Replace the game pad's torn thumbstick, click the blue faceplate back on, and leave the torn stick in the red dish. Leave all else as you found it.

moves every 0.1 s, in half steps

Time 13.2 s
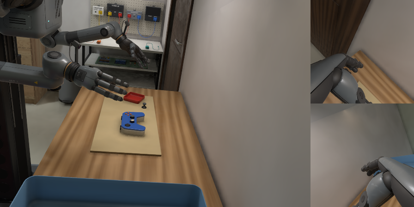C525 R481581450587539531541479411096t517487622i529606624m506607625r482607621e341571451 L492594585548551429441458430096t517513622i529394624m506393625r482393621e367585608

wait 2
Rr501490501
Rr504458495
Rr505437468
Rr504447448
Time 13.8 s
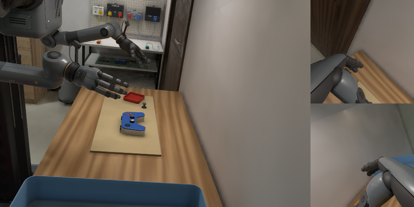C525 R481581450587539531541479411096t517487622i529606624m506607625r486565615e341571451 L492594585548551429441458430096t517513622i529394624m506393625r482393621e367585608

Rr501475453
Rr500495475
Rr500500492
Rr500500497
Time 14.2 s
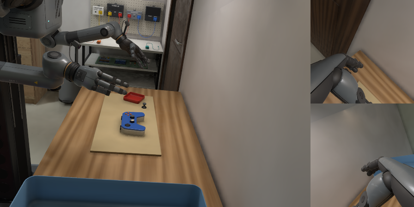C525 R481581450587539531541479411096t517487622i529606624m506607625r487540568e341571451 L492594585548551429441458430096t517513622i529394624m506393625r482393621e367585608

Lt507496501i500497499m500499500
Lt537474501i501488494m500491498r500496499
Lt558444488i503473483m500475493r499487495
Lt552418468i504468476m500467487r497473485
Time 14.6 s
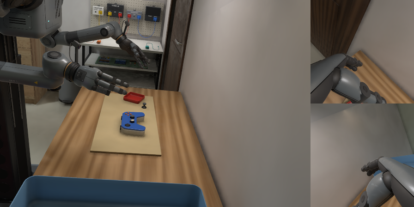C525 R481581450587539531541479411096t517487622i529606624m506607625r487540567e341571451 L492594585548551429441458430091t552491623i530384619m506383623r482388620e367585608

Lt514410453i503475481m500469484r497470480
Lt485433461m500478484
Lt481467481i501495494m500490492r499491492
Lt487490497i500502501m500499498r500497497
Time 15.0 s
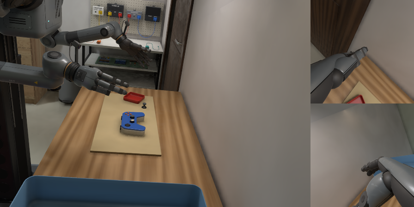C525 R481581450587539531541479411096t517487622i529606624m506607625r487540567e341571451 L492594585548551429441458430030t566401576i533360600m506350605r479359601e367585608

Lt495507507i497525519m500527516r501509508
Lt491521512i494558528m500572516r505551520
Lt480534511i492577522m500597482r508590499
Lt465542500i493570506m500577456r507587461
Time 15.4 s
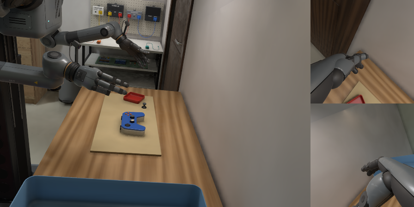C525 R481581450587539531541479411096t517487622i529606624m506607625r487540567e341571451 L492594585548551429441458430000t561411587i529397624m506399624r482389618e367585608

Lt468540492i496542497m500536455r504551451
Lt475536481i498521496
Lt481529475i499513496m500501493
Rt500501500 Lt485527475i499510496r500500494
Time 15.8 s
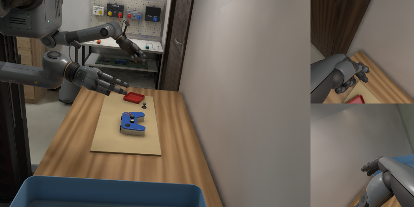C525 R481581450587539531541479411096t517487622i529606624m506607625r487540567e341571451 L492594585548551429441458430000t542423608i524443627m506456576r487460571e367585608

R501502504498498502500t500506502i499494501m500494500 L499502492502502498500t485533476
R502508510493494505500t500511502i499489501m500488500 L498504480505508495500t491536499i500496500
R505514517488488510500t500513502i499489501m500488500 L499508464510514490500t493523506i501485506
R506518523484482513500t500509500i500495500m500495500 L499512449514518487500t493521506i502480509
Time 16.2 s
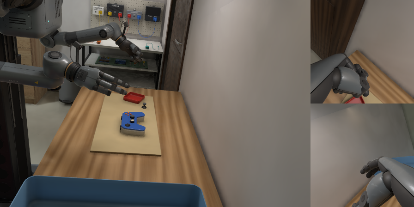C525 R481583452583544533546476414082t517497624i528596625m506597625r487540567e342570446 L492595581546552428436464432000t535436578i522477608m506456575r487459567e366585607

R507522527481480516500t500502499i500496500m500495500 L497514440516522485500t494520506i502474512
R508524531479480518500t500501499 L496514436517524483500t494520507i502472514
R508524533477478518500t500510501i500494501m500493500r500500499 L496514434519526482500t494521507i502470516
R508524535477478518500t500501500i500499500m500499500r500500499e547474420 L496514434519526482500i502475514
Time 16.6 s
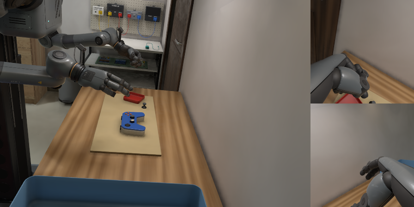C525 R482589458571560537562471427073t517502624i528591625m506592625r487540567e348567432 L491598567540557428421481441000t535436579i521481600m506456575r487460567e366585606

R508524533477478518500r500500501e553474425 L496514434517526483500t494521508i502473516
R508524533479478518500r500500501 L496514434517524483500i502471518
R508526533479478518500 L496514434517524483500i502468520
R508524533477478518500 L496514434517526483500i502473518
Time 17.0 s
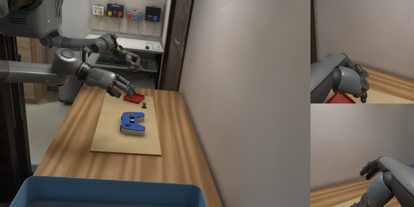C525 R484595466556575536577469444073t517502624i528591625m506592625r487540567e360562418 L490601552535562430410500456000t535436579i521482597m506456575r487460567e367586605

R508524533477478520500 L496514436517526483500t494521508i502471519e523502506
R508526535479478520500 L498514435517524483500i502468521e525504506
R508526535479478518500 L498514433517524483500i502473520e526506499
R508524535477478518500 L496514434518526485500t494520508i502474519e528506495
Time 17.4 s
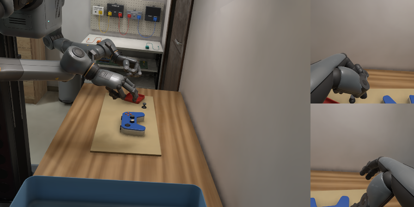C525 R485601473539587530589473463074t517502623i528591625m506592625r487540567e376559409 L489605537530567433405517475000t535436579i522482596m506456575r487460567e372587605

R508524535477478518500 L494514434519526484500e530506497
R508526533479478518500 L496514434519524482500i502472520e532504496
R508526533479478518500 L496514434517524483500t494520509i502472520e536504496
R508526535477478518500 L496514434517526483500t494520508i502472519e537504493
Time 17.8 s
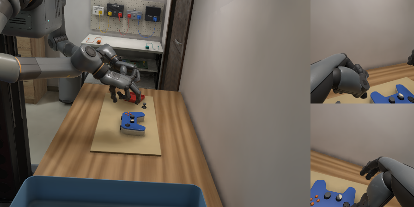C525 R486607480522596520597481483074t517502623i528591625m506592625r487540567e392558407 L488608523527573438405532496000t535436580i522482597m506456575r487460567e380588604

R508526535477478518500 L496516432517526483500t494520509e541506491
R509526537479478518500 L497520429517526483500t494520508i502473519e544506486
R508534533481480518500 L502532433514522487500t494520509
R507546529482482515500 L509544435510514490500t494520508
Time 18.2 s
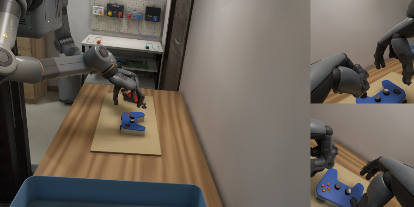C525 R487614487507600505600493501074t517502623i528591625m506592625r487540567e406562411 L488613508525578443411542518000t535436580i522482596m506456575r487460567e389590600

R504548522488488510500 L511546447505508495500t494520509
R500542510495494505500 L510536466t494520508i502474518
R498528502 L507522482t494520509i502473519
Lt494520508i502471520
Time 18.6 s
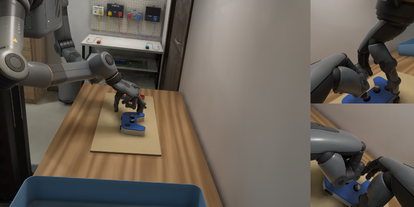C525 R488623490501600500600499507074t517502623i528591625m506592625r487540567e410565415 L490622499525579444413543522000t535436580i522482596m506456575r487460567e391591591

R500502500 Lt494520509
Lt494520508i502470520
Lt494520509i502475517
L498496513t494520508i502471519
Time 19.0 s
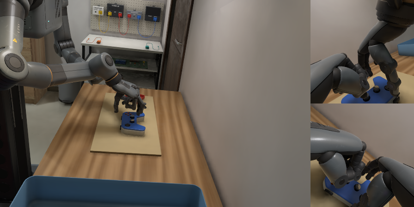C525 R488623490502600500600498507074t517502623i528591625m506592625r487540567e409565415 L490622499525579444413543522000t535436580i522482597m506456575r487460567e391591591

L496488531t494520509i502475518
L493484542t494520508i502471520
L493484540t494520509i502474518
L495488527t494520508i502471520
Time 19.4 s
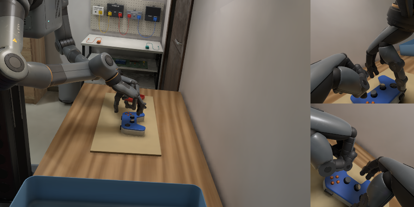C525 R488623490502600500600498507074t517502623i528591625m506592625r487540567e409565415 L489619507525579444413543522000t535436580i522482596m506456575r487460567e390590599

Lt493520509i502474518
Lt494520508i502471520
Lt493520509i502474518
Lt494521508i502478517
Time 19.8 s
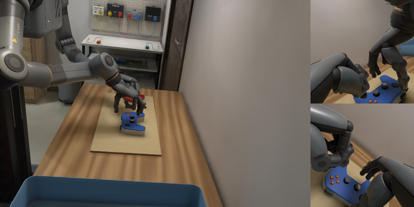C525 R488623490502600500600498507074t517502623i528591625m506592625r487540567e409565415 L489618508525579444413543522000t535436580i522482596m506456575r487460567e390589600

Lt494518509i502475518m500500501
Lt495521522i504454525m500499513r500501505
Lt494534542i506433527m500484535r500497528
Lt489562545i507415522m500455546r498469551
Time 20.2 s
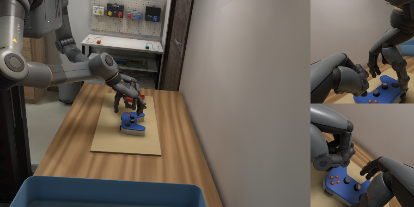C525 R488623490502600500600498507074t517502623i528591625m506592625r487540567e409565415 L489618508525579444413543522000t537434589i522473604m506455590r487461575e390589600

Lt490572534i507426515m500446535r496441548
Lt487555505i504461496m500456515r495442527
Lt491528496i501486498m500475502r497464505
Li501491500m500488500r498483498
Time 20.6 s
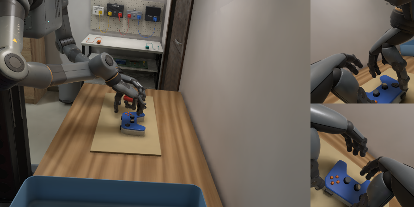C525 R488623490502600500600498507074t517502623i528591625m506592625r487540567e409565415 L489618508525579444413543522095t522508623i529395619m506399625r483402623e390589600

Lt496504498i501494500r499491498
Lt498502500i500501502
Lt499500500i500504503
Lt513490502i500500501m500496499r500499500
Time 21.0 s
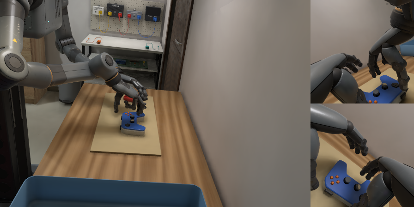C525 R488623490502600500600498507074t517502623i528591625m506592625r487540567e409565415 L489618508525579444413543522096t518513622i529392621m506394625r482393621e390589600

Lt544464499i501486493m500485497r499492498
Lt558435482i503474485m500474492r498484494
Lt542414462i504469476m500465484r497471483
Lt504416454i503479482m500472484r497474482
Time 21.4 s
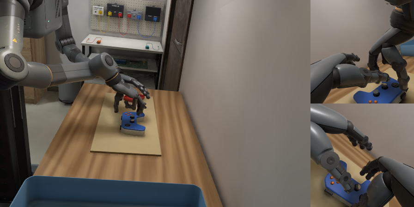C525 R488623490502600500600498507074t517502623i528591625m506592625r487540567e409565415 L489618508525579444413543522071t579455608i532368608m506368618r480377615e390589600

Lt483444467m500483488r498480484
Lt483475486m500494494r499493494
Lt490494499i499506507m500504503r500500501
Lt493510509i496536526m500542519r502522514
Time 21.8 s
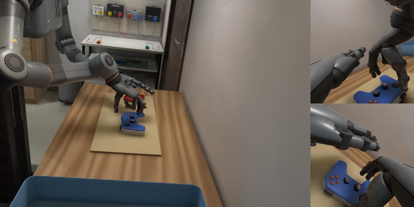C525 R488623490502600500600498507074t517502623i528591625m506592625r487540567e409565415 L489618508525579444413543522029t565401576i533359598m506352607r478359601e390589600

Lt487525512i493568530m500588504r507571516
Lt477538509i492581519m500595468r508595482
Lt466546497i494564502m500562453r506574455
Lt474533496i497534495m500521465r502534453
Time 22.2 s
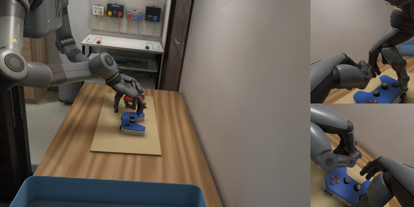C525 R488623490502600500600498507074t517502623i528591625m506592625r487540567e409565415 L489618508525579444413543522000t547428588i525431628m506448600r486444606e390589600

Lt485518494i499513497m500503489
Lt490505493i500500501m500501495
L500502500t490506496r500500496
L504506491t491503494i500495502m500500497r500500497
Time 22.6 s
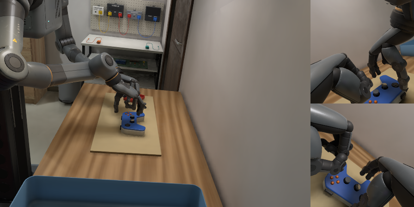C525 R488623490502600500600498507074t517502623i528591625m506592625r487540567e409565415 L489618508525579444413543522000t535453586i523461621m506456576r487460569e390589600

L511512482t491503496i500494502
L517518472t491503495
L521522470t491502497i501491504
L517520472t492503496i501490504
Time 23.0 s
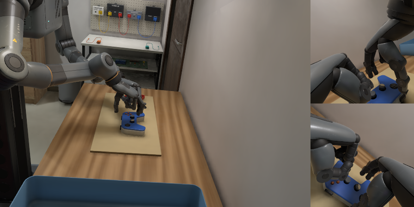C525 R488623490502600500600498507074t517502623i528591625m506592625r487540567e409565415 L492622503525579444413543522000t534456585i523464619m506456575r487460567e392591594

L511514482i501489505
L504506491t492503497
Lt492503496
Lt493504496
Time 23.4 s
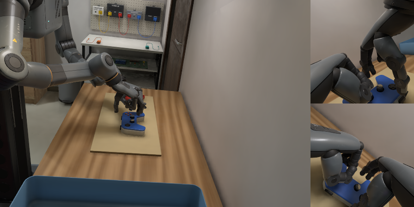C525 R488623490502600500600498507074t517502623i528591625m506592625r487540567e409565415 L494624500525579444413543522000t535456585i522465618m506456575r487460567e393591590

Lt493503497
L500500502t493504496i501487505
L500500512
L500498524t494504496i501487505
L499500527t494504495i501486506
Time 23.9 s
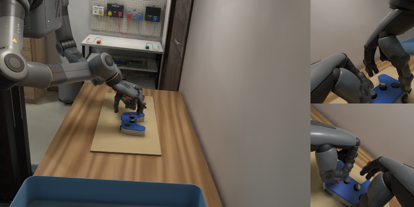C525 R488623490502600500600498507074t517502623i528591625m506592625r487540567e409565415 L494624504525579444413543522000t535457584i523465619m506456575r487460567e393591593

L498500525t494504495
L499500514t494503496
Lt497503497i501493502
Lt498501498
Lt498500498i500497501
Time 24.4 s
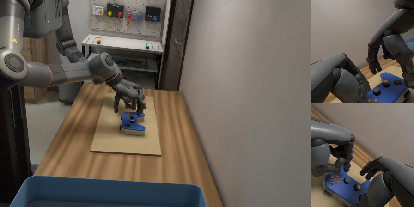C525 R488623490502600500600498507074t517502623i528591625m506592625r487540567e409565415 L494624506525579444413543522000t528459582i523453624m506456575r487460567e392590596

Lt500501499i500496501
Lt506493502i502483504m500500505r500500501
Lt519477506i505451502m500489531r500499518
Lt528462504i508423487m500446550r499476545
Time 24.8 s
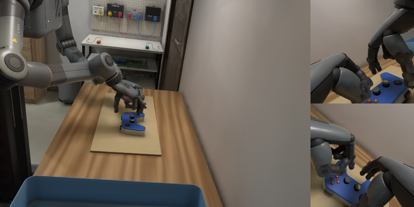C525 R488623490502600500600498507074t517502623i528591625m506592625r487540567e409565415 L494624506525579444413543522000t540447587i526424629m506454594r487461577e393590596

Lt526454496i508422471m500403529r494427546
Lt513458486i506448469m500402495r491400514
Lt502473487r492419487
Lt495487493i501494494m500488492r497469486
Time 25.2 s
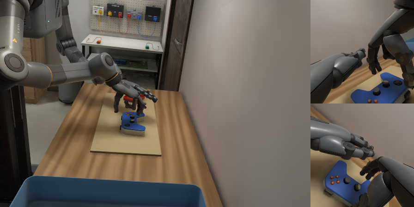C525 R488623490502600500600498507074t517502623i528591625m506592625r487540567e409565415 L494624506525579444413543522028t562401576i533361601m506350605r479362604e393590596

Lt495497501m500507506r500496496
Lt495507510i499510509m500551521r503528515
Lt490515515i498521515m500594497r507576507
Lt481520516i498519513m500594457r508596469
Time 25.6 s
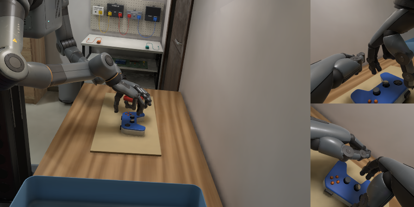C525 R488623490502600500600498507074t517502623i528591625m506592625r487540567e409565415 L494624506525579444413543522000t553408587i531378615m506425621r484414619e393590596

Lt481517510i498514508m500559443r505571445
Lt487511505r501527448
Lt495505502i500502500m500502487
Lt497502500i500501500m500500493r500499492
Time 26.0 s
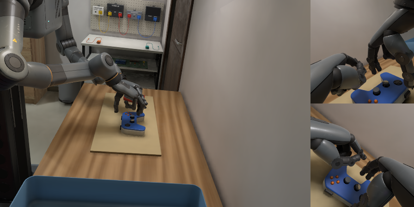C525 R488623490502600500600498507074t517502623i528591625m506592625r487540567e409565415 L494624506525579444413543522000t537422594i529391622m506461569r487463561e393590596

L498498500502502502500t498500499i500498499m500499495r500499497
L493498507508508511500t498501500i500497498
L484498515514516520500i500496498e578458583
L483498517517520525500e595442588
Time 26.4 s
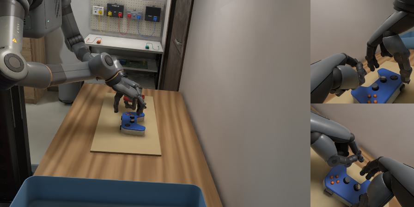C525 R488623490502600500600498507074t517502623i528591625m506592625r487540567e409565415 L491624508513584448411533532000t535423594i529393623m506460565r487462559e401586605

L483498517519520527500e596434572
L482496513519520527500e595430554
L483496507519520527500e590430536
L487496504519520527500e585432519
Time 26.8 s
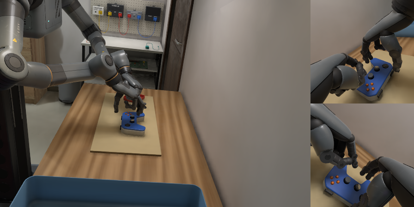C525 R488623490502600500600498507074t517502623i528591625m506592625r487540567e409565415 L486624511488591460413509548000t535423594i529393623m506460565r487462559e421572617

L488496502517520527500
L489496498517520527500
L491496496517520525500
L495496495511512516500
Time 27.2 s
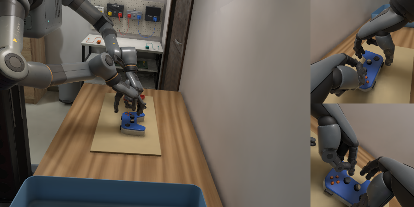C525 R488623490502600500600498507074t517502623i528591625m506592625r487540567e409565415 L484623511467591475421487560000t535423594i529393623m506460565r487462559e436559616

L498498498
L498500500
hold
hold
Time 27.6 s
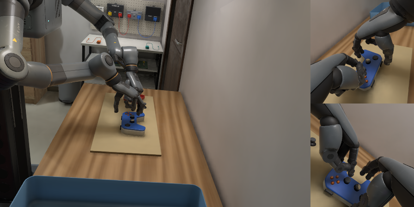C525 R488623490502600500600498507074t517502623i528591625m506592625r487540567e409565415 L483623511465591476421486560000t535423594i529393623m506460565r487462559e438558615

R502512500 L501510496
R504524501 L501518494
R507528503e505506507 L499520492
R507530505500498500500e507506507 L501518494
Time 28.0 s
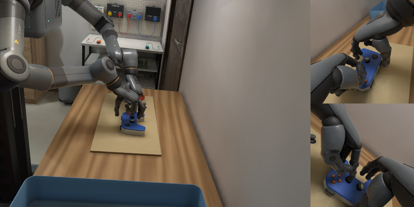C525 R489628490502600500600498507074t517502623i528591625m506592625r487540567e410566416 L483627510465591476421486560000t535423594i529393623m506460565r487462559e437560614

R507530503 L501516496
R504530501t500504500i500498500m500497500 L500514500
R505528503t500509500i499492500m500492500 L498514502i500497498
R505524503t500513500i499488500m500488500 L498516502i500497498
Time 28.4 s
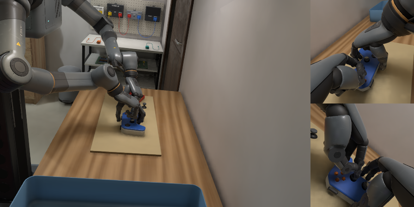C525 R490635491502600500600498508064t517507624i527587625m506587625r487540567e410569418 L484629509466591475421487560000t535423594i529393623m506460565r487462559e437561613

R504514501t500512500i499489500m500488500 L498518502i500497497
Rt500503500i500499500m500499500r500500499 L498520502i500496497
Rt501520498i500493499m500493498r500500497 Li500497497
Rt503537492i499485498m500485496 Li500497497
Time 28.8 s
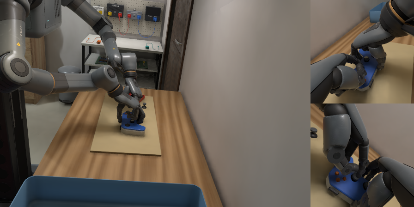C525 R490635491502600500600498508057t516511623i527584624m506584624r487540565e410569419 L483630509467591474421489560000t535423594i529391620m506460565r487462559e436562612

Rt504545488i498479497m500480495r500500497 L500516502505500505500
Rt504543488r500500497 Li500500498
Rt505546486i498475496m500476494r500500497 Li500500499
Rr500500497 Li500498499
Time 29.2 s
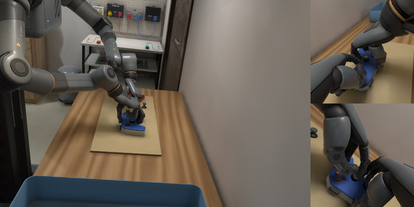C525 R490635491502600500600498508055t516512624i527584624m506584624r487540562e410569419 L483630509467591474421489560000t535423594i530390618m506460565r487462559e436562612

Rr500500497 Li500499500
Li500499501
Rt505545486i498476496r500501497
Rt505544487 L497516505i500500501
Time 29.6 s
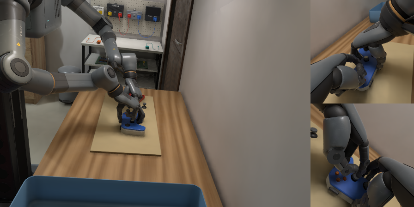C525 R490635491502600500600498508055t516512624i527583624m506584624r487541559e410569419 L483630509467591474421489560000t535423594i530390619m506460565r487462559e436562612

Rt505543488i498477497m500478495 L495520507i500500501
Rt505542488r500501499 L493524507i500501502
Rt505541489i498478497 L495528507
Rt505540489m500479495r500501499 Li500504503
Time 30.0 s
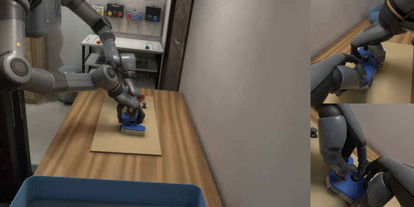C525 R490635491502600500600498508055t516512624i527584625m506584624r487542557e410569419 L483630509468591472421491561000t535423594i530388619m506460565r487462559e435563613

Rr500501499
L497526505i500502502
R502504500 Li500503502
hold
R504504499 L497532505
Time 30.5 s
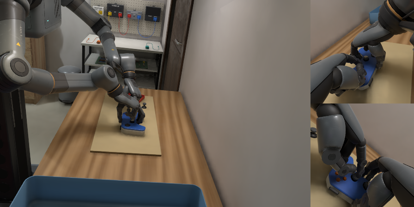C525 R490635491502600500600498508055t516512624i527584625m506584624r486543556e410569419 L483630509469591472421492561000t535423594i530387620m506460565r487462559e435563614

R506502497 L495534505
R506496497 Li500504502
R506492499
R506488499
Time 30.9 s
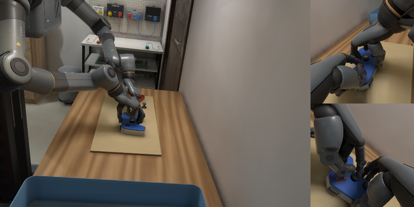C525 R490635491501600500600499508055t517512624i527584625m506584624r486543556e411569419 L483630510470591471421493561000t535423594i530387620m506460565r487462559e434563614

R504484499 Li499505502
R504484499
hold
L497532505i499507503
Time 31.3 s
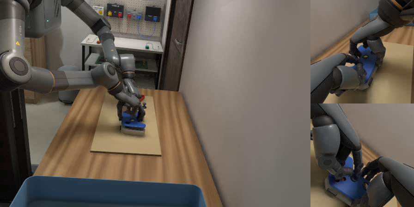C525 R490633491502600500600498508055t517512624i527583625m506584624r486543556e411568418 L483631509470591471421493561000t535423594i530386619m506460565r487462559e434563614

Li499508503
Rt504532493i499483498m500484496 L495528505i499509503
Rt501511499i500494500m500494499 L495514505i499509504
Rt500499500i500501500m500501500 L497496505i499510504
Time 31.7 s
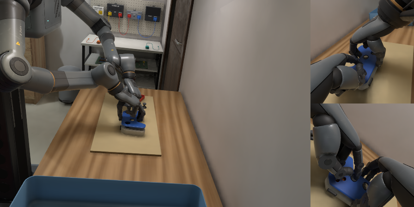C525 R490633491502600500600498508056t517511624i527584625m506584624r486543556e411569418 L483630510469591472421492561000t535423594i530387619m506460565r487462559e434563614

Rt500499500 L498472502i499511504
R500498498t500499500i500502500m500502500 L498450502
R499482496t500505500i500499500m500499500r500497510 L500446500i500501500
R502470487500502500500t501514499i500494500m500494499r500497509 L500460500i501494498
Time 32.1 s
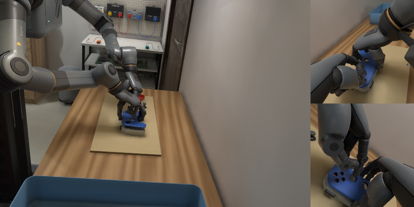C525 R491631491502600500600498508060t517509624i527585625m506586624r487542558e411568417 L483622510466591475421487560000t535423594i529397623m506460565r487462559e437559615

R507476462500508500500t501525497i499488499m500488498r500499505 L500480498
R511490435500512500500t502536492i499481498m500482496r500501498e486470470 Li500496498
R513498414500518500500t502533493i499483498m500483497r500500497e479464465 Li500498499e506492501
R517500403500520500500t503528495i499486499m500486497r500500497e476464468 L500500500
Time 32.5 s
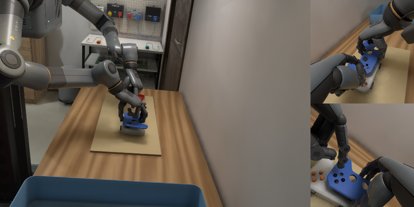C525 R493628478502600500600498499056t515512623i527584625m506584624r487541562e408562412 L482619510465591476421486560000t535423594i529391621m506460565r487462559e438557616

R516502399500520500500t503522497i499489499m500489498r500500497e474464470
R516502397500522500500t503516498i499492499m500492499e477464474
R518502397500522500500t502512499i500494500m500494500r500501497e480468477
R518504397500522500500t501509500i500496500m500496500e484470481
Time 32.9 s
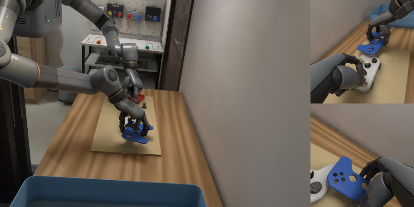C525 R497628456501600500599499483057t517511623i527584624m506585624r487541559e403554406 L482619510465591476421486560000t535423594i530390621m506460565r487462559e438557616

R516504397500522498500t501507500i500497500m500497500e487470482
R516500397498522498500t501507500i500496500m500496499r500501500e489474486
R516500397498522500500t501511499i500494500m500494499
R517504401500520500500t501518498i499491500m500491499
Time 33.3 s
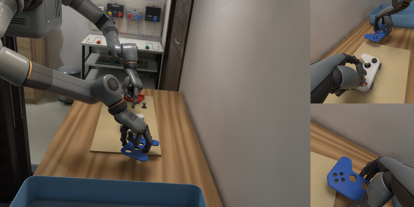C525 R500628433502600500594498467058t517510624i527585625m506585624r487542558e400548402 L482619510465591476421486560000t535423594i530390621m506460565r487462559e438557616

R514522412500518500500t501523497i499489499m500489498
R511542429500516500500r500500499
R507552460t501521497
R502554489t501515499i499493500m500493499
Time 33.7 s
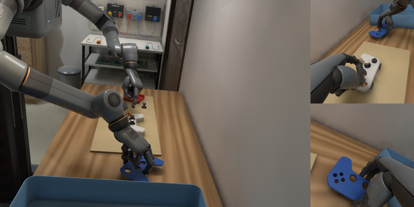C525 R503636418501600500590499457057t516511624i527584624m506584624r486542557e400551404 L483619510465591476421486560000t535423594i530390621m506460565r487462559e438557616

R500542502t501505500i500498500m500498500
R498526502t500499500i500501500m500501500r500500501
R500512500t500499500i500501500m500501500 L500508500
R498506500t500499500i500502500m500502500 L500514500
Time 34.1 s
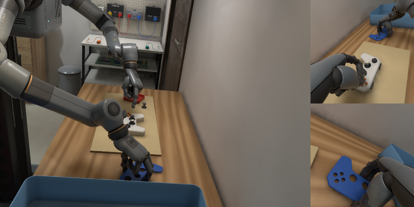C525 R503642418502600500590498457060t516509624i527585624m506586624r487542557e401556406 L482620510465591476421486560000t535423594i530390621m506460565r487462559e438557616

Rt500498500i500502500m500502500 L500518500
R498504500t501493500i501506500m500506500r500500501 L500514500
R498486500t501491500m500506500r500499505e501484492 L500508498
R496464501t501502500i500496500m500497500r500498509
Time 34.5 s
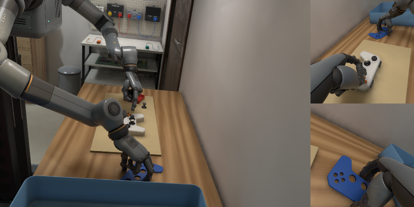C525 R503641418501600500590499457070t516504624i528591625m506591625r487542559e401554405 L482623510465591476421486560000t535423594i530390621m506460565r487462559e438558615

R497434509t500512500i499488500m500488500 L500500500
R496422521500498500500t500512500i499488500
R493436552500494500500t500511500i499488500m500488500
R489466583500492498500i500496500m500497500
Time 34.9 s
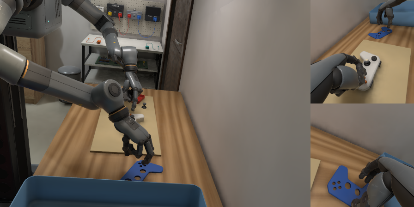C525 R502627423502600500591498459047t517515624i526578625m506579625r487540567e400546402 L482623510465591476421486560000t535423594i530390621m506460565r487462559e438558615

R488486600500490498500t502524495i499488498m500489497r500500497e508520509
R486494604498490498500t500500499i500498500m500497500r500499500e513528514
R486496604498490498500t500504499i500496499m500496499r500499500e516536519
R486496602500490498500t499491502i500503501m500502501r500500502e516540523
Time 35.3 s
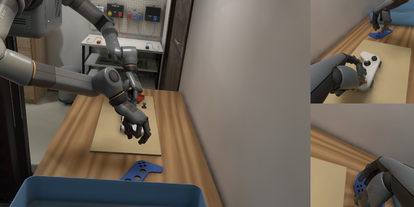C525 R499625446504600499594496465031t517525622i526571624m506572624r487540566e402553405 L483623510465591476421486560000t535423594i530390621m506460565r487462559e438558615

R486496602502490500500m500501501e519542527
R486496604500490500500e522544531
R486498604500490498500e525544536
R486498602500490498500
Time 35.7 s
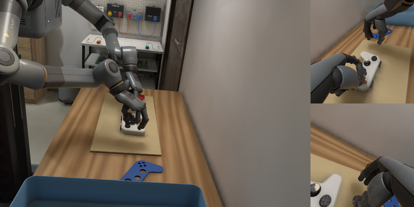C525 R496624468505600499596495472036t517521624i526573625m506574625r487540567e407562412 L483623510465591476421486560000t535423594i530390621m506460565r487462559e438558615

R487498596500490498500
R489498585500490498500
R493504560
R495510538502496500500
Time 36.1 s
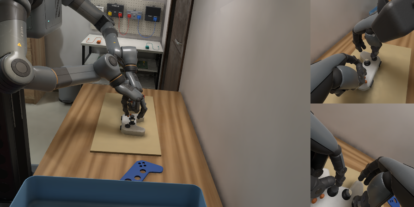C525 R494624486506600499597494479036t517521624i526573625m506574625r487540567e411570420 L482623510465591476421486560000t535423594i530390621m506460565r487462559e438558615

R497508517
hold
hold
R500510498t500503500i500497500m500497500 L500510500
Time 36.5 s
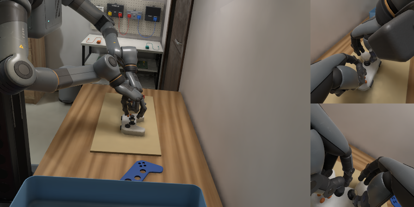C525 R493625489506600499598494480036t517521624i526573625m506574625r487540567e411571421 L482623510465591476421486560000t535423594i530390621m506460565r487462559e438558615

R500522498498500500500t500505500i500495500m500495500e504500501 L500522500
R500528500t500505500m500495500 L500526498
R502528498t500505500i500495500m500494500 L500524498
R498528498500502502500t500504500i500495500m500494500 L500520500498500500500
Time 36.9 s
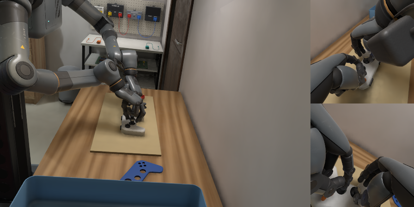C525 R494630488506600498598494480026t517526624i525568625m506568625r487540567e412572422 L483628510465591476421486560000t535423594i530390621m506460565r487462559e437560613

R498524498t500504500i500495500m500494500 L498518500
R500512500500500500500t500504500i500495500m500494500 L496522503
Rt500504500i500495500m500494500 L496530503
Rt500504500i499495500m500494500 L496536503
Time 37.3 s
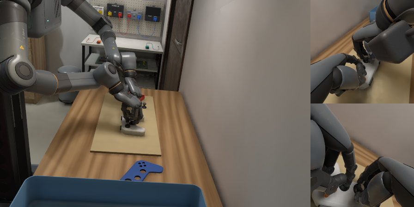C525 R493633489506600498598494479015t516530624i525563625m506561625r487540567e411573423 L483629510467590472421490560000t535423594i530389620m506460565r487462559e436562614

Rt500505500i500499500m500494500 L496540503
Rt500505500i500500499m500499499 L496540503i500502501
Rt501501500i500496499m500498499
Rt502516494i499488496m500490495r500500498
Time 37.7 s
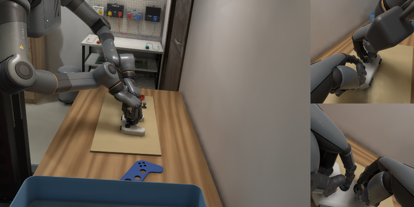C525 R493633489506600498598494479011t516533624i525563625m506559625r487540567e411573423 L482630510470591470421494561000t535423594i530388620m506460565r487462559e434563614

Rt504530486i498479493m500482491r500500497 Li500504502
R504502497t506540477i498474489m500477487
R504498497t506539478i498475489m500479488r500500497
R506494499i498474488r500500497 L496536503515500516500i500504502
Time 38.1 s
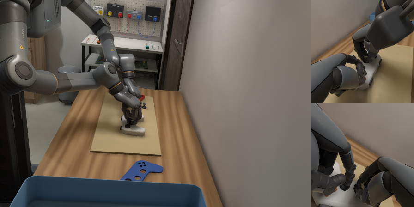C525 R493633488506600498598494479006t516536622i525562625m506556624r487540564e411573423 L483630510470590469421495561000t535423594i530388620m506460565r487462559e434564614

R506488499r500500497 Li500505502
R506484499i498473488r500500497
R506478499 L496532503515500514500
R504472499r500500497 Li499507503
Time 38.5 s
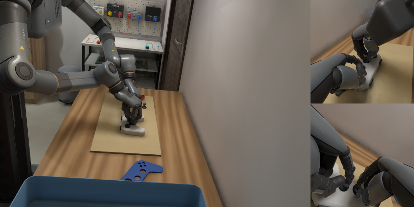C525 R493631488506600498598494479006t516536623i525561625m506555624r487540560e411572422 L483631509469590470421494561000t535423594i530388620m506460565r487462559e434563614

R502472498 Li499507503
R504476497 Li499508503
R506474499t507538479r500501498 Li499509503
R504484499 Li499510503
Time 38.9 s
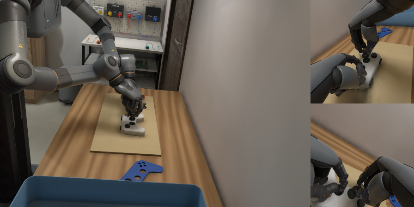C525 R493624488506600498598494479006t516536622i525561625m506555624r487540558e412571421 L483631509469590470421493561000t535423594i530387619m506460565r487462559e434563614

R504496497 Li499510504
Rr500502499
hold
Li499511504
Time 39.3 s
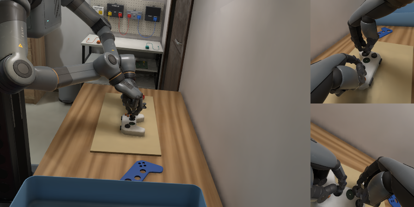C525 R493623488506600498598494479006t516536623i525561625m506555624r486543556e412571421 L483631509469590470421493561000t535423594i530388620m506460565r487462559e434563614

hold
R506504499 Li499512504
R508506499e506496499
Li499512504
Li499513504
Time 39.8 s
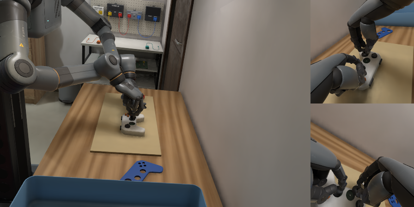C525 R493624488506600498598494479006t516536623i525561625m506555624r486543556e413570421 L483631509469590470421493561000t535423594i530389620m506460565r487462559e435563614

hold
hold
Rt508535481i498475489m500482490 L493512507
Rt507532484i498477490m500484491 L493490507i499513505
Rt506529486i498479491m500486492 L495472505i499514505
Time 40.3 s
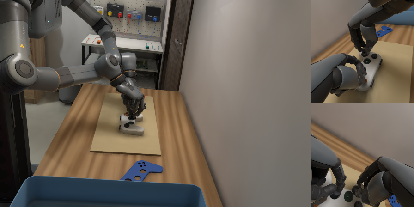C525 R494624488505600498598494479006t517536623i525562625m506555624r486543556e413571421 L483629510466590473421488561000t535423594i529395623m506460565r487462559e435562614

Rt505528488i498479492m500487493 L497458509505498505500
Rt504526489m500488494 L501446528499490496500i500501500
R499498504t504525489i498480492m500489494 L503444552496482491500i501491497
R498500521500494500500t504525489i498481492 L505458570494476487500i501489496
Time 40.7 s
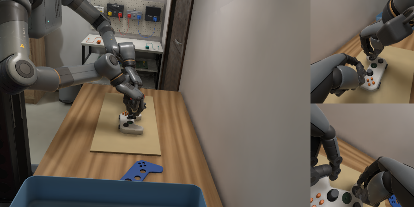C525 R494624489506600499598494480006t517535623i525561625m506555624r486543556e413571421 L483618518473591469415493553000t535423594i529396623m506460565r487462559e432559622

R498502543500484500500t504525490m500490495 L506472580491472483500
R498502569500476500500i498482493 L505480584491472481500
R496500590500470500500t503525490m500491495e537512534 L505480584491472481500
R494500603500466500500e542512539 L505482584491470481500i500499500
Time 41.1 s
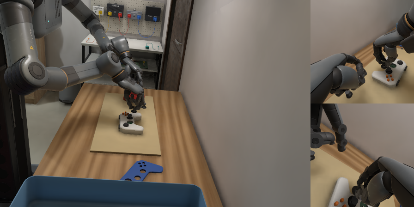C525 R493624505506600499600494499007t517534623i525561625m506555624r486543556e418573426 L485612536493591459406508533000t535423594i529391621m506460565r487462559e414559634

R495502607500464500500t503525490e542512543 L507482582491470481500
R495502609502462500500e543510547 L507482582491470481500
R497500606502462500500e541506549 L506482580491470481500
R495500607502464500500e542504553 L506484580489470482500
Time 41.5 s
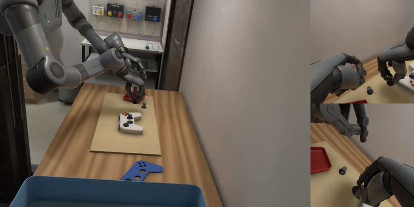C525 R492624529506600501596494527007t517534623i525561625m506555624r486543556e427575437 L488608553515587453403523511000t535423594i530390621m506460565r487462559e394561639

R495500607502464500500e543500557 L507482582489470482500
R495502607500462500500e544498561 L505484582491470481500
R495502607500462500500e542494563 L506484580490470479500
R496508598502466500500e538492562 L506486576491472481500
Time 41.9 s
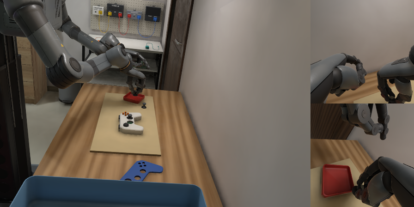C525 R491625552505600502585494553007t517534623i525561625m506555624r486543556e437575450 L490604571537580452407536487000t535423594i530390621m506460565r487462559e374566635

R497514586502472502500 L504486568493474485500
R497526553502482502500 L503490552496480487500
R498532521502492500500t504524490m500492496 L502494534496486491500
R500524502 L501498516
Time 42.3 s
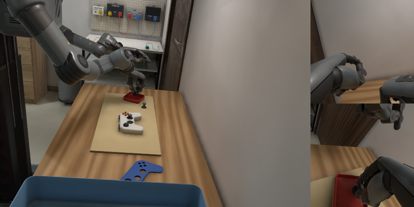C525 R490630563505600503578494562007t517534623i525561625m506555624r486543556e441574460 L491601581549574455413542474000t535423594i530390621m506460565r487462559e362572626

L501500504
hold
hold
hold
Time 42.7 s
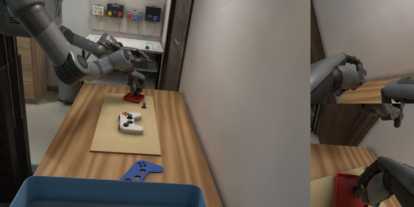C525 R491631562505600504578494562007t517534623i525561625m506555624r486543556e440575460 L491601581550574455413542474000t535423594i530390621m506460565r487462559e362572625

hold
R498498498
R496496499 L500500500
R496498501
hold
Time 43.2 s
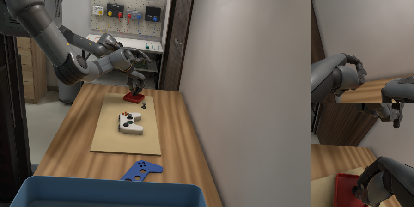C525 R490630562505600504578494562007t517534623i525561625m506555624r486543556e440575459 L491601581550574455413542474000t535423594i530390621m506460565r487462559e362572625

hold
hold
R500510502
R501522506t502518493i499486495m500494497
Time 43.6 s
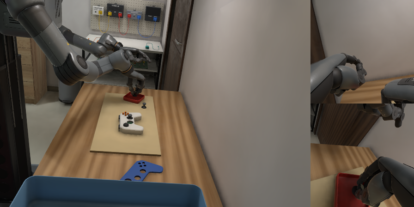C525 R490632563505600504578494562007t517534623i525561625m506555624r486543556e440575460 L491601581550574455413542474000t535423594i530390621m506460565r487462559e362572625

R501528506t501506498i500495498m500498499
R501524506t500499500i500501500m500501500
R500514502t500499500i500502500m500501500
Rt500499500i500502500m500502500
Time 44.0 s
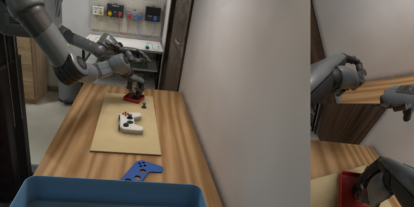C525 R490636564505600504578494562011t517532623i525563625m506557625r486543556e439576462 L491601581550574455413542474000t535423594i530390621m506460565r487462559e362572625

Rt500498500i500502500m500502500
R500498500t500495500i500505500m500508500r500499502
R500484500t500489500i501510499m500516499r500499505
R502466498t500489500m500515500r500499505
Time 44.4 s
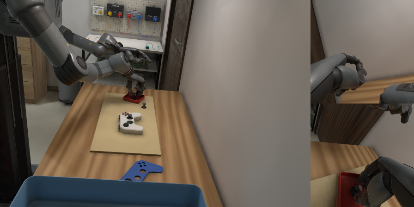C525 R490634564505600504578494562027t517525623i526570625m506568624r487542559e439576462 L491601581550574455413542474000t535423594i530390621m506460565r487462559e362572625

R511452482t500493500r500499505
R522446465i500502500r500499505e522476464
R537462445r500499505
R546480429
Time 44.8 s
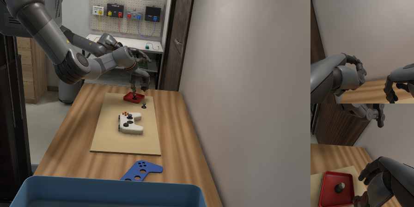C525 R496625554505600504578494562037t517520623i526574624m506574624r487541565e442572454 L491601581550574455413542474000t535423594i530390621m506460565r487462559e362572625

R546492429
R538498440
R525512461
R511522482
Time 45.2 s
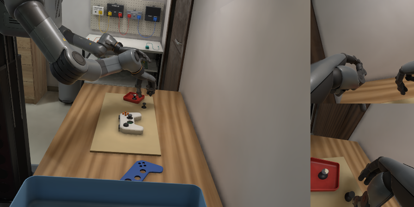C525 R503626543505600504578494562037t517520623i526573625m506574624r487541566e442568446 L491601581550574455413542474000t535423594i530390621m506460565r487462559e362572626

R505516493
R500506500
hold
R500500500
R500502500t500503500i500498500m500498500
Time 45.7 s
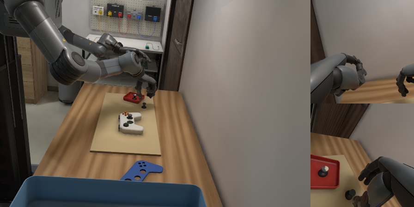C525 R504627543505600504578494562037t517520623i526573625m506574624r487541566e442569446 L491601581550574455413542474000t535423594i530390621m506460565r487462559e362572626

R500512502t500505500i500496500m500495500
R500524502i500496500
R500530502500502500500t500504500i500496500m500495500
R498532502t500503500i500496500m500495500
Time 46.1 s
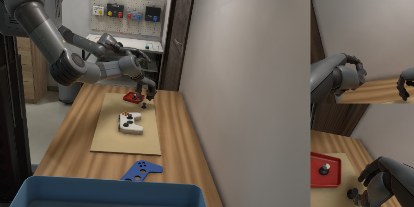C525 R504631543505600504579494561028t517525623i526569624m506569624r487541566e441570447 L491601581550574455413542474000t535423594i530390621m506460565r487462559e362572626

R498530502t500503500i500496500m500495500
R498524502t500503500i500496500m500495500e499502508
R500514502t500503500i500496500m500495500
Rt500503500i500496500m500495500
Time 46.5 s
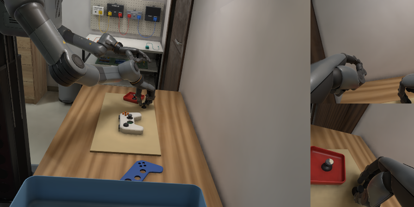C525 R504637544505600504579494561019t517528623i525565625m506563625r487541566e440571449 L491601581550574455413542474000t535423594i530390621m506460565r487462559e362572625

Rt500504500i500495500m500495500
Rt500504500i500495500m500495500
Rt500504500i500495500m500495500
Rt500499500i500495500m500500499
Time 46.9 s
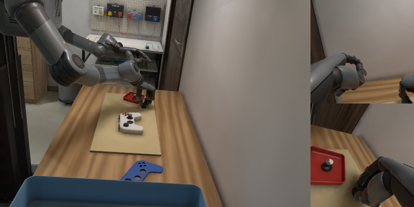C525 R504637544505600504579494561011t517531624i525560625m506558625r487541566e440571449 L491601581550574455413542474000t535423594i530390621m506460565r487462559e362572625

Rt500504499i500498499m500498499
Rt501512496i500496498m500495497r500500498
Rt502516495i500495497m500493497r500500497
hold
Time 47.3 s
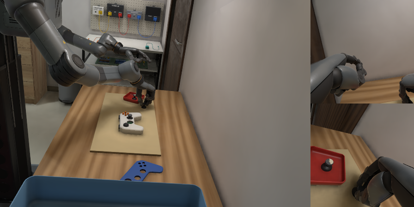C525 R504637544505600504579494561009t517532623i525559624m506558624r487541565e440571449 L491601581550574455413542474000t535423594i530390621m506460565r487462559e362572625

R500496500r500500497
R500490500i499494498r500500497
R500480500
R500472500r500500497
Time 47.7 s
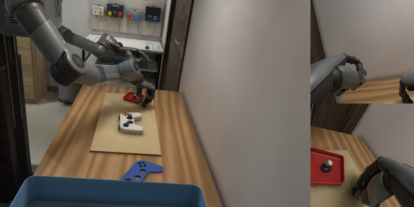C525 R504635544505600504579494561009t517533623i525559624m506558624r487541561e441571448 L491601581550574455413542474000t535423594i530390621m506460565r487462559e362572625

R500464500
R498462500
R498468500r500501498
R500476500
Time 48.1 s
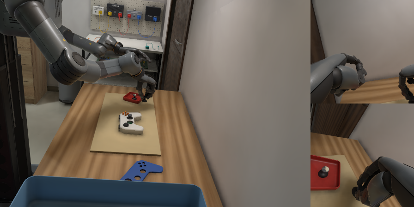C525 R504627544505600504579494561009t517533623i525559624m506558624r487541559e442569446 L491601581550574455413542474000t535423594i530390621m506460565r487462559e362572625

Rr500501498
R500496500r500501498
Rr500501499
hold
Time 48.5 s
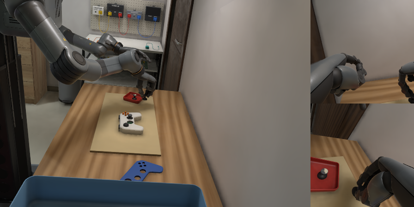C525 R504625544505600504579494561009t517533623i525559624m506558624r486542556e442568446 L491601581550574455413542474000t535423594i530390621m506460565r487462559e362572625

R500498498
R498492488t501512496
R495486470500502500500
R490490445498506500500
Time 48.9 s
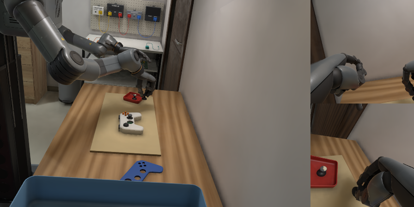C525 R503623539505600504580494560009t517533623i525559624m506558624r486543557e441568443 L491601581550574455413542474000t535423594i530390621m506460565r487462559e362572625

R484496424500508500500
R482500410500508500500t501513496i499493498m500493497e462482426
R482498404500508500500e460476424
R482500402500508500500t501515496i499492498m500492497e454474427
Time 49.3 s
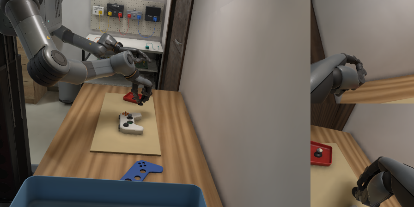C525 R499623519505600504583494555009t517533623i525559624m506558624r486543557e433564428 L491601581550574455413542474000t535423594i530390621m506460565r487462559e362572625

R480500402500508500500t501517495i499491497m500491496e449470430
R480500404498508500500t501518494e450464436
R480500404498508500500t502518494e451460442
R484502409500508500500t502515495i499492497m500492496e452460448
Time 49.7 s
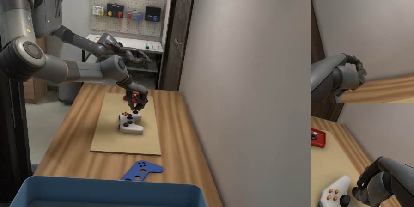C525 R495623498506600503587494550008t516533623i525558624m506557624r486543557e422557414 L491601581550574455413542474000t535423594i530390621m506460565r487462559e362572625

R486506423500508500500t502513496i500493498m500493497e460466460
R491516451t501512496i500494498
R496524476
R499518492
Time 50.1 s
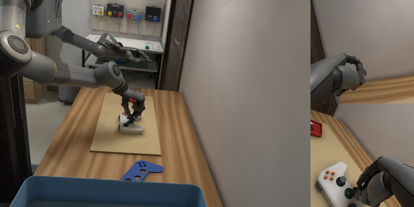C525 R493627489506600503588494547009t517533623i525559624m506557625r486543557e416553408 L491601581550574455413542474000t535423594i530390621m506460565r487462559e362572626

hold
R500500500500502500500
hold
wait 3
R500500502
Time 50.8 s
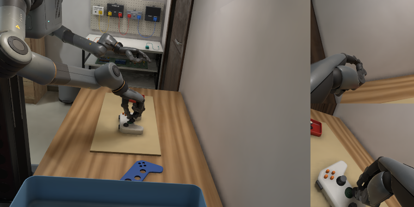C525 R493627488506600503588494547009t517533623i525559624m506557624r486543557e415553408 L491601581550574455413542474000t535423594i530390621m506460565r487462559e362572626

hold
hold
hold
R497494505
R491488508500500502500
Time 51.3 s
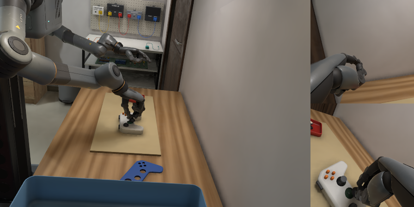C525 R493626489506600503588494547009t517533623i525559624m506557625r486543557e415553408 L491601581550574455413542474000t535423594i530390621m506460565r487462559e362572626

R489488508
R489494508
R493498505
hold
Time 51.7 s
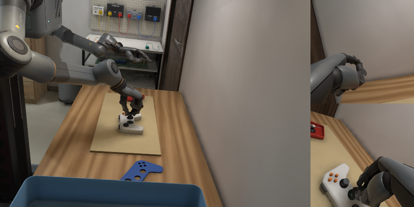C525 R491625491505600503588494547009t517533623i525559624m506557625r486543557e415553408 L491601581550574455413542474000t535423594i530390621m506460565r487462559e362572626

hold
R500508500
R500516500
R500520500
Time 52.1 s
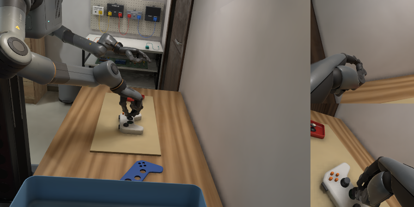C525 R491627491505600503588494547009t517533623i525559624m506557624r486543557e415554409 L491601581550574455413542474000t535423594i530390621m506460565r487462559e362572626

R500518500
R500512498
R500508500
R500506500
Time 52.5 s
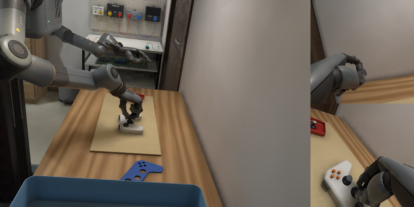C525 R491629491505600503588494547009t517533623i525559624m506557625r486543557e414556410 L491601581550574455413542474000t535423594i530390621m506460565r487462559e362572626

R500504500
R500502500
R500502500
R500504500
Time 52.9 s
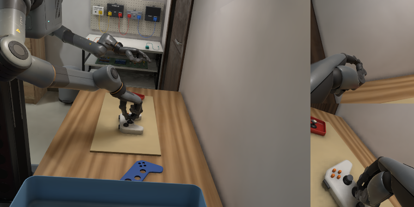C525 R491630491505600503588494547009t517533623i525559624m506557624r486543557e414556410 L491601581550574455413542474000t535423594i530390621m506460565r487462559e362572626

R500506500
R500508500
R500510500t502513496i499493498
Rt502515495i499492497m500492496
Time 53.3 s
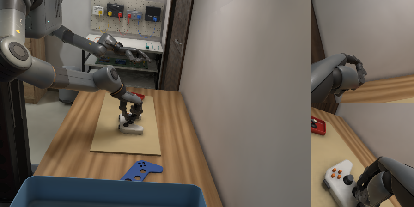C525 R491631491505600503588494547009t517533623i525558624m506557624r486543557e414557410 L491601581550574455413542474000t535423594i530390621m506460565r487462559e362572626

R498508498t503517495i499491497m500491496
Rt502518494
hold
Rt503522492i499489496m500490495
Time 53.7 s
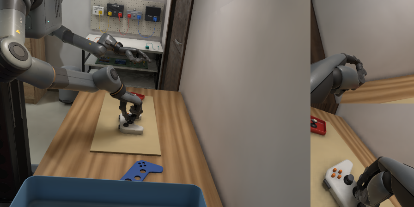C525 R491631491505600503588494547008t517533623i525558624m506557624r486543557e414557410 L491601581550574455413542474000t535423594i530390621m506460565r487462559e362572626

R500510498t504533485i499483493m500484492
R500514498t505535483i499482492m500483491
R500518498
R499522496i499482492
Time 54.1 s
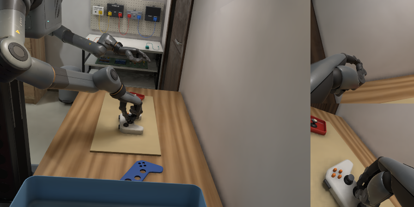C525 R491631491506600503588494547007t517534623i524558624m506557624r486543557e414557411 L491601581550574455413543474000t535423594i530390621m506460565r487462559e362572626

R499522496
R500520498500500502500
hold
hold
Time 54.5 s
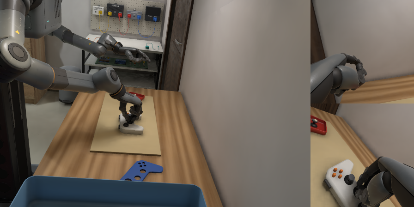C525 R491632491506600503588493547007t517534623i524558624m506557624r486543557e414558411 L491601581550574455413543474000t535423594i530390621m506460565r487462559e362572626

R499524496
R499528496
R499532496
R499534496
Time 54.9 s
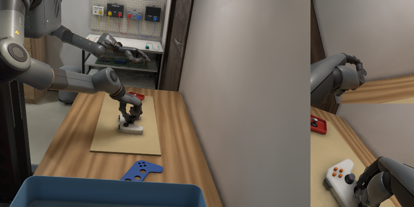C525 R491633491506600503588493547007t517534623i524557624m506557624r486543557e414558411 L491601581550574455413543474000t535423594i530390621m506460565r487462559e362572626

hold
hold
R500522498
R500514498t503528489i499487495m500487494
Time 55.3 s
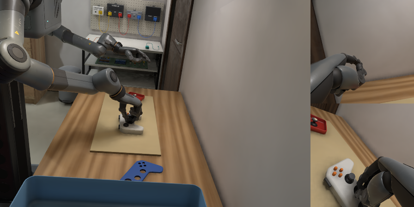C525 R491633491506600503588493547007t517534623i524557624m506557624r486543557e414558411 L491601581550574455413543474000t535423594i530390621m506460565r487462559e362572626

R500506500t501510497i500495498m500495498
R500500500t500499500i500501500m500501500
Rt500499500i500501500
R498498500t500499500i500502500m500502500
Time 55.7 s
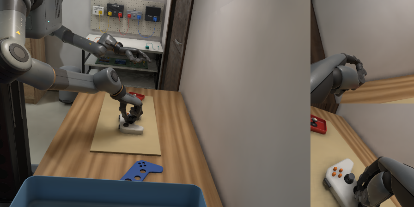C525 R491632491505600503588494547011t517531623i525559624m506558624r486543557e414558411 L491601581550574455413542474000t535423594i530390621m506460565r487462559e362572626

R498484500t500499500i500502500m500502500
R500470500t500495500i501506500m500507500r500499502
R502464500t500494500i501507500m500508500r500499505
R500470500t500496500r500499505
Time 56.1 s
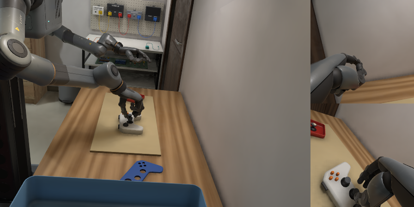C525 R491626491505600503588494547023t517526623i525566624m506565624r487542560e414555409 L491601581550574455413542474000t535423594i530390621m506460565r487462559e362572626

R500482500r500499505
Rr500499505
Rr500499505
hold
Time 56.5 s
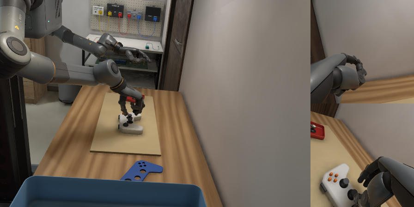C525 R491625491505600503588494547025t517526623i525567624m506567624r487540566e415554408 L491601581550574455413542474000t535423594i530390621m506460565r487462559e362572626

hold
Rt500496501i501506502m500496498
Rt500485502i502518503m500484487
Rt500471501i503530501m500477469
Rt500467498i503530497m500481457
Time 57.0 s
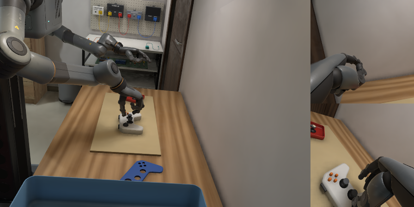C525 R491625491505600503588494547039t517512625i527585627m506552610r487540567e415554408 L491601581550574455413542474000t535423594i530390621m506460565r487462559e362572626

Rt500475496i502521496m500492466
Rt500486497m500499484
Rm500500495
Rm500500497
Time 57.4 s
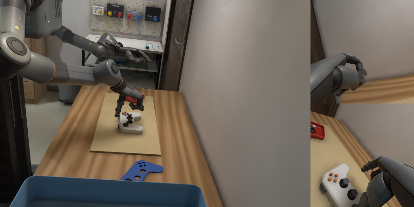C525 R491625491505600503588494547071t517487622i529605623m506543577r487540567e415554408 L491601581550574455413542474000t535423594i530390621m506460565r487462559e362572626

hold
R500500498t500503501i499492502
R501500486500506500500t500508502i498487502
R504500469500514500500t500511502i498484499e490488492
R507502450500522502500t500510501i499488496
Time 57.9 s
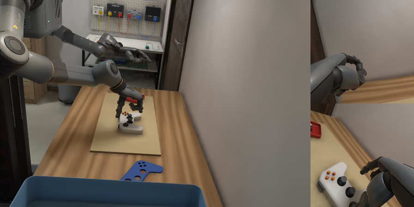C525 R491625488505600503590494542058t517494624i528592625m506544575r487540567e413553407 L491601581550574455413542474000t535423594i530390621m506460565r487462559e362572626

R511502435500528502500t500510499i499490490
R513502426500532502500t500510493i499489486
R512502421498534502500t500512488i500496493
R512502419498534502500t500511485i500497493
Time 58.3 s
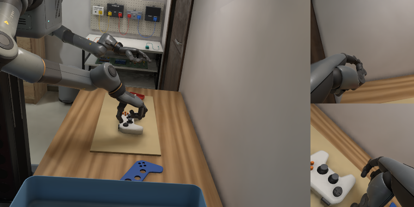C525 R494625472504600502598496520037t517508618i527579612m506544575r487540567e408550404 L491601581550574455413542474000t535423594i530390621m506460565r487462559e362572625

R514502418498534502500t500507496i500498499
R514502420500534502500t500510502i499488494m500500497r500500498
R512502421500534502500t500501498i500499499m500501500r500500501e488484492
R512502419498534502500t501507494i500495497m500500499r500500499e490484492
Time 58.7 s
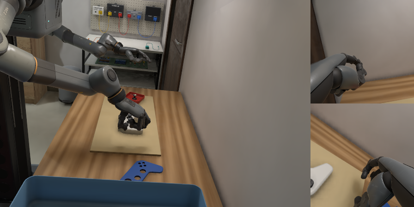C525 R497626454502600501600498494023t517518613i526572608m506544573r487540566e404546402 L491601581550574455413542474000t535423594i530390621m506460565r487462559e362572625

R514502420498534502500t500497495i500506501m500500502r500500501e495488495
R514502420498534502500t500497498m500500501
R512502421500534502500
R512502421500536502500t500492506i501507507
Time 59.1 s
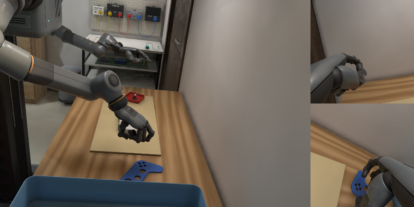C525 R500626436501600501595499469028t517516608i527577609m506544575r487540567e403544401 L491601581550574455413542474000t535423594i530390621m506460565r487462559e362572625

R514502420498534502500t500490511i500507511
R513510428498530502500
R511518439500526502500i500505506
R506526464500516500500
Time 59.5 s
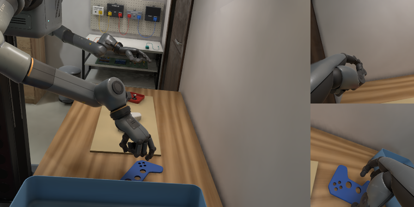C525 R502629420499600501585501447042t517506619i527585620m506544575r487540567e403546402 L491601581550574455413542474000t535423594i530390621m506460565r487462559e362572625

R501530486498506500500t500499501e507516507
R500520498498502500500
hold
R500500500
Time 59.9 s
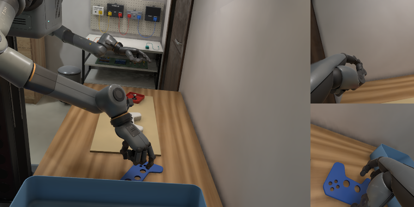C525 R502633419499600500583501445044t517505620i527587621m506544575r487540567e404548403 L491601581550574455413542474000t535423594i530390621m506460565r487462559e362572626

hold
hold
hold
R502514500500498500500
R504528499
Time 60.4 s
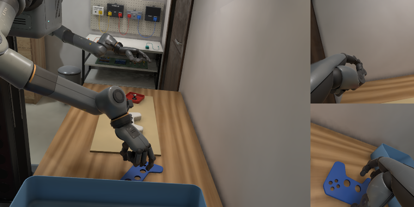C525 R503635418499600500584501445044t517505620i527587621m506544575r487540567e404549403 L491601581550574455413542474000t535423594i530390621m506460565r487462559e362572626

R506536499500496500500
R506536497500496500500
R504532499502496500500
R502524500
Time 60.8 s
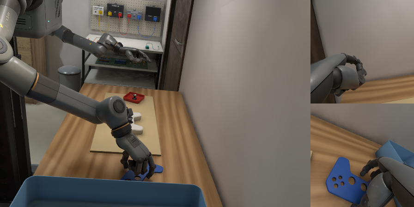C525 R504642418499600501585502448044t517505620i527587621m506544575r487540567e405553406 L491601581550574455413542474000t535423594i530390621m506460565r487462559e362572626

R502516500
R500512500t500502497i500497496
R498512500t500505493i500496493
R498514500t500505493i500495493
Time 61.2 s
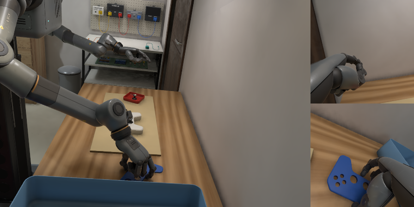C525 R504644418499600501585501448039t517508615i527583616m506544575r487540567e405555407 L491601581550574455413542474000t535423594i530390621m506460565r487462559e362572625

R502512498t501506493i500495493
R502510500t500503498i500499500
R500508500t500505502i499495502m500500499r500500499
R498508500m500500497r500500498
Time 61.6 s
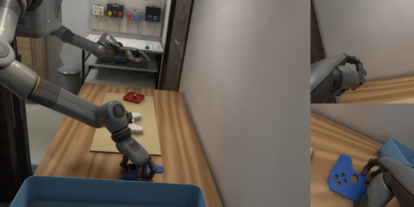C525 R504645418500600501585501448036t517510613i527582614m506544575r487540566e405556407 L491601581550574455413542474000t535423594i530390621m506460565r487462559e362572625

Rt501506500i500494499r500500497
Rm500500497
hold
R498510500
R498504500
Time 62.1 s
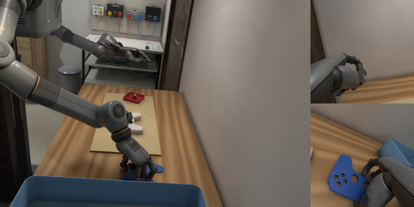C525 R504645418499600501585501448036t517511612i527582613m506544571r487540564e406556407 L491601581550574455413542474000t535423594i530390621m506460565r487462559e362572625

R498496500
R500490498
R500484498m500500499r500501499
R498480500t500504499
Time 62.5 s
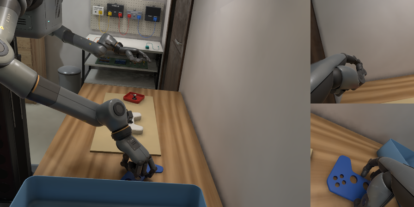C525 R504643418499600501585501448033t517512613i527580613m506544571r487540564e405555406 L491601581550574455413542474000t535423594i530390621m506460565r487462559e362572626

R500476502t500505499i500495499r500500499
R500472500m500500499r500500499
R500468500t501506499i500494498r500500498e502472487
R500466500t501507499i500493498m500500498
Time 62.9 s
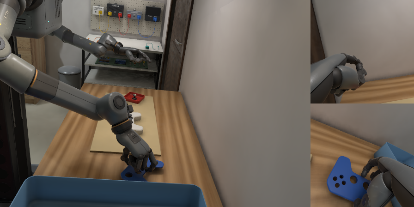C525 R504637418499600501585501448033t517512612i527580613m506544570r487541562e405551404 L491601581550574455413542474000t535423594i530390621m506460565r487462559e362572625

R500466500t501508499i499492498
R498480500t501509499m500500498r500500499
hold
Rt501511499i499490498m500500498r500501498
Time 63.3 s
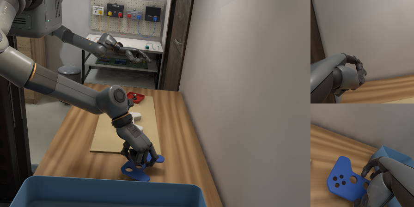C525 R504633418499600501585501448033t517512612i527580613m506544567r487541560e404547403 L491601581550574455413542474000t535423594i530390621m506460565r487462559e362572625

hold
R500498500t501512498i499489497m500500498r500501498
R499484506500498500500t502513498i499488497
R499470514500496500500t502513497i499487496r500500499
R495476542500490500500
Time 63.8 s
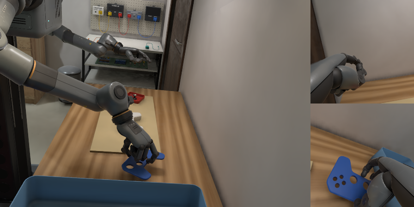C525 R504630419499600501586501449033t516513613i527580613m506544565r487542558e404545402 L491601581550574455413542474000t535423594i530390621m506460565r487462559e362572625

R491488571502484500500t502514497i499486496m500501498r500500499
R490496589502480500500
R489500596502476500500
R487500598502476500500e512518510
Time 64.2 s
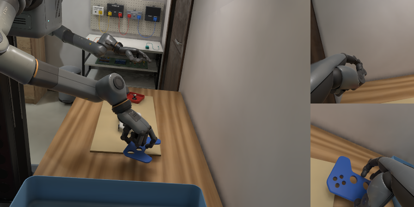C525 R502628437499600502593501462033t516513613i527580613m506545564r487542557e405548403 L491601581550574455413542474000t535423594i530390621m506460565r487462559e362572625

R487500598504478499500e514520512
R489500597504478499500e515524514
R487500598502476500500
R489500596502476498500
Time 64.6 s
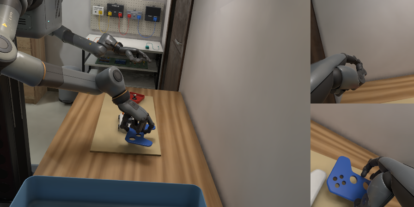C525 R499628459499600503598501479033t516513613i527580613m506545564r487542557e408553406 L491601581550574455413542474000t535423594i530390621m506460565r487462559e362572625

R487500596504478499500
R490500589504480499500
R492500577502482500500e520522521
R492500558502484500500e517514515
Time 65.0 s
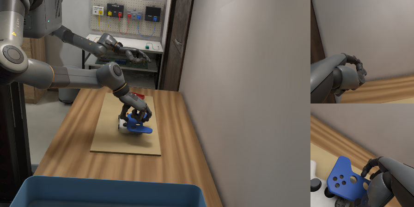C525 R497628478499600505600501494033t516513613i527580613m506545564r487542557e412560412 L491601581550574455413542474000t535423594i530390621m506460565r487462559e362572625

R495500540502490500500e510510510
R497500519e505504505
hold
hold
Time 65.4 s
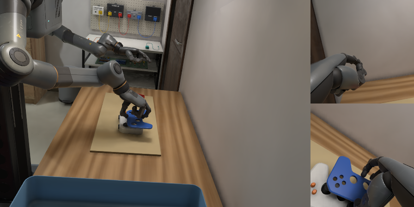C525 R496628484499600506600501499033t516513613i527580613m506545564r487542557e414561413 L491601581550574455413542474000t535423594i530390621m506460565r487462559e362572625

R500500500
R498500502
R488500514
R476500527
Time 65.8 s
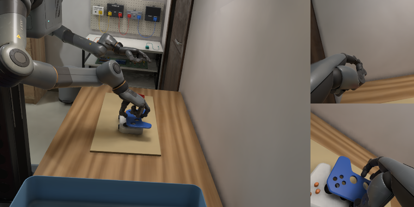C525 R494628486499600506600501499033t516513613i527580613m506545564r487542557e413562414 L491601581550574455413542474000t535423594i530390621m506460565r487462559e362572625

R468500534
R466500537500502500500
R473506531
R483512519
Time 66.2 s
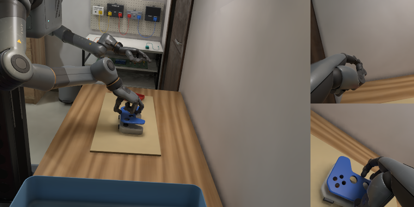C525 R488629493500600506600501498033t516513613i527580613m506545564r487542557e412566416 L491601581550574455413542474000t535423594i530390621m506460565r487462559e362572625

R493516507
R498518502
R498520500
R500520500
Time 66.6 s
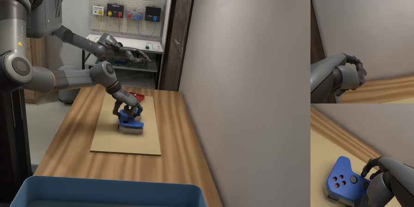C525 R487633493499600506600501498033t516513613i527580613m506545564r487542557e411568418 L491601581550574455413542474000t535423594i530390621m506460565r487462559e362572625

R500518500
R500516500
Rt503514497r500501499
R500506498
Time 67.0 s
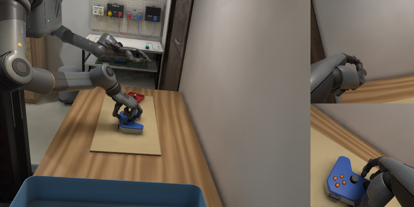C525 R487635493500600506600501498033t517513612i527580613m506545564r486543556e411569419 L491601581550574455413542474000t535423594i530390621m506460565r487462559e362572625

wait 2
R500512498
R500516500
R500520498
R500524498
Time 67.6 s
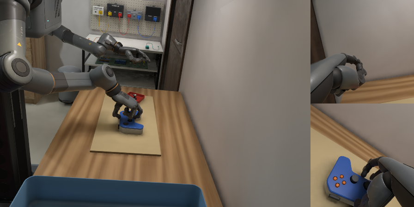C525 R488635494500600506600500498034t517512611i527579612m506545564r486543556e411569419 L491601581550574455413543474000t535423594i530390621m506460565r487462559e362572625

R498528498t501515499
R498532498
R498534498e501504504
R497534496
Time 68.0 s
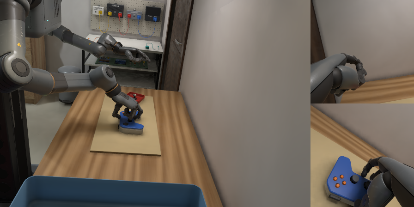C525 R488636494501600506600500498035t516511611i527579612m506545563r486543556e411569419 L490601581550574455413543474000t535423594i530390621m506460565r487462559e362572625

hold
hold
R498524498
R498516498t501512500i499490499
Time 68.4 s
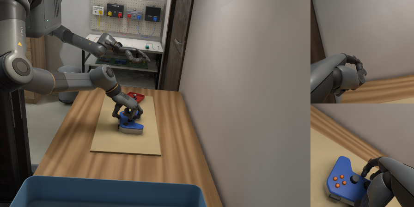C525 R488636494500600506600500498035t516511611i527579612m506545563r486543556e411569419 L491601581550574455413543474000t535423594i530390621m506460565r487462559e362572625

R500508500t501504500i500497500
R500500500t500499500i500501501
R500498500t500498502i500502502
Rt500497503i500503504
Rt500497503i500503504
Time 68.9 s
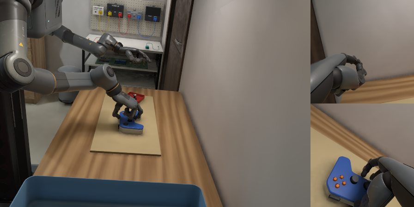C525 R488635494499600506600501498036t516510612i527580613m506545563r486543556e411569419 L491601581550574455413542474000t535423594i530390621m506460565r487462559e362572625

R498498500t500495507i500505508m500500502r500499502
R498482500t500495509i500506508m500499505r500499505
R497462496502500498500t501497507m500498507r500499505
R491444483502500489500i500502502m500499508r500499505
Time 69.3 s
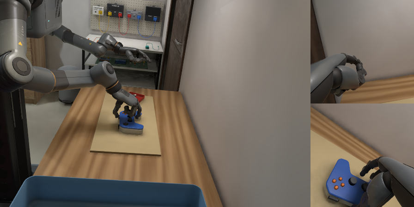C525 R488631494500600506600500498046t516503621i527588623m506544568r487542560e411568418 L491601581550574455413542474000t535423594i530390621m506460565r487462559e362572625

R482434469503502483500t501500502i500502502m500500506r500499505e466462457
R475438452504502475500t501493501i501507501r500499504e446452449
R469450443504502469500t500491501i501509501m500500502r500499503e426448450
R465456439506502466500r500499502e417444456
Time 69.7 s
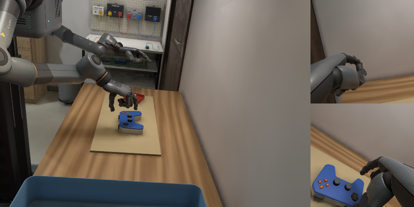C525 R483618484518598509598482496054t517499623i528595625m506544574r487541565e399558407 L491601581550574455413542474000t535423594i530390621m506460565r487462559e362572625

R465458439506502464500t500496500m500500501e416438462
R465460439506502464500
R467460441506502466500
R468464445504502469500
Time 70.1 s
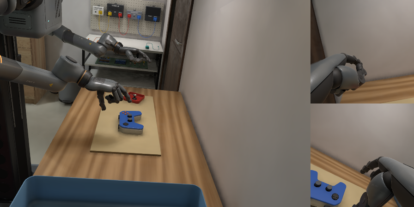C525 R476608471542590513591458493060t517495623i528598625m506544575r487540567e382544401 L491601581550574455413542474000t535423594i530390621m506460565r487462559e362572625

R473470450503502473500e457442489
R479478463504500479500
R487486476503500485500
R494494487
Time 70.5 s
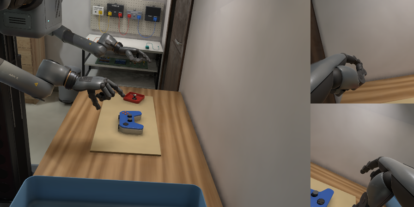C525 R472603463556581515583444492060t517495623i528598625m506544575r487540567e375533399 L491601581550574455413542474000t535423594i530390621m506460565r487462559e362572625

R499498494500500498500
R500500498
hold
hold
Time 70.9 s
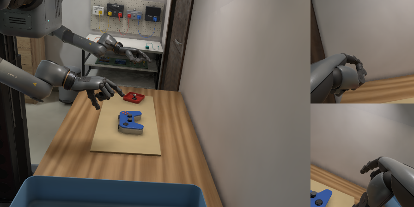C525 R472602462557581515582443492060t517495623i528598625m506544575r487540567e375533399 L491601581550574455413542474000t535423594i530390621m506460565r487462559e362572625

hold
hold
hold
hold
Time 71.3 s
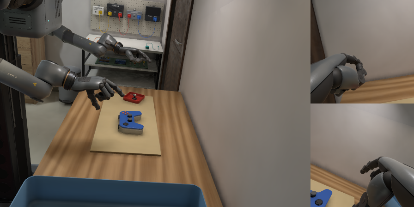C525 R472602462557581514582444492060t517495623i528598625m506544575r487540567e375533399 L491601581550574455413542474000t535423594i530390621m506460565r487462559e362572625

hold
hold
hold
hold
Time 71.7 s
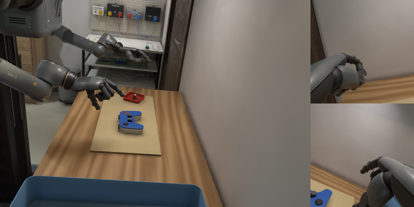C525 R472602462557581514582444492060t517495623i528598625m506544575r487540567e375533399 L491601581550574455413542474000t535423594i530390621m506460565r487462559e362572625

done
